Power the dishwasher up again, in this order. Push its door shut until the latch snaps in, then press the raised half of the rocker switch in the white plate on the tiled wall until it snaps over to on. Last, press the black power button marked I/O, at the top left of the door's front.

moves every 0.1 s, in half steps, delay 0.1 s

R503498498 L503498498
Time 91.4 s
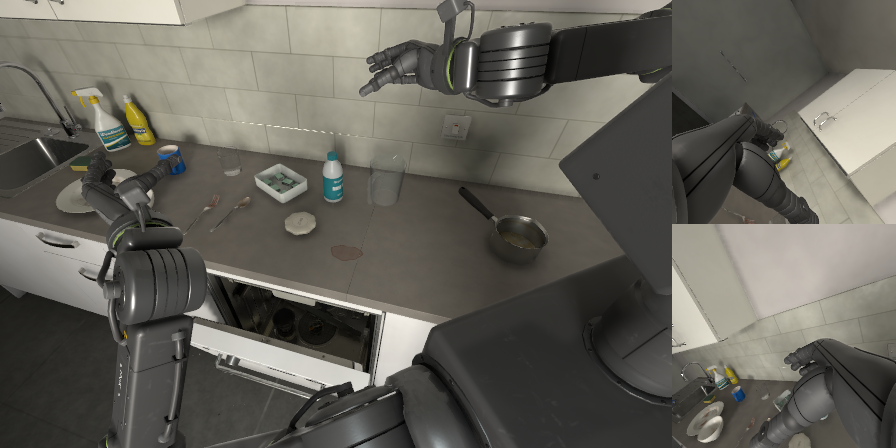C543 R512538377412542522519489598081t513490603i518589604m503590605r489590602l476588586e620528357 L433552341503488599600500497081t513510603i518411604m503411605r489410602l476412586e444623261

Lt506497501i500497499m500499500
Lt531478501i501492497m500492499r500497499
Lt548452489i503480488m500481496r499490496l498496498
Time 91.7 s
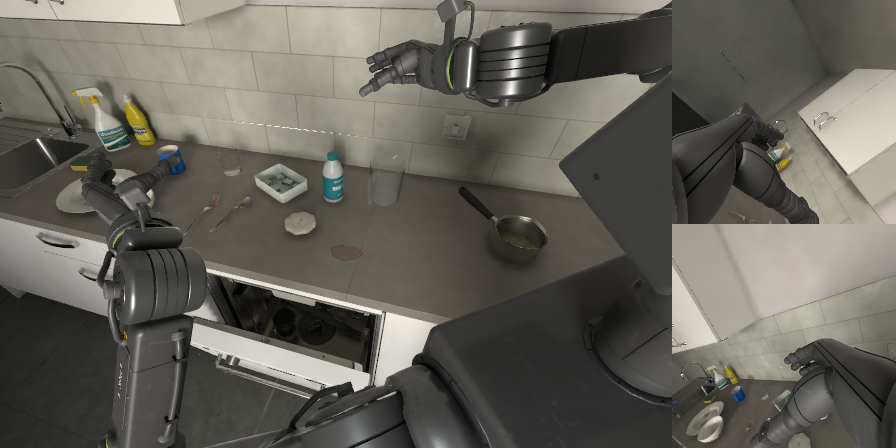C543 R512538377412542522519489598081t513490603i518589604m503590605r489590602l476588586e620528357 L433552341503488599600500497081t517508604i518409604m503410605r489410602l476412586e444623261

Lt542431472i504474481m500470487r497477488l495492494
Lt509426461i504477481m500472483r496474483l492487489
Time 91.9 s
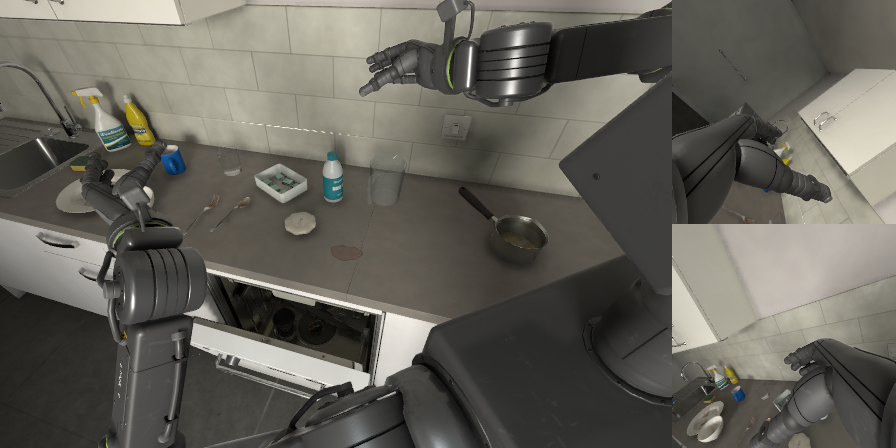C543 R512538377412542522519489598081t513490603i518589604m503590605r489590602l476588586e620528357 L433552341503488599600500497069t554479600i519398598m503396603r489403600l475411585e444623261

Lt488448470i502486487m500486490l492488488
Li501496496m500492493r499493493l495494494
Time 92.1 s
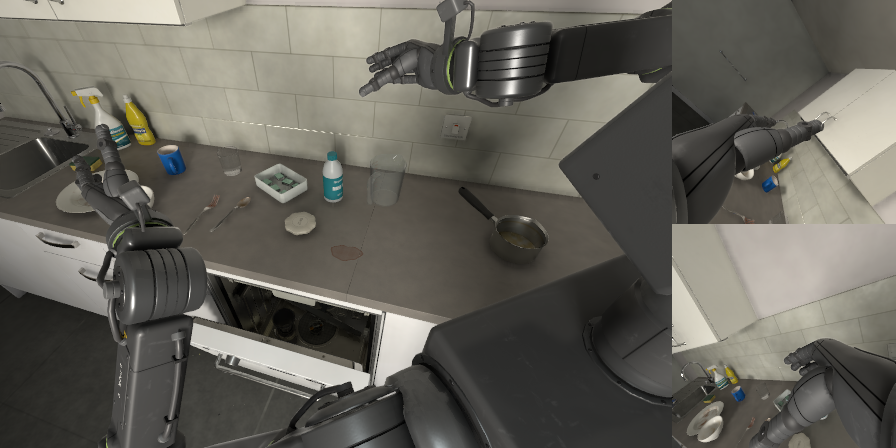C543 R512538377412542522519489598081t513490603i518589604m503590605r489590602l476588586e620528357 L433552341503488599600500497037t565430571i522385587m503377591r486384588l470403579e443623261

Lt489492497i501498498m500497498l498498498
Lt495502505i501506505m500518512r500510508l499501501
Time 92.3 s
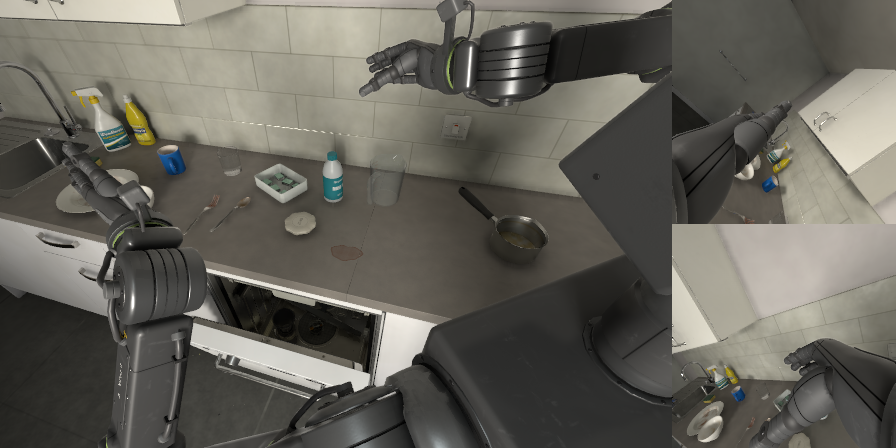C543 R512538377412542522519489598081t513490603i518589604m503590605r489590602l476588586e620528357 L433552341503488599600500497026t552416564i522383585m503373588r486381584l468400575e443623261

Lt492509511i502515511m501568514r503548518l502522512
Lt486514513i502520514m501589481r505581495l510557506
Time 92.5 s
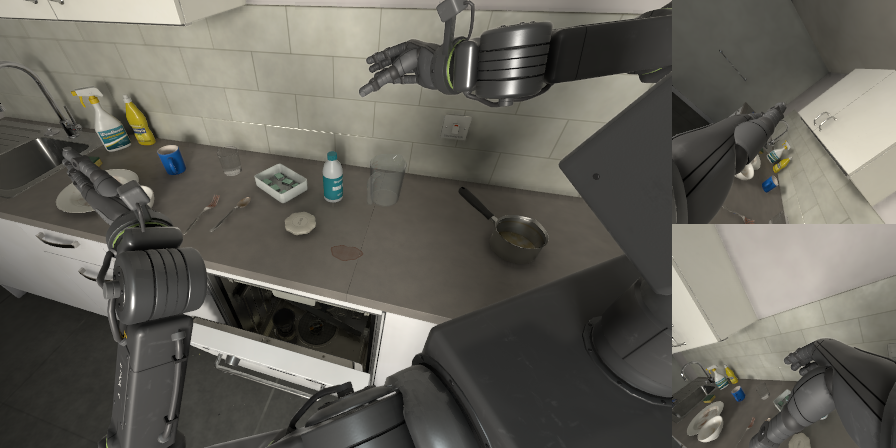C543 R512538377412542522519489598081t513490603i518589604m503590605r489590602l476588586e620528357 L433552341503488599600500497019t549417568i523386588m503386598r486388590l467401576e443623261

Lt481514509m501566451r505573461l514565476
Lm500525454r502537449l509542459
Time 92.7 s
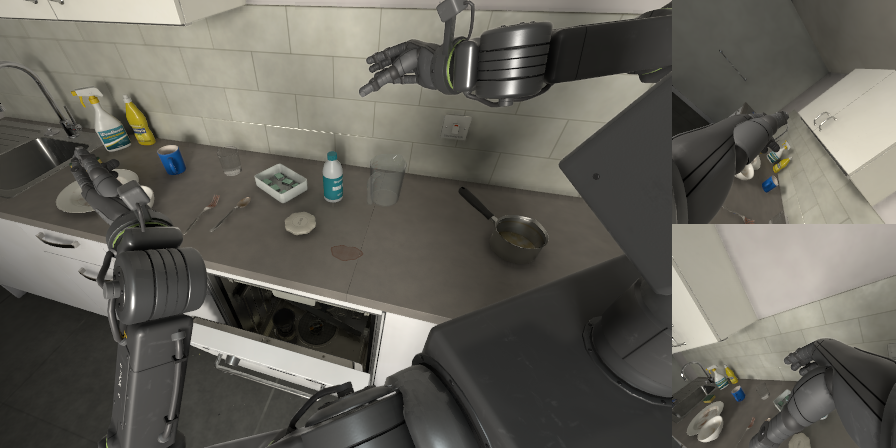C543 R512538377412542522519489598081t513490603i518589604m503590605r489590602l476588586e620528357 L433552341503488599600500497000t539426577i524399598m504456589r491450594l475442587e444623261

Lt492503500i500507503r501507468l505512467
Lt498502500l502500489
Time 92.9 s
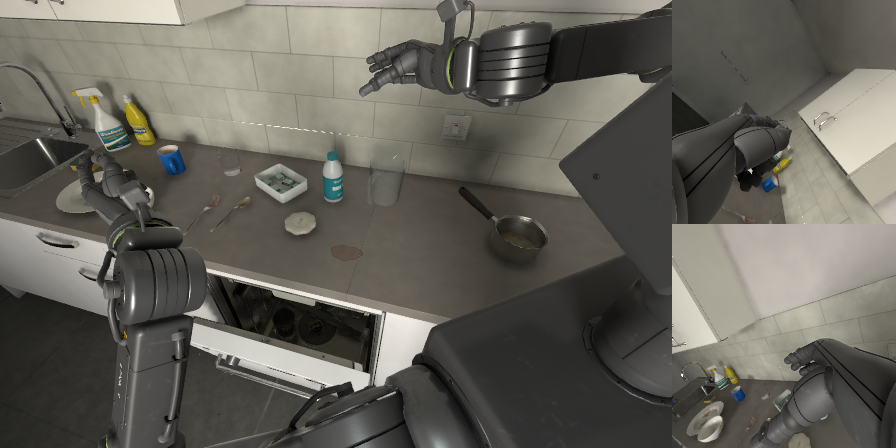C543 R512538377412542522519489598081t513490603i518589604m503590605r489590602l476588586e620528357 L433552341503488599600500497000t530431579i525403600m504467560r491470561l480469560e444623261

Lt500503502m500500498r500499497l501499496
Rt506503501i500503499m500501500 Lt500503501
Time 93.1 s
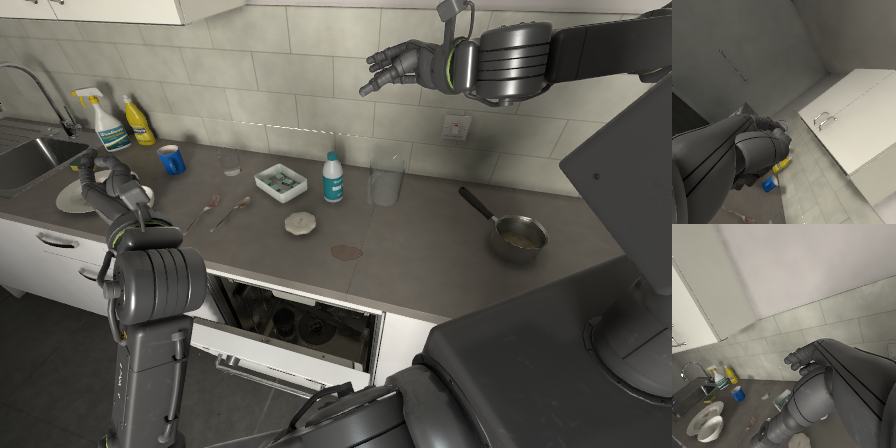C543 R512538377412542522519489598081t513490603i518589604m503590605r489590602l476588586e620528357 L433552341503488599600500497000t528432578i525407602m504466555r492469551l481469548e444623261

Rt531522501i501508497m500508499r500503499 Lt500502500
Rt548548489i503520488m500521494r499511496l498504498 Lt499501500
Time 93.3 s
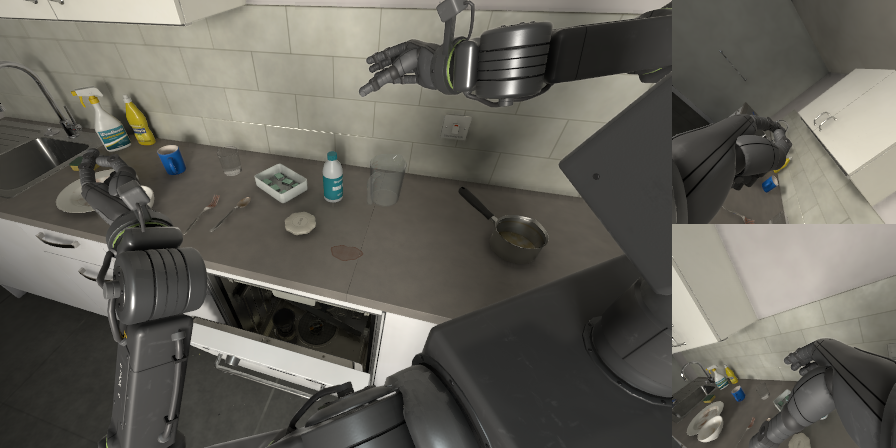C543 R512538377412542522519489598081t517492604i518591604m503590605r489590602l476588586e620528357 L433552341503488599600500497000t528434579i525408602m504466554r491468550l481468547e443623261

Rt542569472i504526481m500528489r497523487l495508494
Rt509574461i504523481m500525486r496526483l492513489
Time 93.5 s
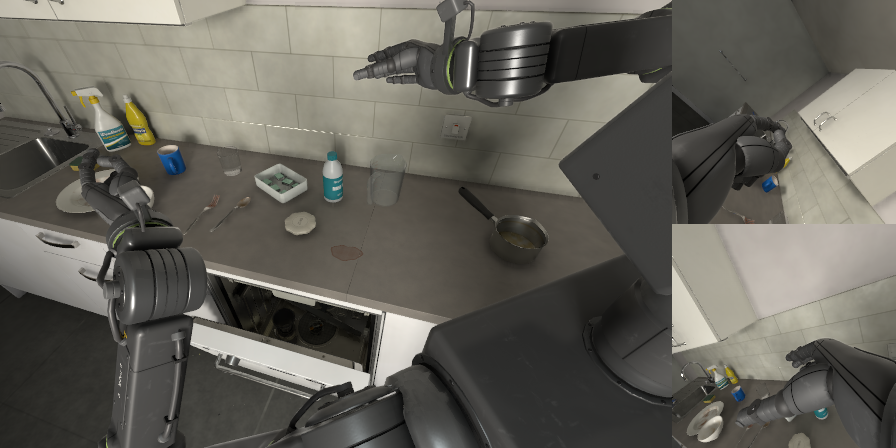C543 R512538377412542522519489598076t544510604i519597601m503599604r489594601l476589585e620528357 L433552341503488599600500497000t528435579i525408602m504466554r491468550l481468546e443623261

Rt488552470i502514487m500517487l492512488
Ri501504496m501508493l495506494
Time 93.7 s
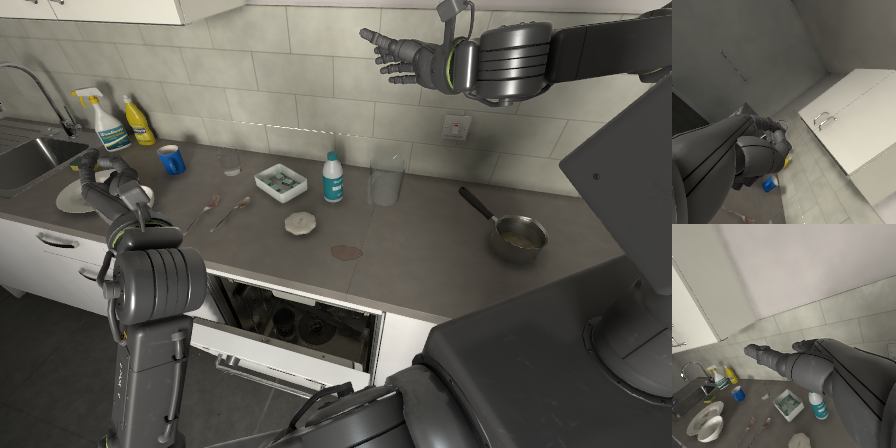C543 R512538377412542522519489598044t568559578i521613589m503619595r487612591l472595581e620528357 L433552341503488599600500497000t527435579i525408602m504466554r491468550l481468546e443623261

Rt489508497i501502498m501501499r500502497l498502498
Rt494499505i501494505m500474516r500491508l499499501
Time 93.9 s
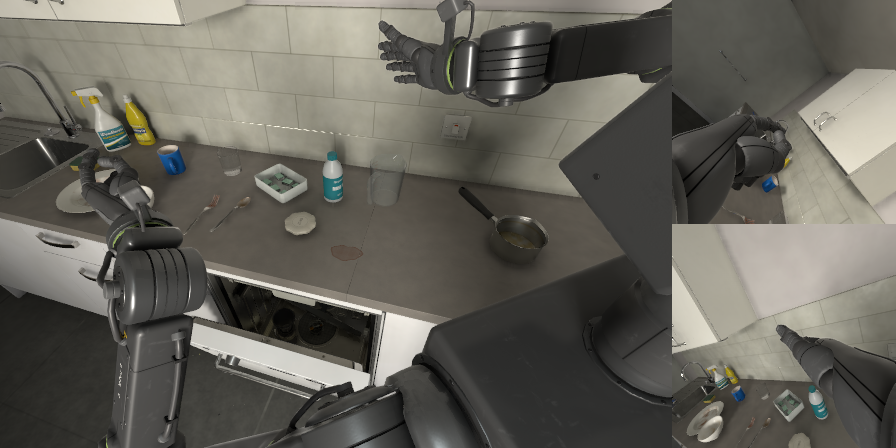C543 R512538377412542522519489598026t552584564i522617585m504626588r485620584l468600575e620528357 L433552341503488599600500497000t527435579i525408602m504466554r491468550l481468546e443623261

Rt492491511i502487510m500428511r503450518l502478512
Rt486486513i502480514m501413475r505417495l510443506
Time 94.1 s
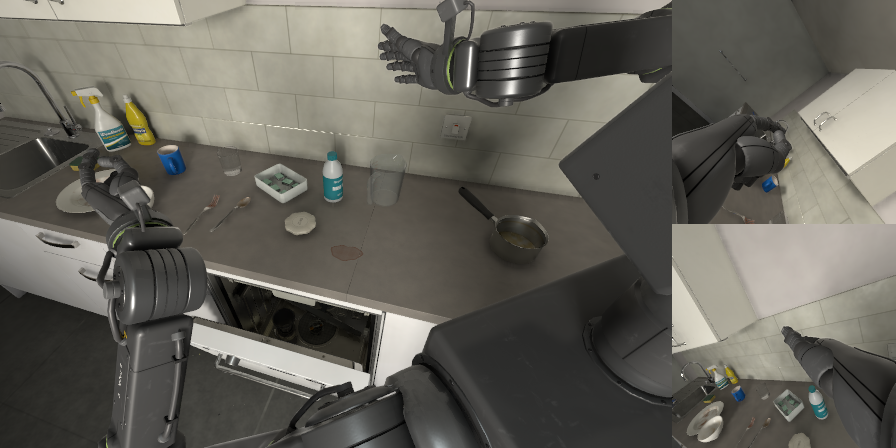C543 R512538377412542522519489598016t548583568i523614588m504610600r486614590l467599576e620528357 L433552341503488599600500497000t527435579i525408602m504466554r491468550l481468546e444623261

Rt482485509m501439452r506427458l514435476
Rt485490505r502464449l509458459
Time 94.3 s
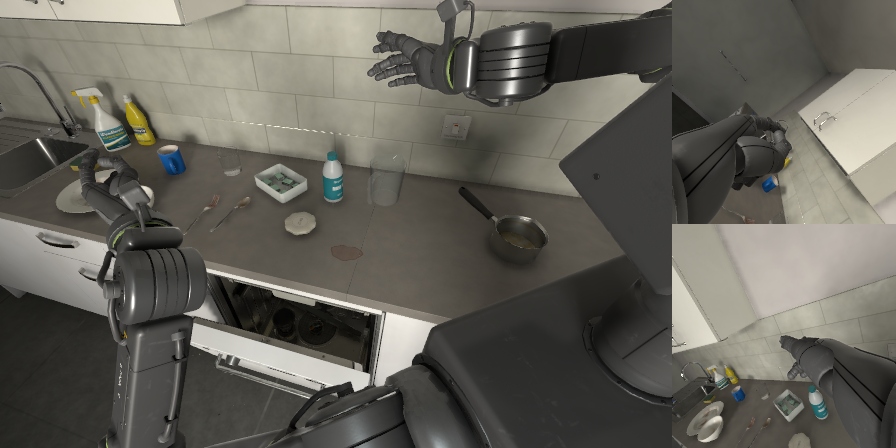C543 R512538377412542522519489598000t539574577i524601598m504541585r491549593l475558587e620528357 L433552341503488599600500497000t527435579i525408602m504466554r491468550l481468546e443623261

Rt492495501i500493503l505488467
Rt498498501m500500494l502500489
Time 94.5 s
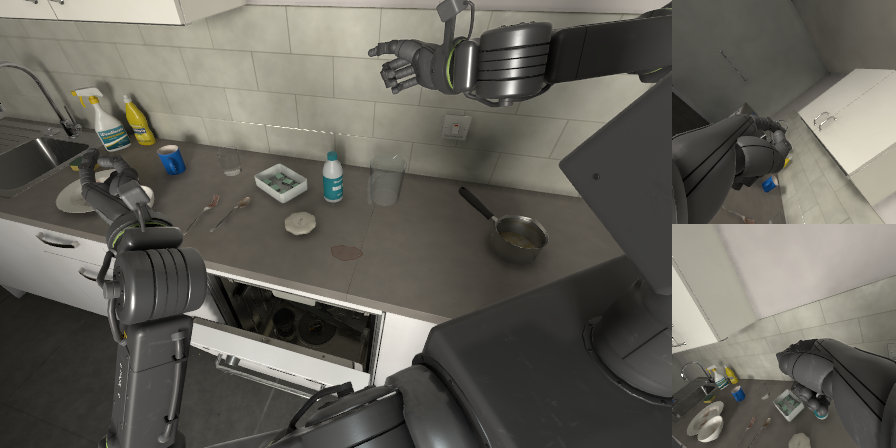C543 R512538377412542522519489598000t529568579i525597600m505533559r492531555l481531554e620528357 L433552341503488599600500497000t527435579i525408602m504466554r491468550l481468546e443623261

Rt500498500m500501496r500500497l501501496
R503504498m500501496r500500499 L503504498
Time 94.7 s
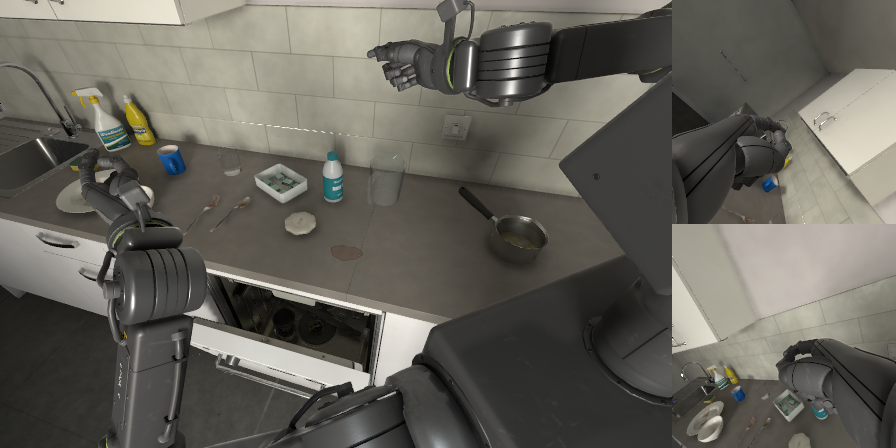C543 R512538377412542522519489598000t528567579i525593602m505533557r492531550l481531548e620528357 L433552341503488599600500497000t527435579i525408602m504466554r491468550l481468546e443623261

R503516498m500501498e498518501 L503516498e500518500
R503534498l500500499e500536500 L503534498e500536500
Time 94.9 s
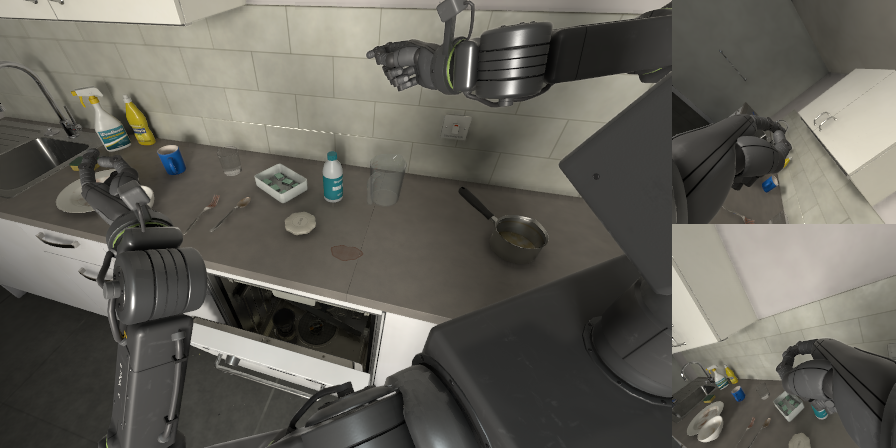C543 R512538377412542522519489598000t528566579i525592602m505534554r492531550l481532547e620529357 L433553341503488599600500497000t527435579i525408602m504466554r491468550l481468546e444624260

R503554498e499554503 L503552498e501554502
R504566499e501562504 L502564499e506566498
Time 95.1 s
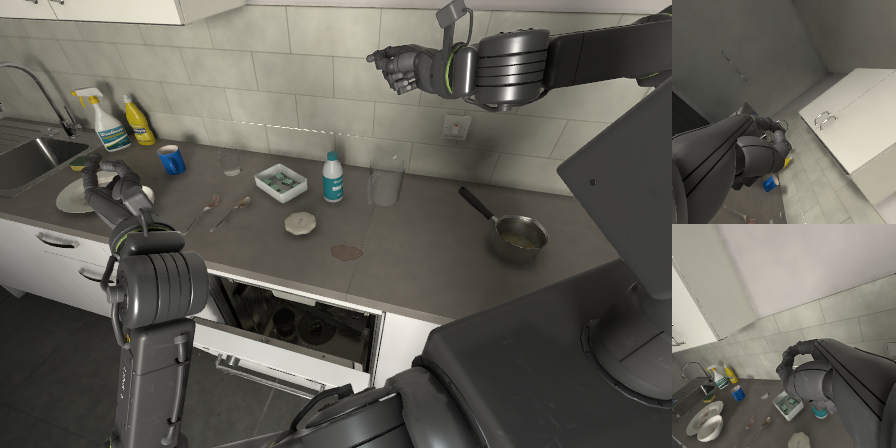C543 R512540377412542522519489598000t528566579i525592602m505534554r492531550l481532546e620530357 L433555341503488599600500497000t527435579i525408602m504466554r491468550l481468546e444625260

R504566499e499562503 L502564499e506564498
R503560498e499560503 L503560498e504562499
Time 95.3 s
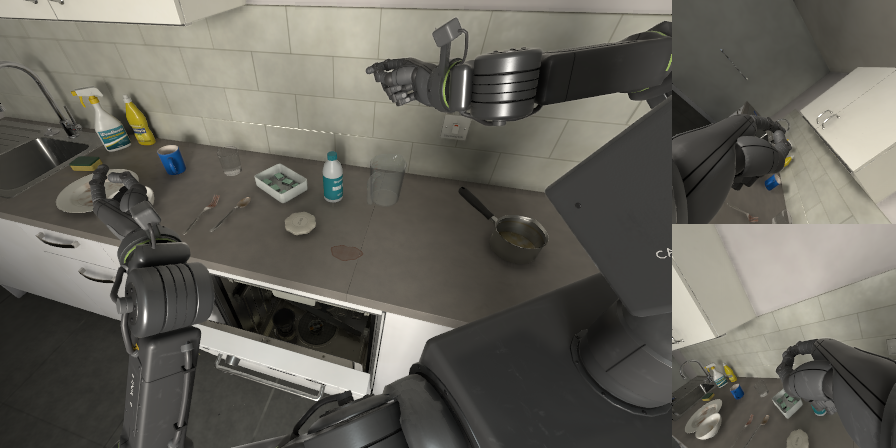C543 R512547377412542522519489598000t528566579i525592602m505534554r492531550l481532546e620537357 L433561341503488599600500497000t527435579i525408602m504466554r491468550l481468546e445633260

R503556498e498558501 L503556498e503558501
R503554498e498556501 L503554498e500556500
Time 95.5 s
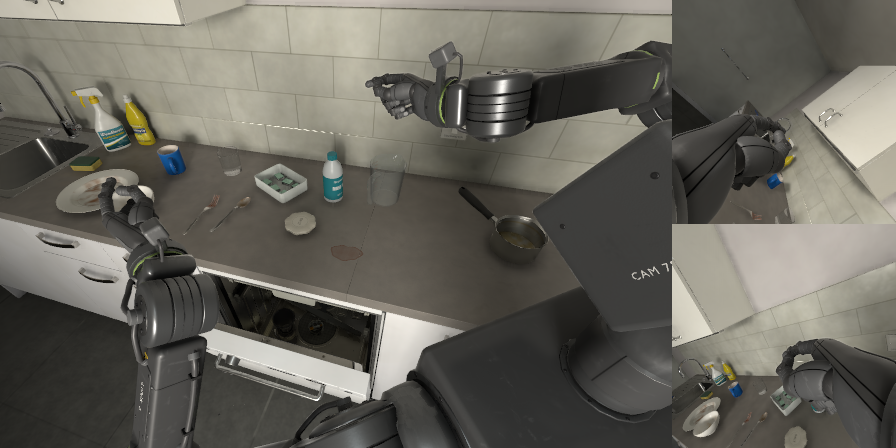C543 R512552377412542522519489598000t528566579i525592602m505534554r492531550l481532546e620542357 L433566341503488599600500497000t527435579i525408602m504466554r491468550l481468546e445638260

R503552498e500556500 L503550498e498552501
R502542499e501552497 L504542499e491542504
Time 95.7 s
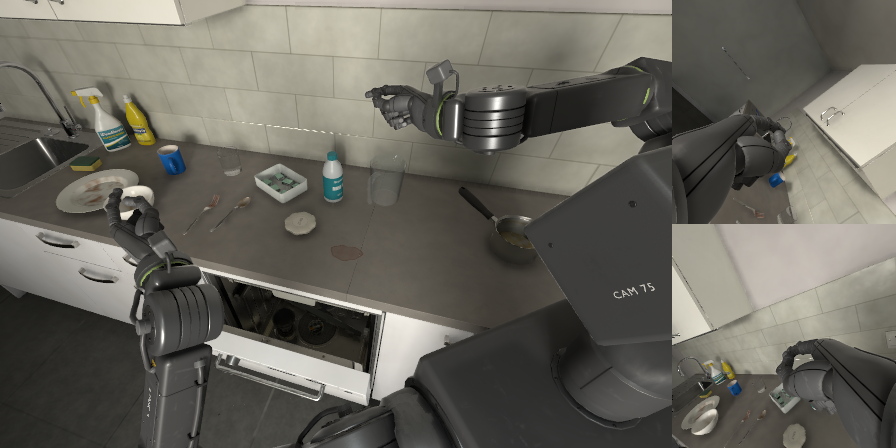C543 R512556377412542522519489598000t528566579i525592602m505534554r492531550l481532546e620546357 L433570341503488599600500497000t527435579i525408602m504466554r491468550l481468546e445642260

Re499536496 Le489526505
hold
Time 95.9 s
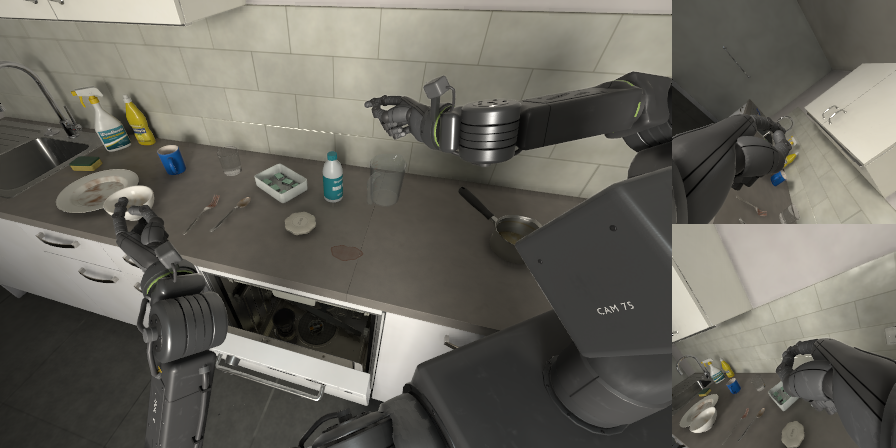C543 R512560377412542522519489598000t528566579i525592602m505534554r492531550l481532546e620550357 L433574341503488599600500497000t527435579i525408602m504466554r491468550l481468546e444645260

hold
hold
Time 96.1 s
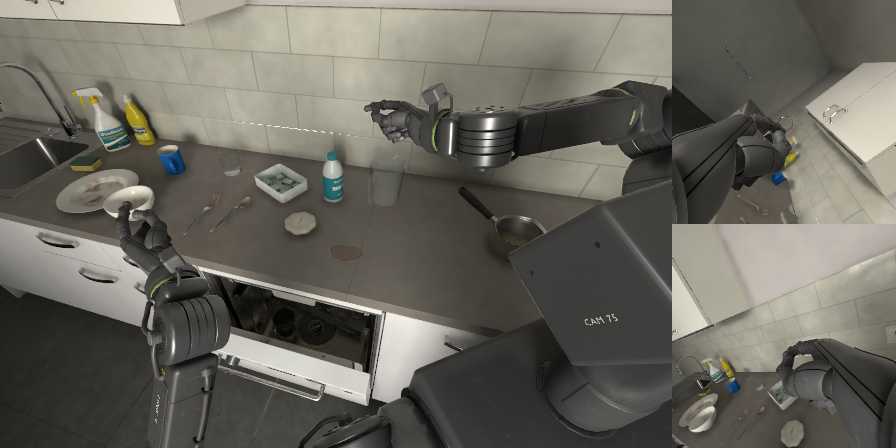C543 R512560377412542522519489598000t528566579i525592602m505534554r492531550l481532546e620550357 L433575341503488599600500497000t527435579i525408602m504466554r491468550l481468546e443645261

hold
hold
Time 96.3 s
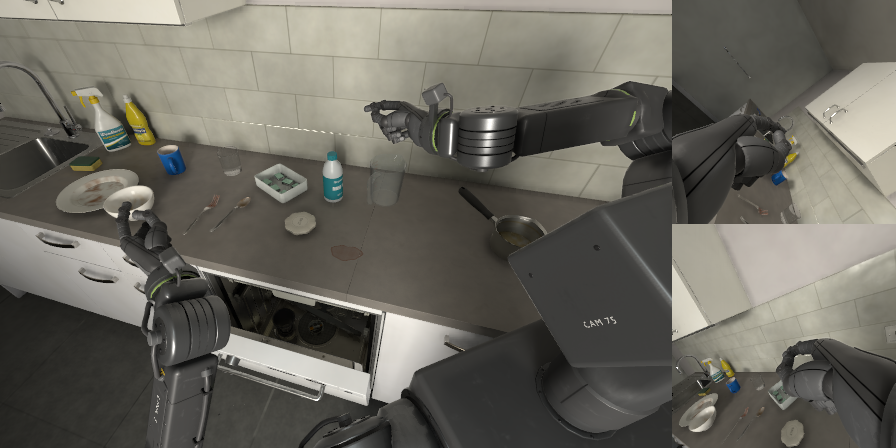C543 R512560377412542522519489598000t528566579i525592602m505534554r492531550l481532546e620550357 L433575341503488599600500497000t527435579i525408602m504466554r491468550l481468546e443645261

L493518507500504507500
L483540514500508514500
R503500498 L469572523499512524500
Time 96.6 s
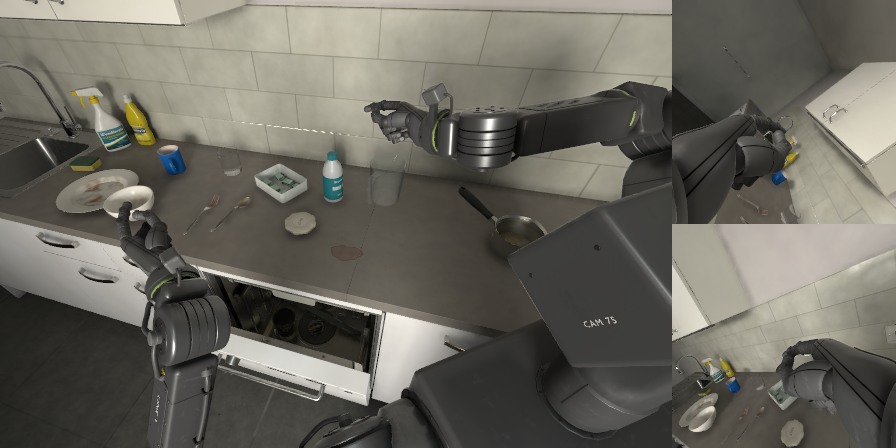C543 R512560377412542522519489598000t528566579i525592602m505534554r492531550l481532546e620550357 L433575341503488599600501497000t527435579i525408602m504466554r491468550l481468546e444646260

L463596527498514533500e560556434
L459618525496516541500e558542414
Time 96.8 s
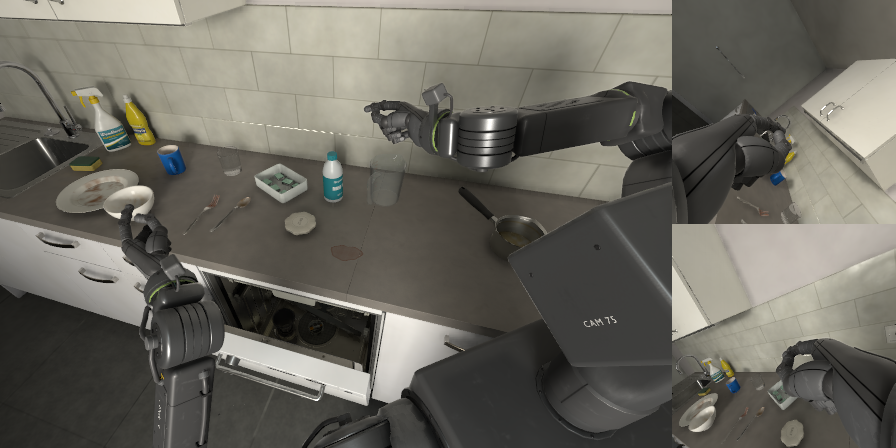C543 R512560377412542522519489598000t528566579i525592602m505534554r492531550l481532546e620551357 L431580343507489599600506494000t527435579i525408602m504466554r491468550l481468546e447650258

L460632519494516545500e546520403
L465640509490516547500
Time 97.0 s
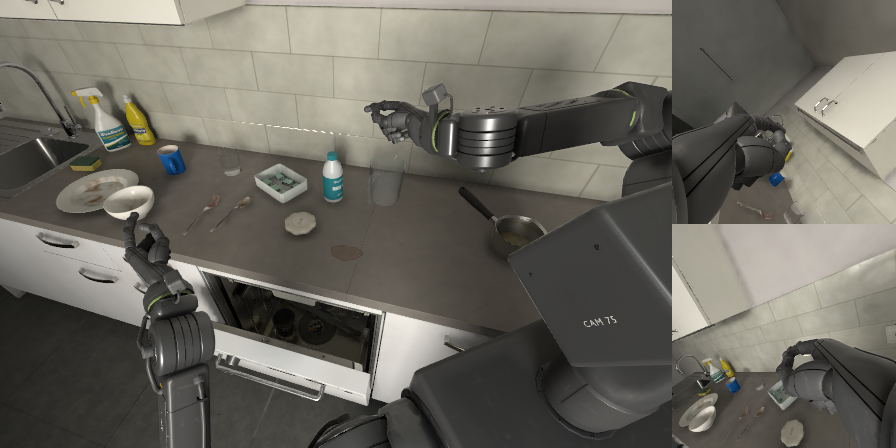C543 R512560377412542522519489598000t528566579i525592602m505534554r492531550l481532546e620551357 L426591346514492599597519488000t527435579i525408602m504466554r491468550l481468546e454655248

L469642501489514548500
L477642491487512549500
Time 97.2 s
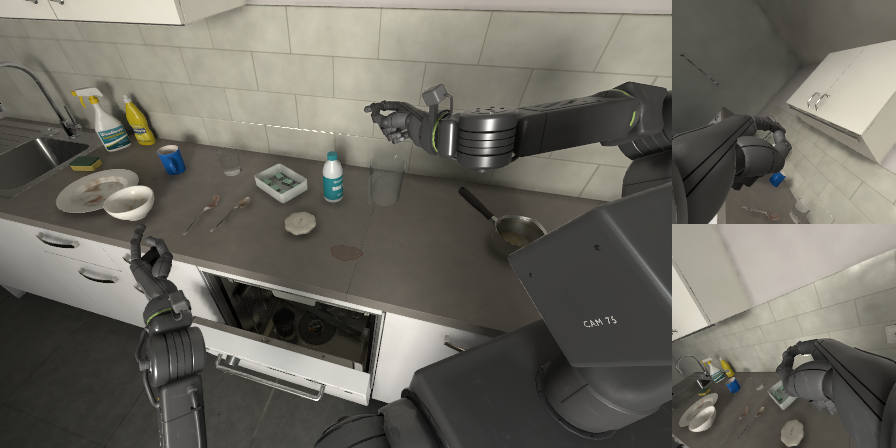C543 R512561377412542522519489598000t528566579i525592602m505534554r492531550l481532546e620551357 L424602347519497598594531483000t527435579i525408602m504466554r491468550l481468546e456654240

L485642484487510549500
L492640477484510549500
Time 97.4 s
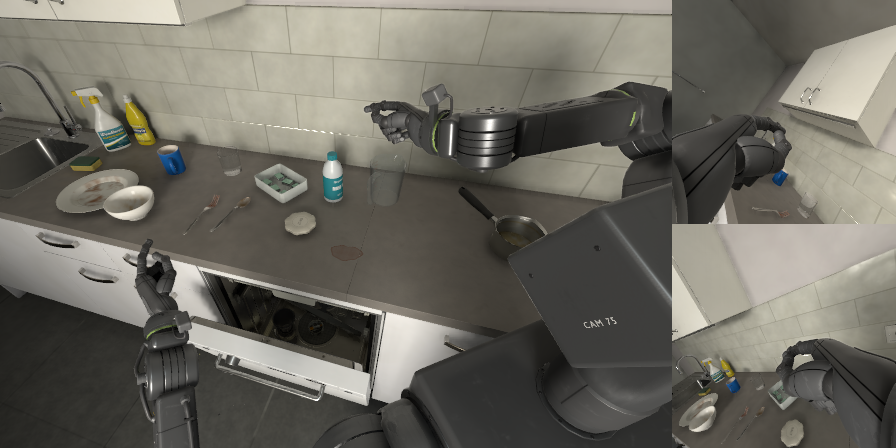C543 R512560377412542522519489598000t528566579i525592602m505534554r492531550l481532546e620551357 L421614347522503598588543479000t527435579i525408602m504466554r491468550l481468546e457651234

L499640469483510550500
L504640462480508549500
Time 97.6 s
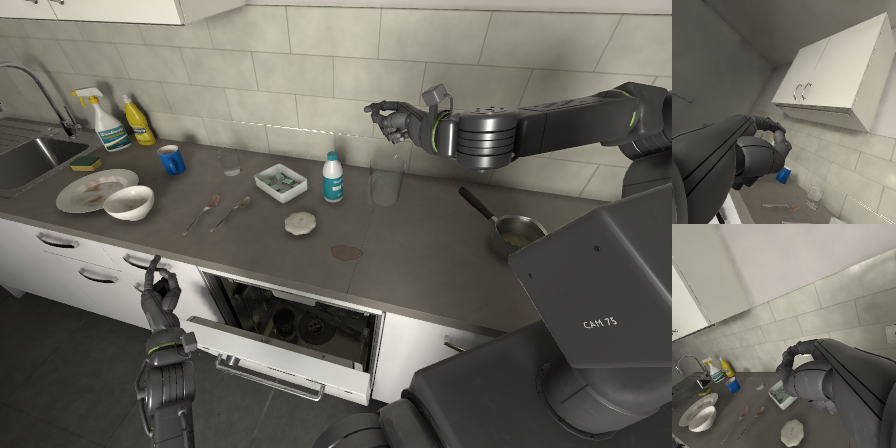C543 R512561377412542522519489598000t528566579i525592602m505534554r492531550l481532546e620551357 L421626345523510597581553475000t527435579i525408602m504466554r491468550l481468546e457649229

L507638457479506548500
L513638451478506546500
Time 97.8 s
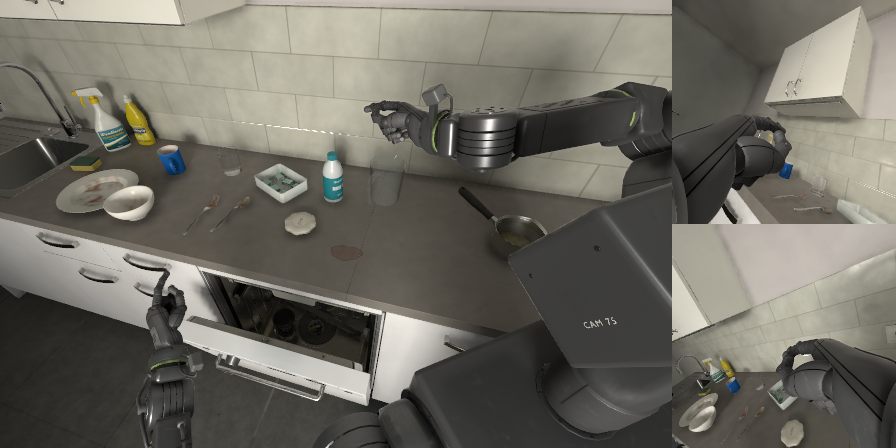C543 R512561377412542522519489598000t528566579i525592602m505534554r492531550l481532546e620551357 L421634343524516596575560472000t527435579i525408602m504466554r491468550l481468546e457648227

R507500500 L516638448475506545500
R518510512501504497500 L521636445475506545500e528506477
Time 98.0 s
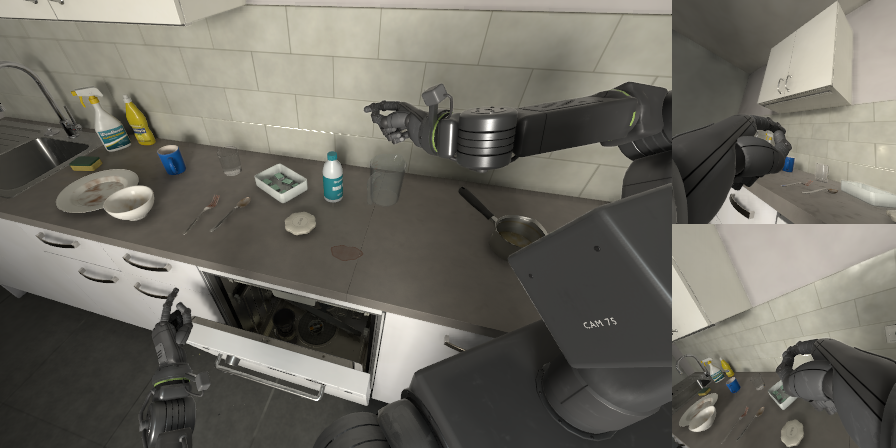C543 R512561377412542522519489598000t528566579i525592602m505534554r492531550l481532546e620551357 L421648338522527594564569466000t527435579i525408602m504466554r491468550l481468546e459647224

R534524526503508493500 L525636443475504543500e532512479
R553540544504514488500 L529634442474504541500e536516481
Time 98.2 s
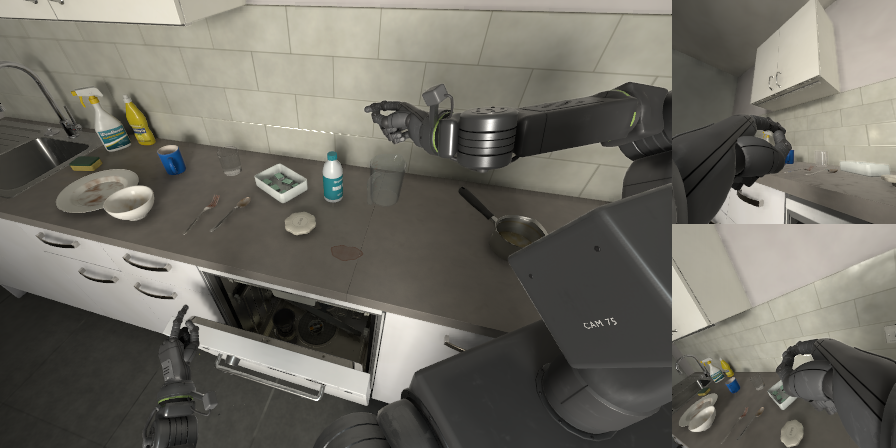C543 R513561378412542523520489597000t528566579i525592602m505534554r492531550l481532546e622551357 L423659334519535592555574460000t527435579i525408602m504466554r491468550l481468546e462648222

R570554562505518485500 L532634443474504541500e533516485
R581566576507524481500 L532634443475504538500
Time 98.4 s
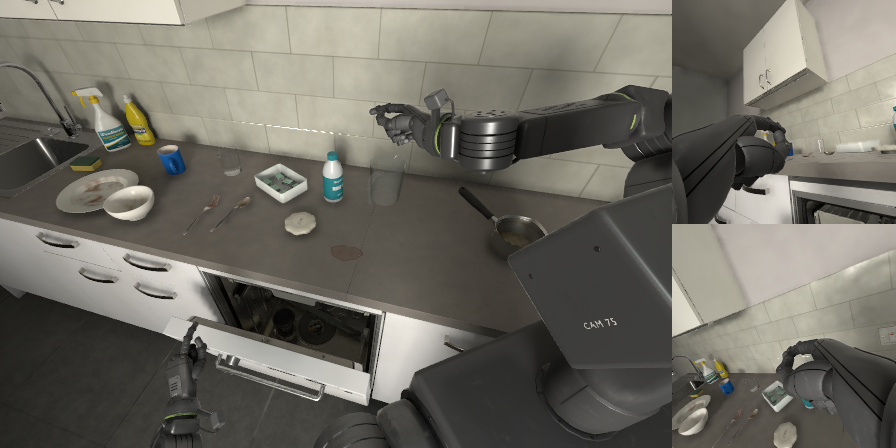C543 R517565382415545526523487596000t528565579i525592602m505534554r492531550l481532546e625553357 L424671330515543589546576455000t527435579i525408602m504466554r491468550l481468546e465649220

R588572583507526478500e544516495 L533634445475504538500
R592576588508528476500e541514492 L535636448475504535500
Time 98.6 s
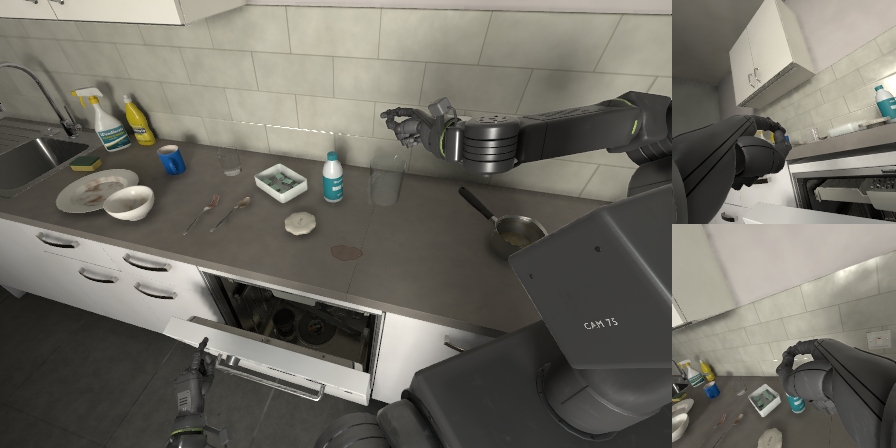C543 R524570388419548532528484595000t528565579i525592602m505534554r492531550l481532546e628555358 L427682325511551586537578449000t527435579i525408602m504466554r491468550l481468546e468651220

R593576590508530476500e536516496 L537638454476504533500
R591576591508530476500e529526505 L539638465477504530500
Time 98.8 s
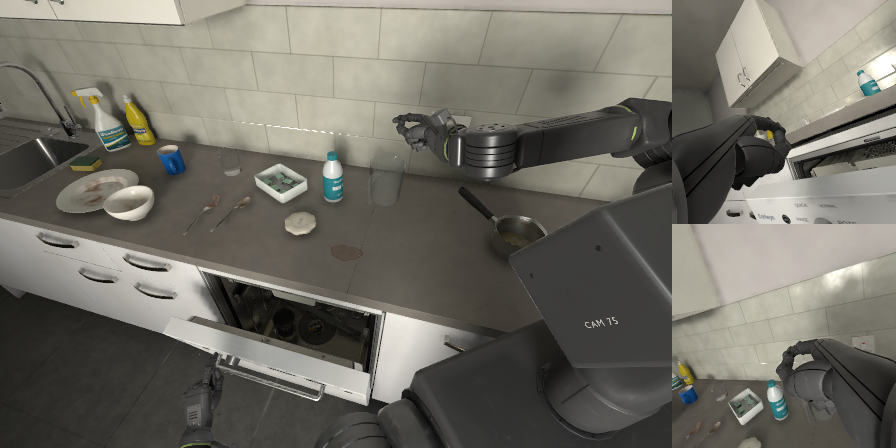C543 R529575394423552537532481593000t528565579i525592602m505534554r492531550l481532546e630556357 L429690322508555583531578445000t527435579i525408602m504466554r491468550l481468546e469652220

R589576592508530476500e524530511 L540634481479504526500
R588578593508530476500e519532514 L541622504482504524500
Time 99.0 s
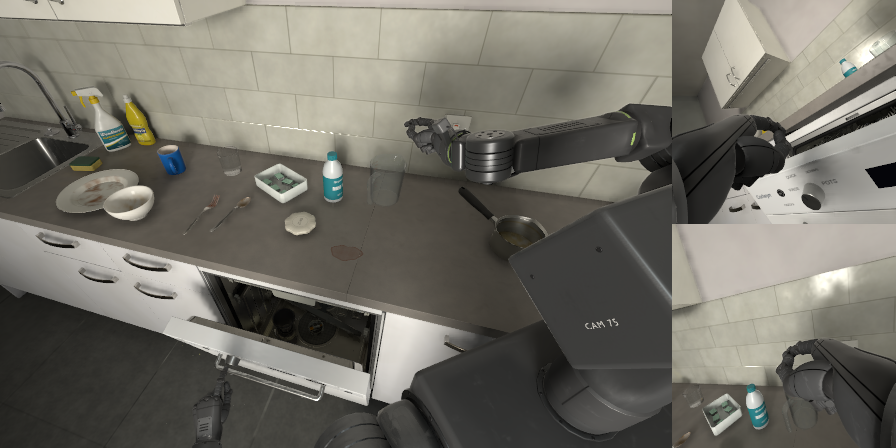C543 R538582403432556546540476589000t528565579i525592602m505534554r492531550l481532546e634559358 L432704318502562578522576439000t527435579i525408602m504466554r491468550l481468546e474657222

R589576595508530476500e514532514 L541606526484504520500
R589576595508530476500 L537576550487504516500
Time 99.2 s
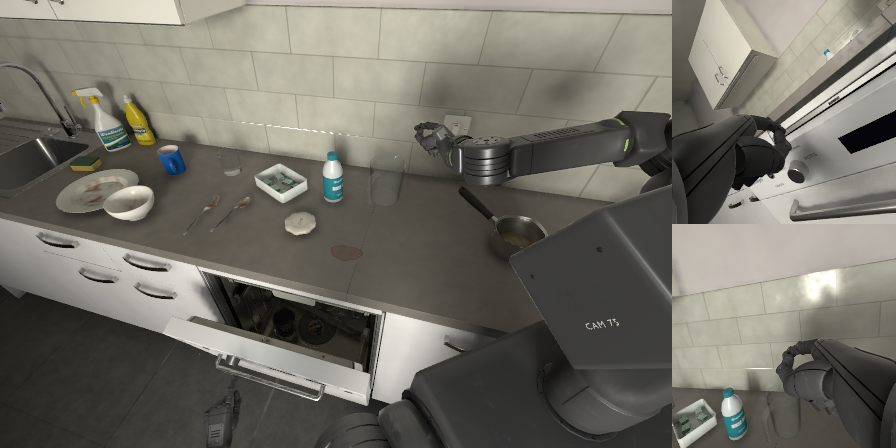C543 R545589411439560553545471585000t528565579i525592602m505534554r492531550l481532546e635561359 L435714318499566575517574435000t527435579i525408602m504466554r491468550l481468546e476660226

R589574595508530476500 L534546566490502514500
R586574597508528476500 L532514577492502510500
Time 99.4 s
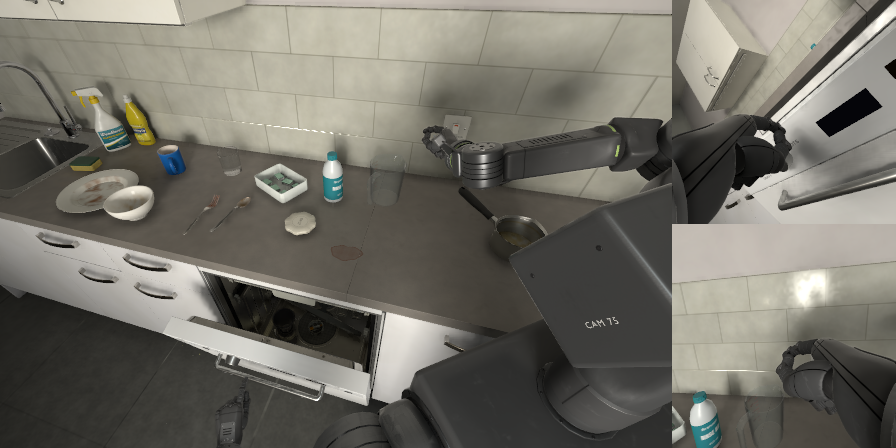C543 R552595419448562558549466580000t528565579i525592602m505534554r492531550l481532546e636564360 L438720322497568573513573433000t527435579i525408602m504466554r491468550l481468546e477663231

R584574598507528478500 L528496582
R583572601507526478500 L526482583
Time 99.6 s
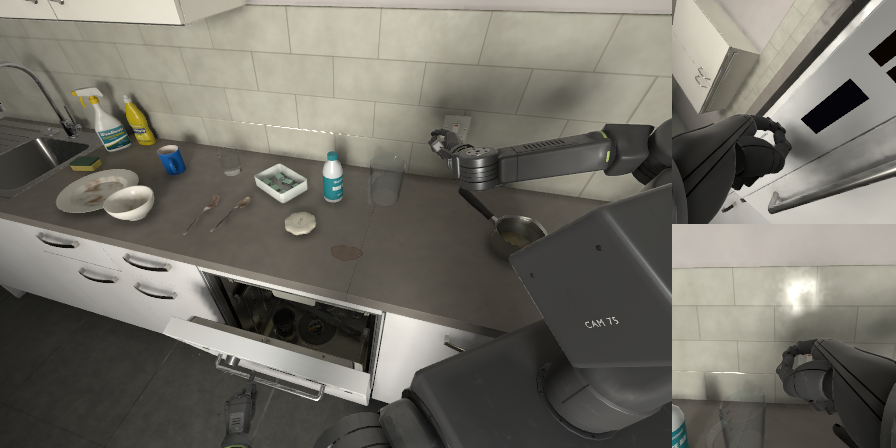C543 R559601427456564563553461576000t528565579i525592602m505534554r492531550l481532546e636567362 L440722328495569572511572431000t527435579i525408602m504466554r491468550l481468546e477665234

R583572601507526478500 L526476586
R582572606506524480500 L528476589
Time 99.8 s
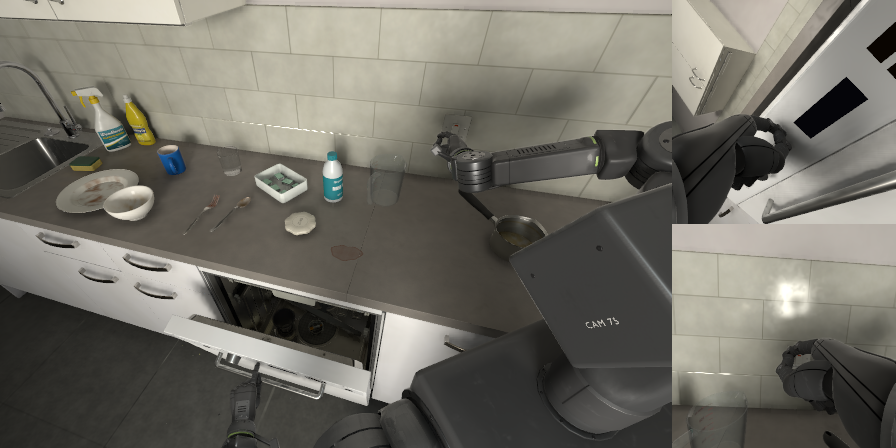C543 R566607435465565567556457571000t528565579i525592602m505534554r492531550l481532546e636570364 L442720334495570572510572431000t527435579i523412603m504466554r491468550l481468546e476666236

R580572607507522481500 L528474589i501495498
R580568610506522484500 L528474587
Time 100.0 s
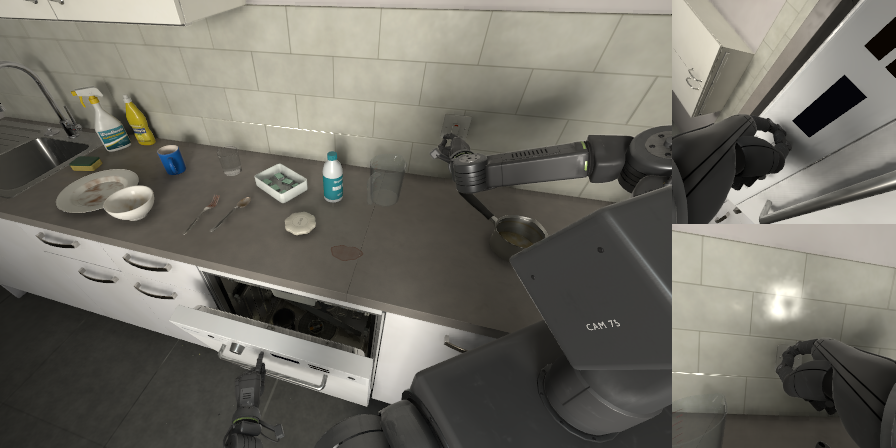C543 R572612444473566570558453567000t528565579i525592602m505534554r492531550l481532546e635574366 L444719342495570572510572431000t527435579i523411603m504466554r491468550l481468546e476667240

R577566612506520484500 L527474581i502495498
R572562613506518487500 L523476571
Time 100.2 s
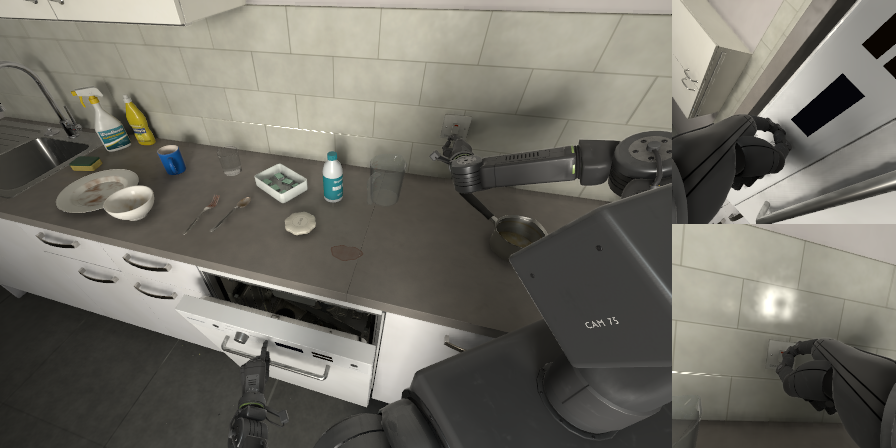C543 R577617451478566572559450564000t528565579i525592602m505534554r492531550l481532546e634575367 L445717347495570571510571431000t527435579i523410602m504466554r491468550l481468546e476668242

R565556610505514489500 L520480563
R554548601504512492500 L517482556i502495498
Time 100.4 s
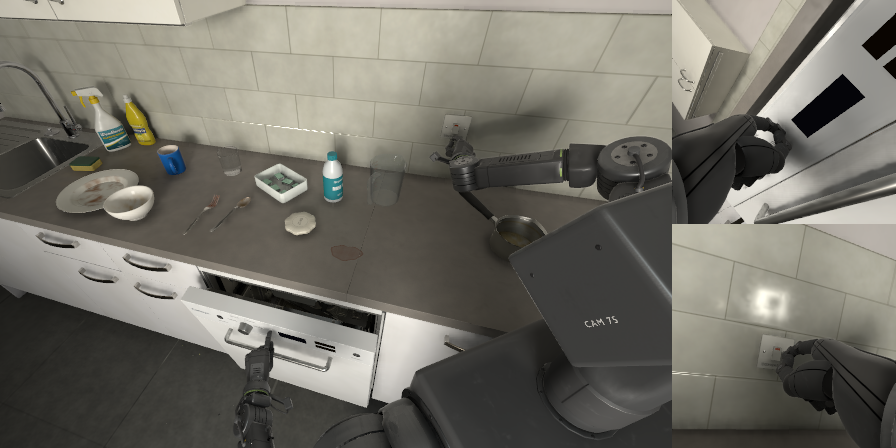C543 R585623462486566574560446559000t528565579i525592602m505534554r492531550l481532546e629581370 L448715354495570571510571431000t527435579i524410602m504466554r491468550l481468546e475669246

R545538590503508493500 L516484549i502495498
R533528572504506495500 L514486543i502494498
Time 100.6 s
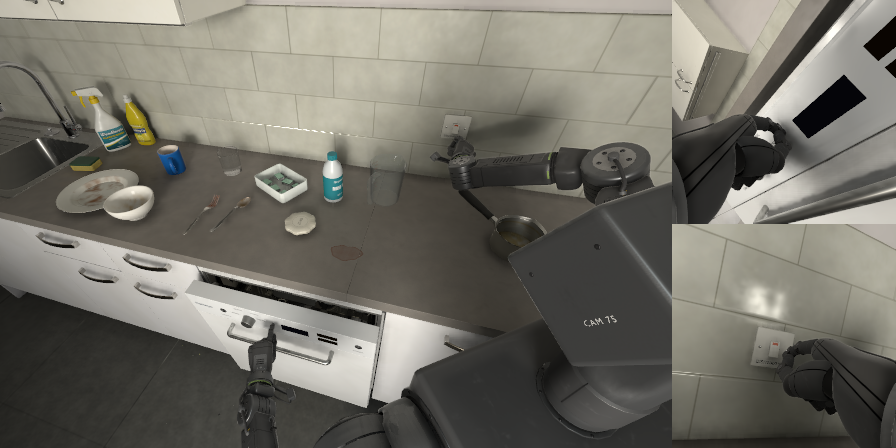C543 R589627470490565575560444557000t528565579i525592602m505534554r492531550l481532546e625585372 L449714359495570571510571431000t527435579i524410602m504466554r491468550l481468546e475669249

R521518553 L513486537
R511508531502502499500 L509490525i499501501
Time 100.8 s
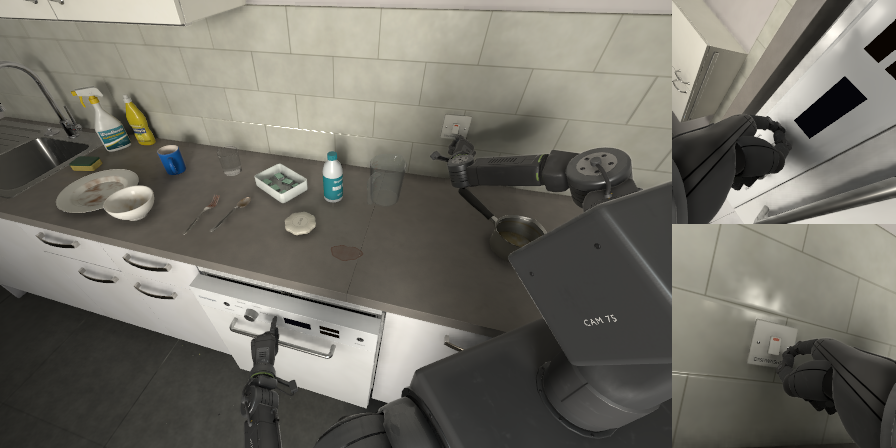C543 R591629475492565575560443556000t528565579i525592602m505534554r492531550l481532546e624587373 L450713362495570571510571431000t527435579i525406601m504466554r491468550l481468546e475670250

Li499503501
L502498506i499502501
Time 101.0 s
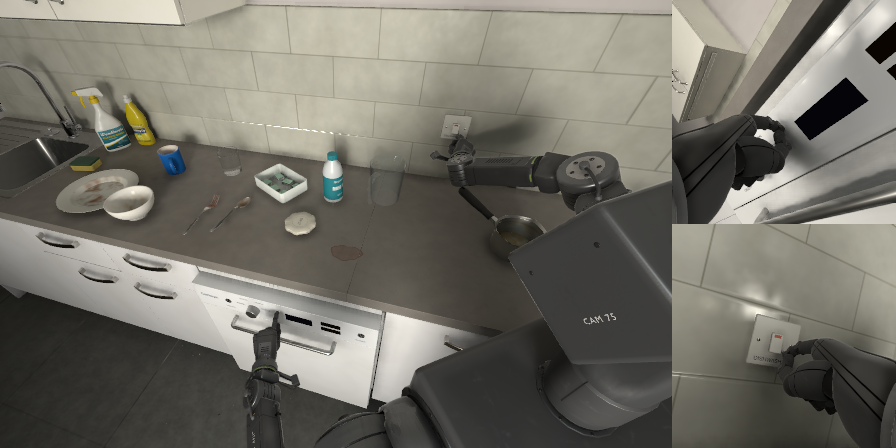C543 R593630479493565576560442555000t528565579i525592602m505534554r492531550l481532546e621589374 L451712364495570571510571431000t527435579i525406601m504466554r491468550l481468546e475670252

hold
L499502503498500501500
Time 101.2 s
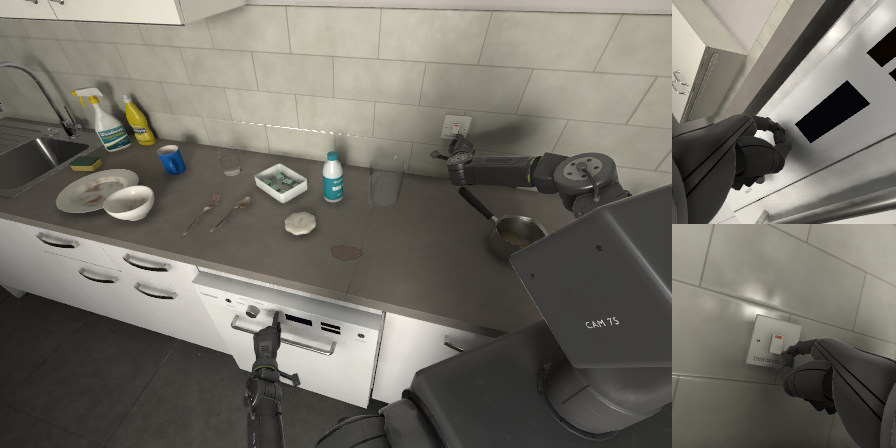C543 R593630479493565576560442555000t528565579i525592602m505534554r492531550l481532546e621589374 L451712364495569572510572431000t527435579i524408602m504466554r491468550l481468546e475670252

R500500500
R498500501 L500500500i502499499
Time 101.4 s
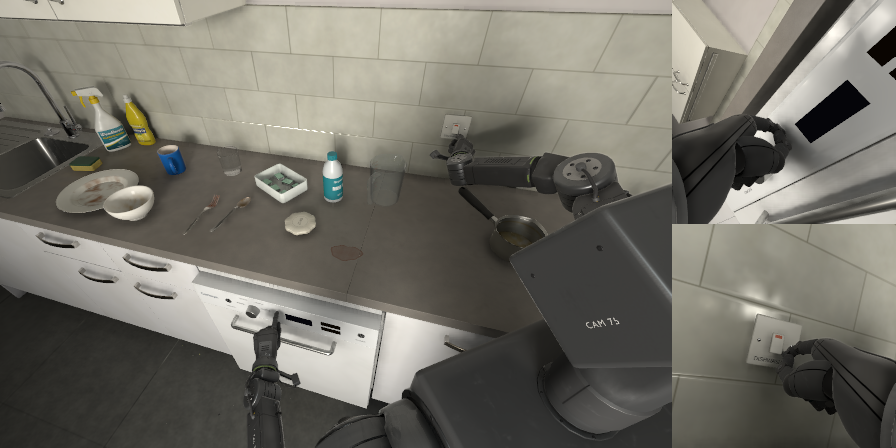C543 R593630479493565576560442555000t528565579i525592602m505534554r492531550l481532546e621589374 L451712364495569572510572431000t527435579i523409603m504466554r491468550l481468546e475670252

R498498511 L495500489i502498499
R497496524 L485502477498498501500
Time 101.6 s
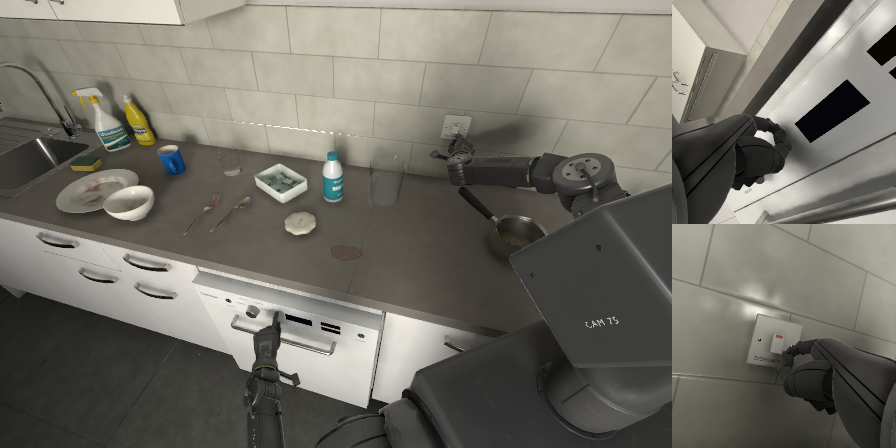C543 R593631480493565576560442555000t528565579i525592602m505534554r492531550l481532546e620590375 L451712364495570572510572431000t527435579i524409602m504466554r491468550l481468546e475670252

R499496532 L466502463498496501500i502498499
R500494533 L446502454499494503500i500499500
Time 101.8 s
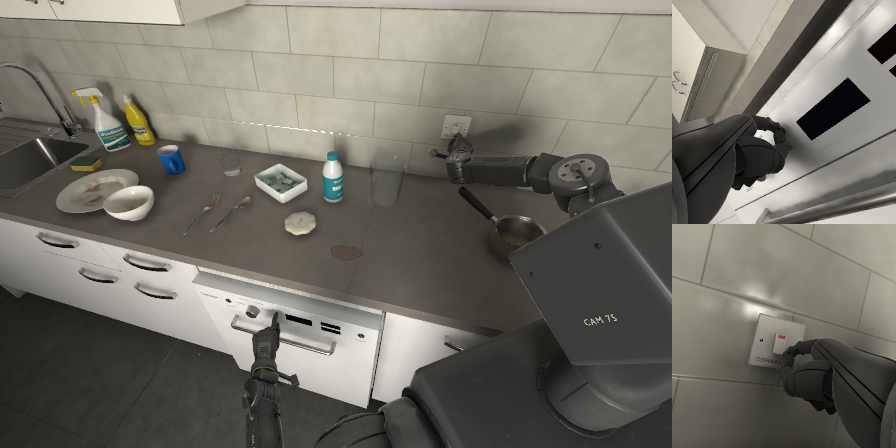C543 R593630482493565576560442555000t528565579i525592602m505534554r492531550l481532546e619590375 L450712363495570571510571431000t527435579i525408602m504466554r491468550l481468546e475670252

R503494529 L423504460499494503500i499500500
R504494528 L404504470499494503500
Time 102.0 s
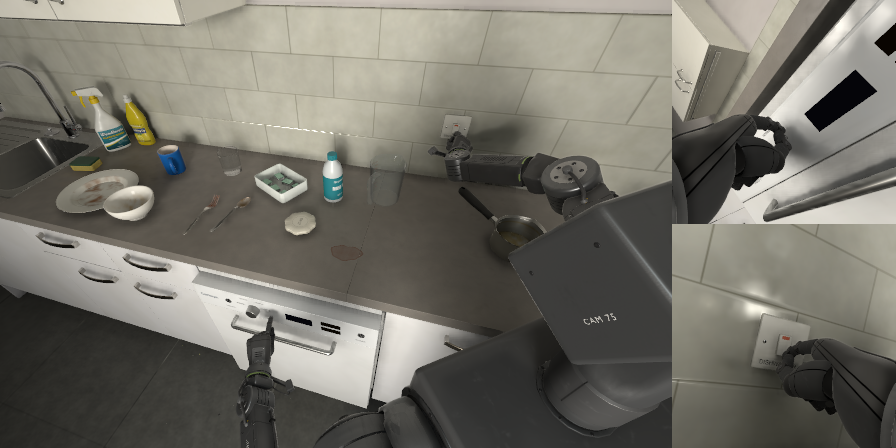C543 R593630485493565576560442555000t528565579i524591602m505534554r492531550l481532546e615592376 L443713359493570571511571431000t527435579i525407602m504466554r491468550l481468546e473668249

R507496524 L393506487499492503500
R507502524 L388508502498492504500
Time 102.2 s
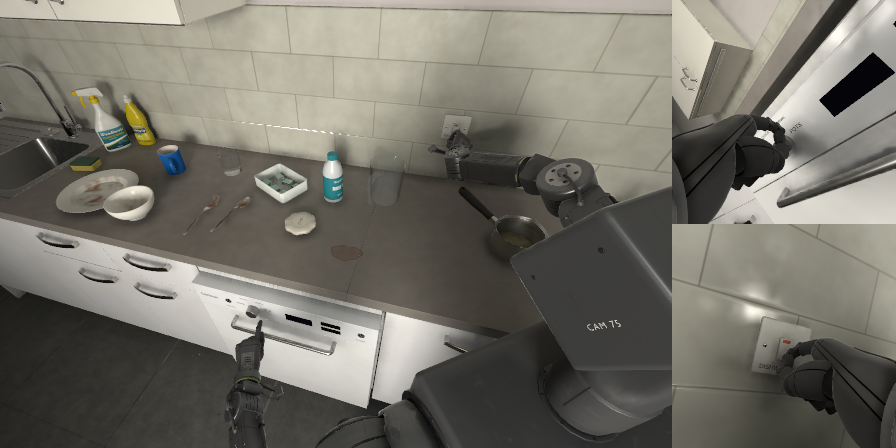C543 R593629486493564576561442554000t528565579i521587604m505534554r492531550l481532546e613594376 L435713356491570571512572431000t527435579i524408602m504466554r491468550l481468546e469667251

R502508506i503506498 L391510517497492502500
R495512482 L393508527497492502500
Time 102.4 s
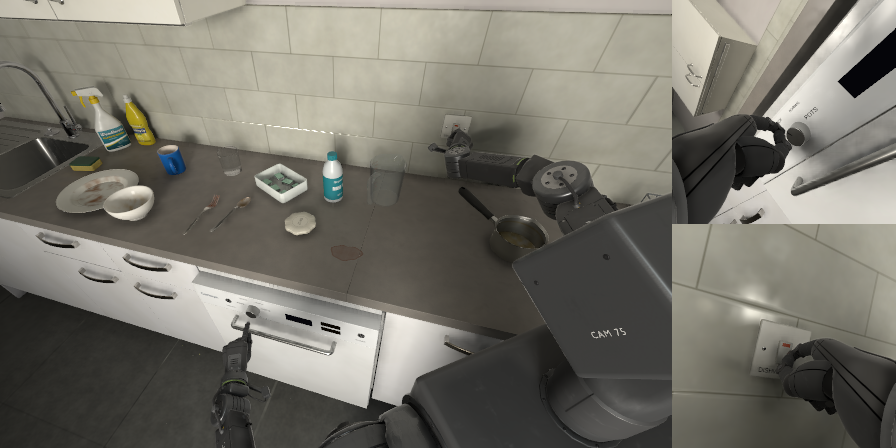C543 R593628487494564577561442554000t528565579i521585604m505534554r492531550l481532546e613594376 L428714356490570571512572431000t527435579i524408602m504466554r491468550l481468546e468666253

R492500448i504509498 L405506534
R491488417i504508497e563444483 L418502535499494503500
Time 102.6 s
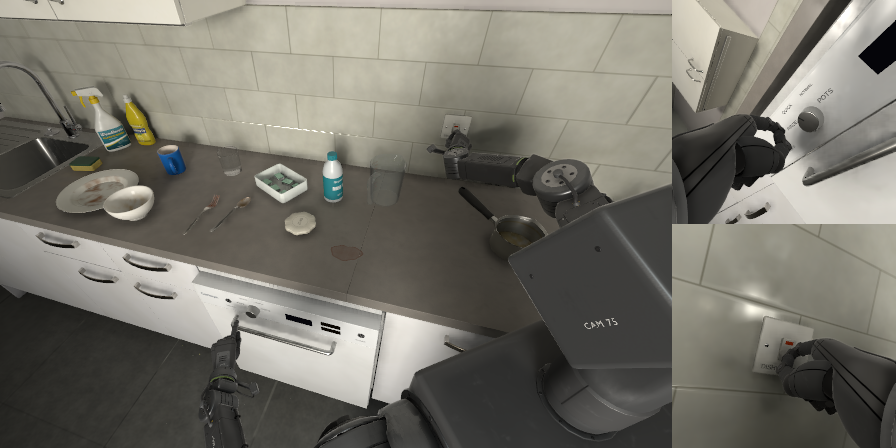C543 R592630485493565576560442555000t528565579i524592602m505534554r492531550l481532546e615592376 L418715360488571570514571431000t527435579i524408602m504466554r491468550l481468546e462664262

R489474390i501502499 L435500536
R489472378i499499500 L452500536499496503500
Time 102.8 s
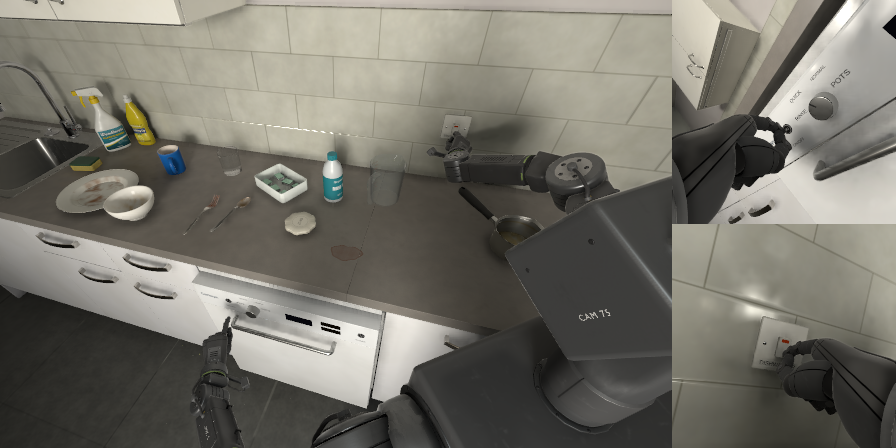C543 R591628478493564576561442555000t528565579i526594601m505534554r492531550l481532546e621587374 L412715363487570570514571431000t527435579i524408602m504466554r491468550l481468546e460662269

R488476388 L472500538
R490482408i499498501 L489500534
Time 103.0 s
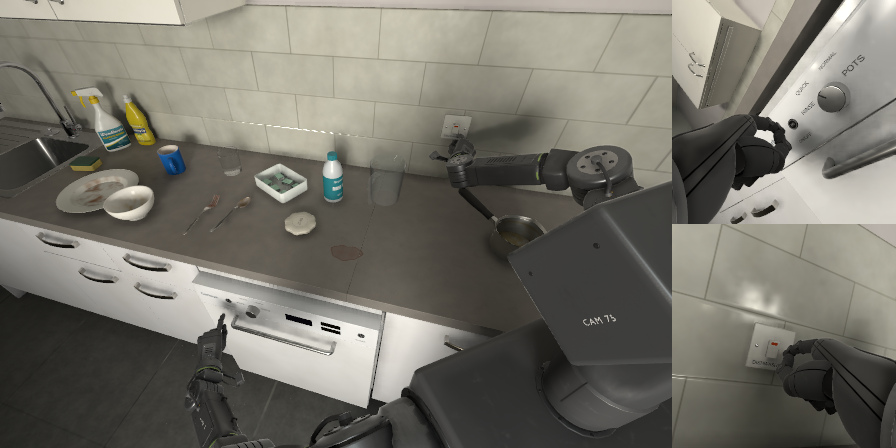C543 R590627470493564576560442555000t528565579i525594601m505534554r492531550l481532546e624585373 L409715365486570570514571431000t527435579i524408602m504466554r491468550l481468546e460661273

R494488440 L498498523
hold
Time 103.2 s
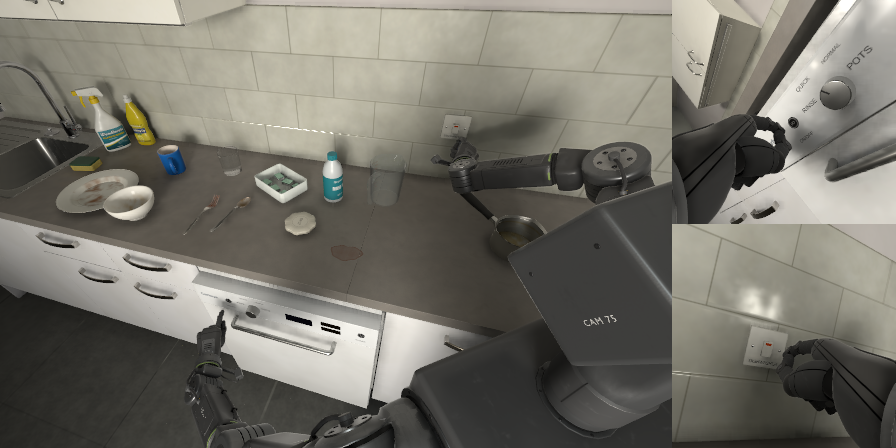C543 R589625463493565576560442555000t528565579i524592602m505534554r492531550l481532546e630581370 L408716368485570569514571431000t527435579i524408602m504466554r491468550l481468546e459659280

R501496483
hold
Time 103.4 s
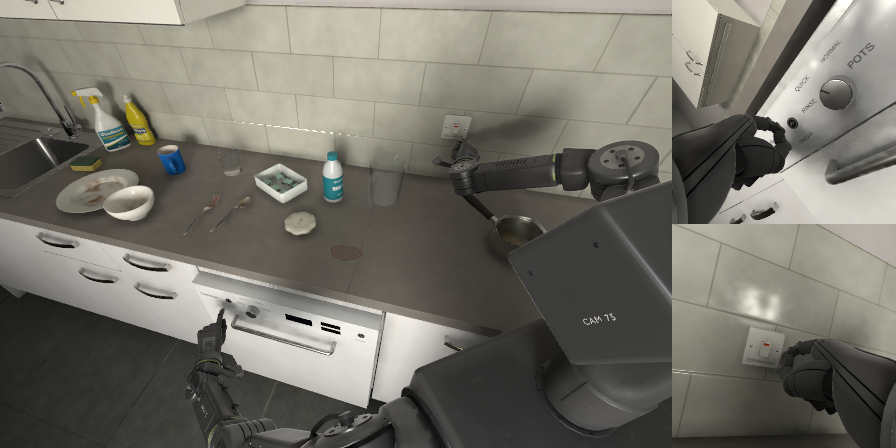C543 R589625461493565576560442555000t528565579i524592602m505534554r492531550l481532546e631581370 L408715369485571569514571431000t527435579i524408602m504466554r491468550l481468546e459659280

hold
R501498497 L502498499
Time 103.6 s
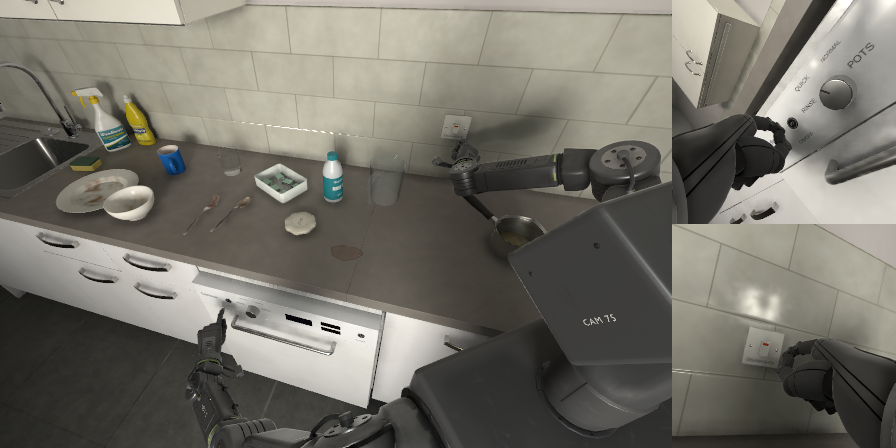C543 R589625461493565576560442555000t528565579i524592602m505534554r492531550l481532546e631581370 L408716369485571569514571431000t527435579i524408602m504466554r491468550l481468546e459659280

R501498497
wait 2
R501496494 L502496496
hold
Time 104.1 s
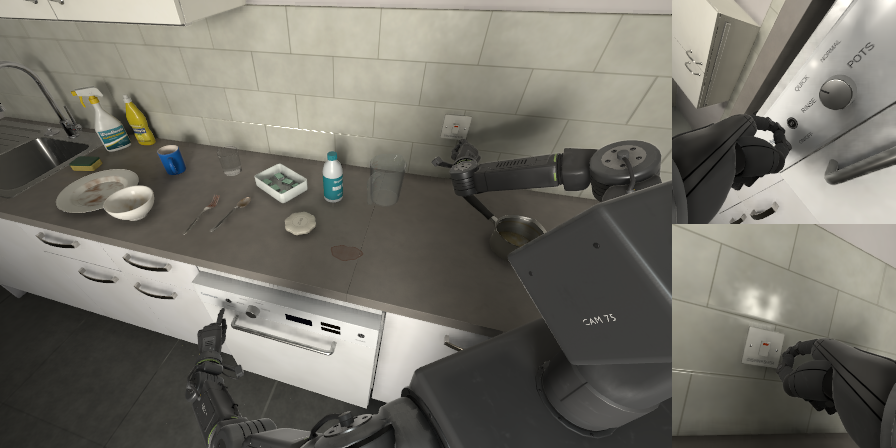C543 R589625461493565576560442555000t528565579i524592602m505534554r492531550l481532546e631581370 L408716369485571569514571431000t527435579i524408602m504466554r491468550l481468546e459659280

hold
hold
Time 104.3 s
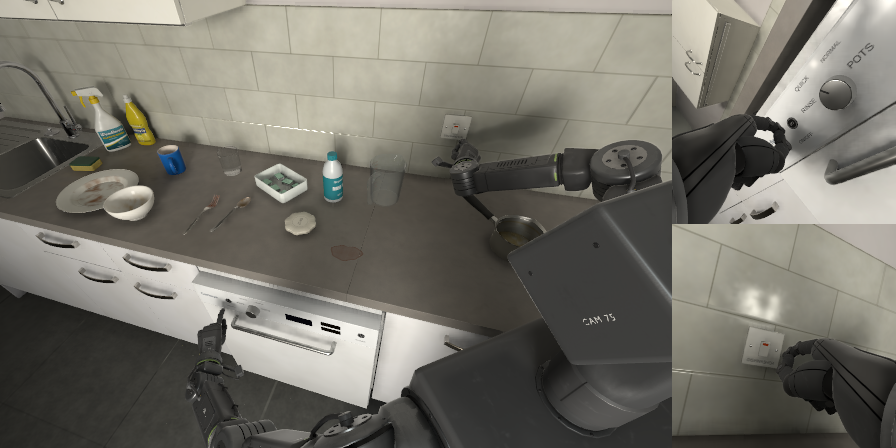C543 R589625461493565576560442555000t528565579i524592602m505534554r492531550l481532546e631581370 L408715369485571569514571431000t527435579i524408602m504466554r491468550l481468546e459659279

hold
L503498512
L508498526
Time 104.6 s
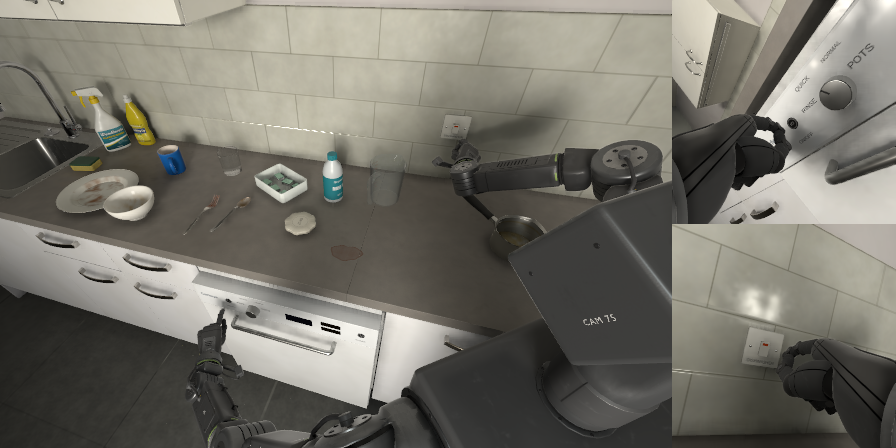C543 R589625461493565576560442555000t528565579i524592602m505534554r492531550l481532546e631581370 L408715369485571569514571431000t527435579i524408602m504466554r491468550l481468546e459659280

L510500529
L510498527
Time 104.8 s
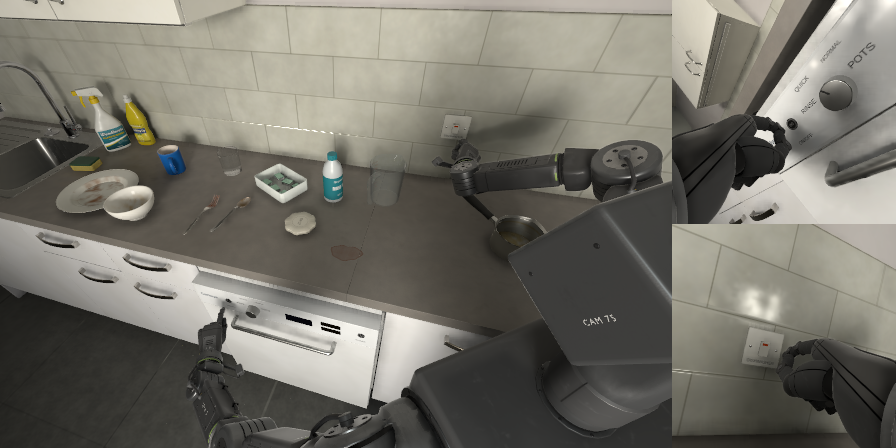C543 R589625460493565576560442555000t528565579i524592602m505534554r492531550l481532546e631581369 L409715371485571569514571431000t527435579i524408602m504466554r491468550l481468546e460659283

L508498519
L507498514
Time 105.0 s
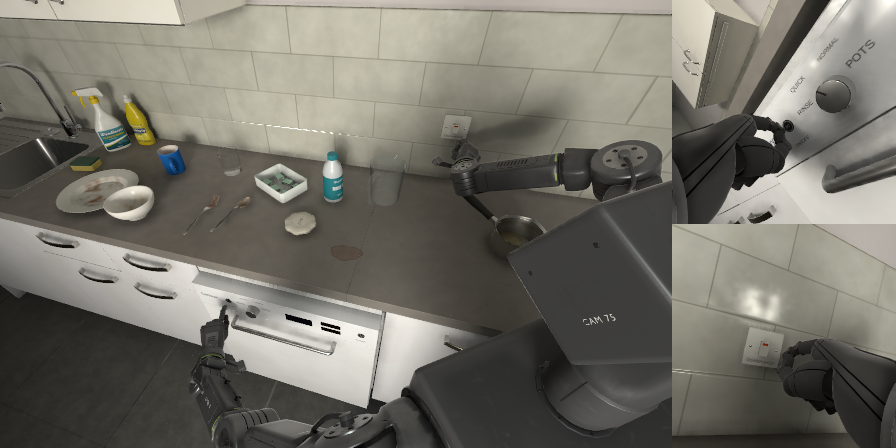C543 R589625461493565576560442555000t528565579i524592602m505534554r492531550l481532546e631581369 L409716373485571569514571431000t527435579i524408602m504466554r491468550l481468546e460658285

L506498513
L505498511
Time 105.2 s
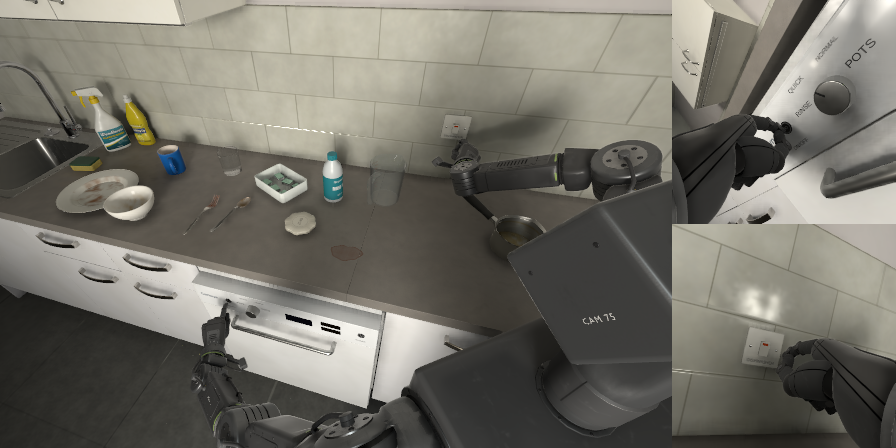C543 R589625461493565576560442555000t528565579i524592602m505534554r492531550l481532546e631581369 L410716374485571569514571431000t527435579i524408602m504466554r491468550l481468546e460658286

L504498509
L504496507
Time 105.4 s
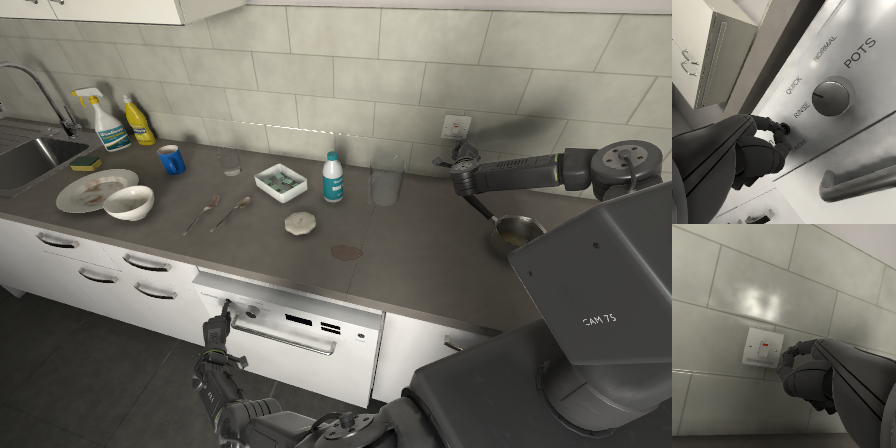C543 R589625461493565576560442555000t528565579i524592602m505534554r492531550l481532546e631581369 L410716376485571569514571431000t527435579i524408602m504466554r491468550l481468546e460657289

L501496494
L497498478i501499500
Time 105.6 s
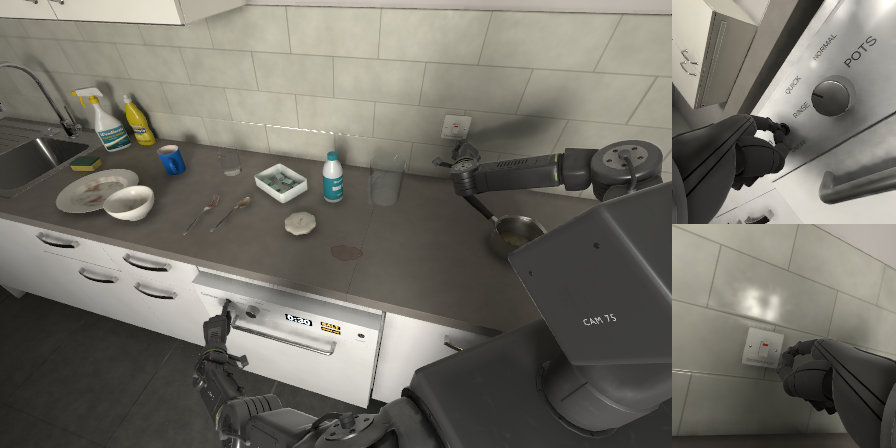C543 R589625460493565576560442555000t528565579i524592602m505534554r492531550l481532546e631581369 L410716376485570569514571431000t527435579i523409602m504466554r491468550l481468546e460657289

L495498448
L495498420
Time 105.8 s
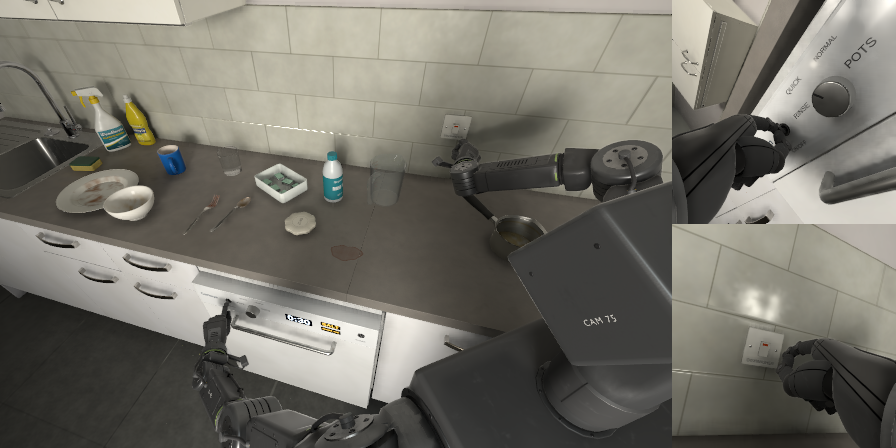C543 R589625461493565576560442555000t528565579i524592602m505534554r492531550l481532546e631581369 L410716375485570569514571431000t527435579i524408602m504466554r491468550l481468546e460657288

L496496395
L494496386
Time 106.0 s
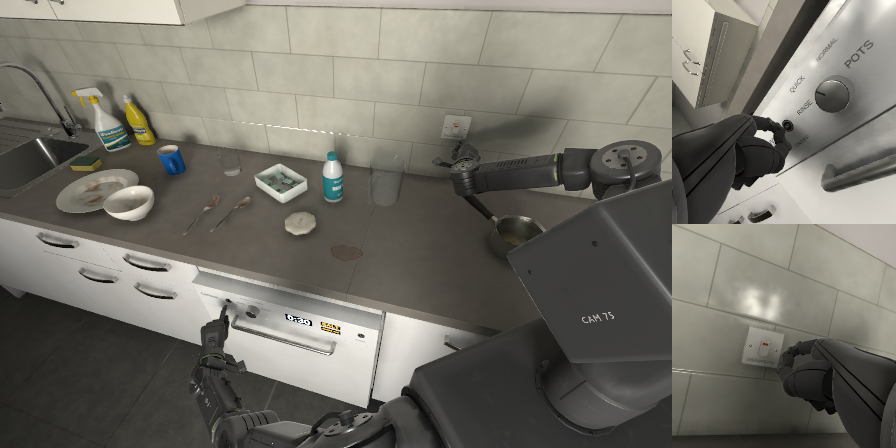C543 R589625461493565576560442555000t528565579i524592602m505534554r492531550l481532546e631581369 L409716368485571569514571431000t527435579i524408602m504466554r491468550l481468546e459661275

L494496396
L495498417
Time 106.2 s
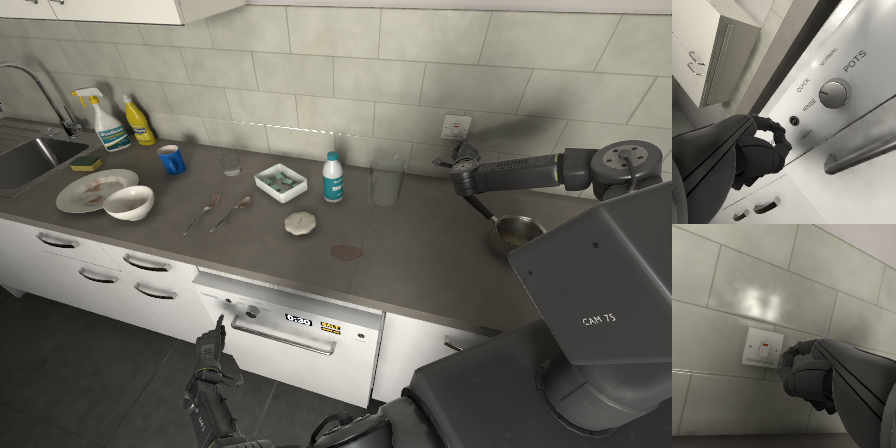C543 R589625460493565576560442555000t528565579i524592602m505534554r492531550l481532546e631581369 L409716361485571569514571431000t527435579i524408602m504466554r491468550l481468546e459661270

L498498446
hold
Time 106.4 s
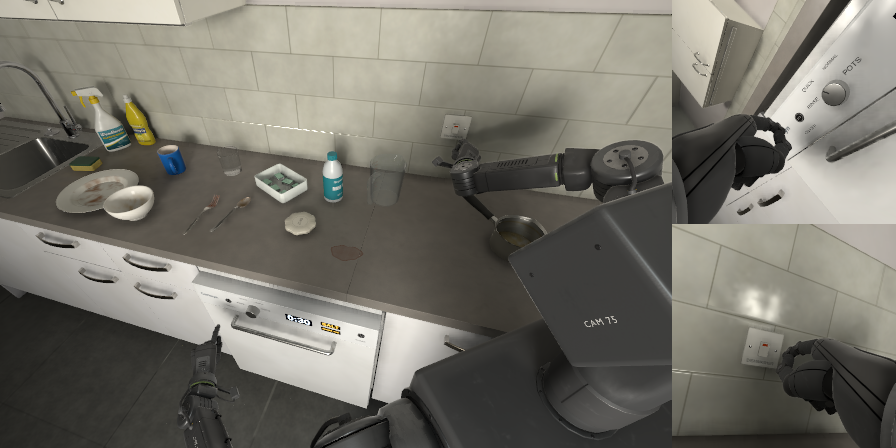C543 R589625460493565576560442555000t528565579i524592602m505534554r492531550l481532546e631581370 L408716353485571569514571431000t527435579i524408602m504466554r491468550l481468546e459661261

R502500499
hold
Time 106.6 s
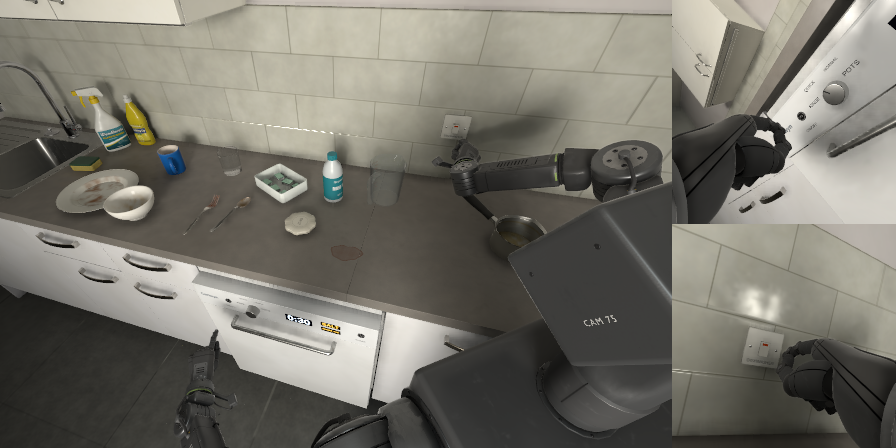C543 R589625461493565576560442555000t528565579i524592602m505534554r492531550l481532546e631581370 L408716351485571569514571431000t527435579i524408602m504466554r491468550l481468546e459661260

hold
hold
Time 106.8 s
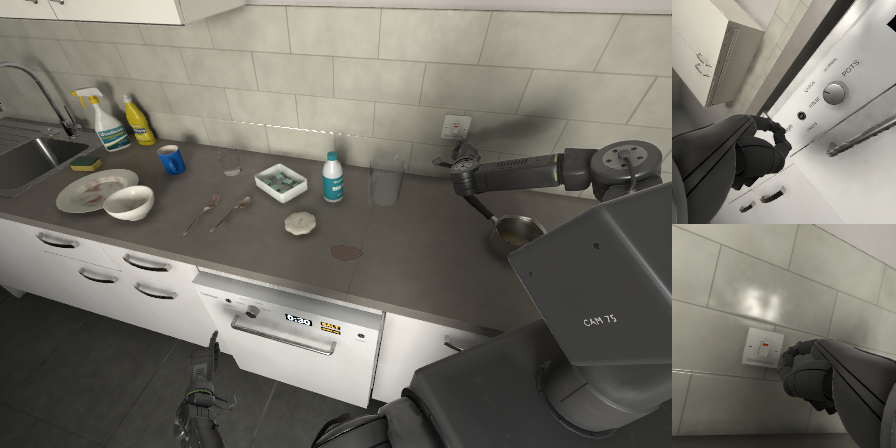C543 R589625461493565576560442555000t528565579i524592602m505534554r492531550l481532546e631581370 L408716351485571569514571431000t527435579i524408602m504466554r491468550l481468546e459661260

hold
hold
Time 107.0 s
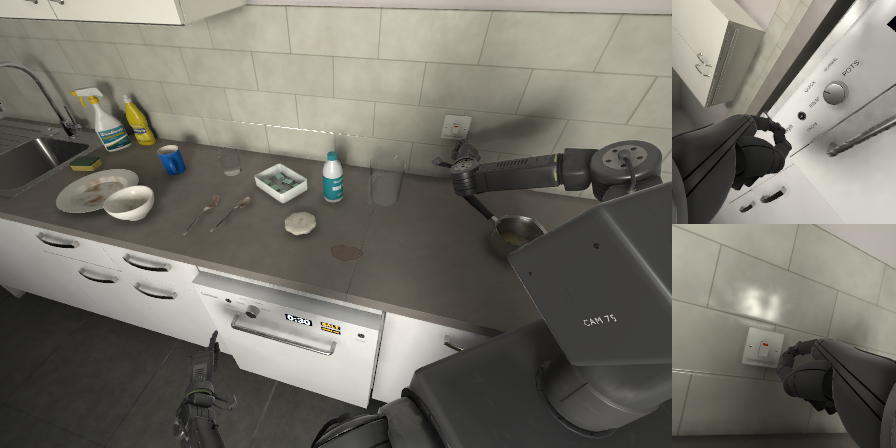C543 R589625461493565576560442555000t528565579i524592602m505534554r492531550l481532546e631581370 L408716351485571569514571431000t527435579i524408602m504466554r491468550l481468546e459661260

hold
hold
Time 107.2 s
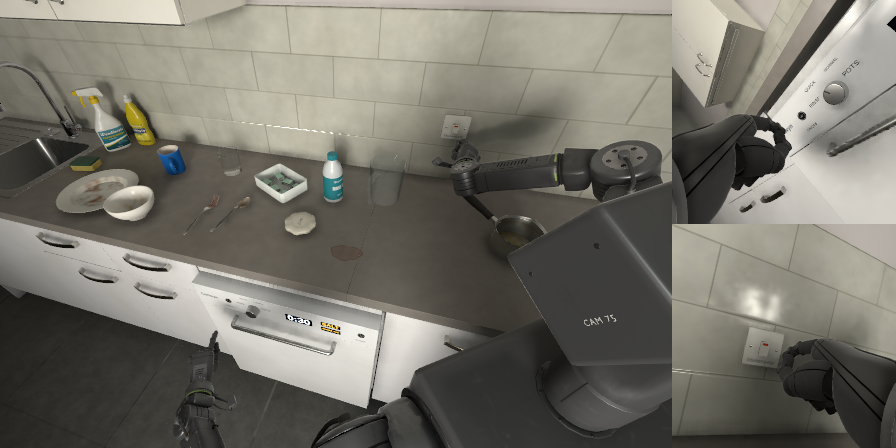C543 R589625461493565576560442555000t528565579i524592602m505534554r492531550l481532546e631581370 L408716350485571569514571431000t527435579i524408602m504466554r491468550l481468546e459661260

hold
hold
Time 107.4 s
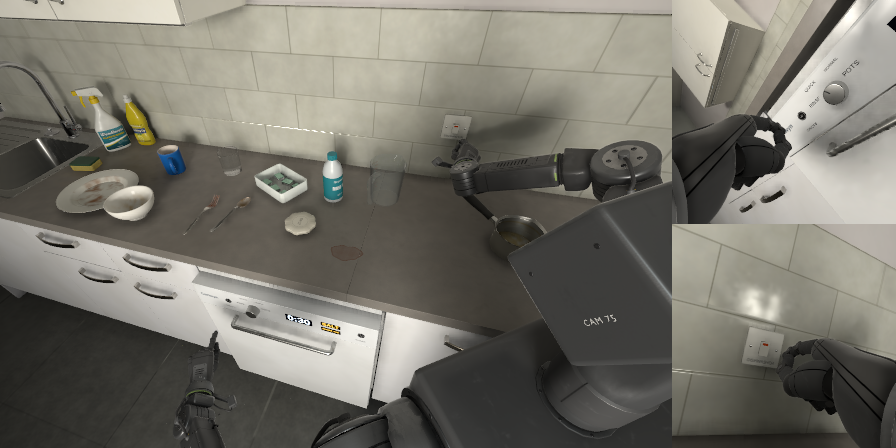C543 R589625461493565576560442555000t528565579i524592602m505534554r492531550l481532546e631581370 L408716351485571569514571431000t527435579i524408602m504466554r491468550l481468546e459661260

done
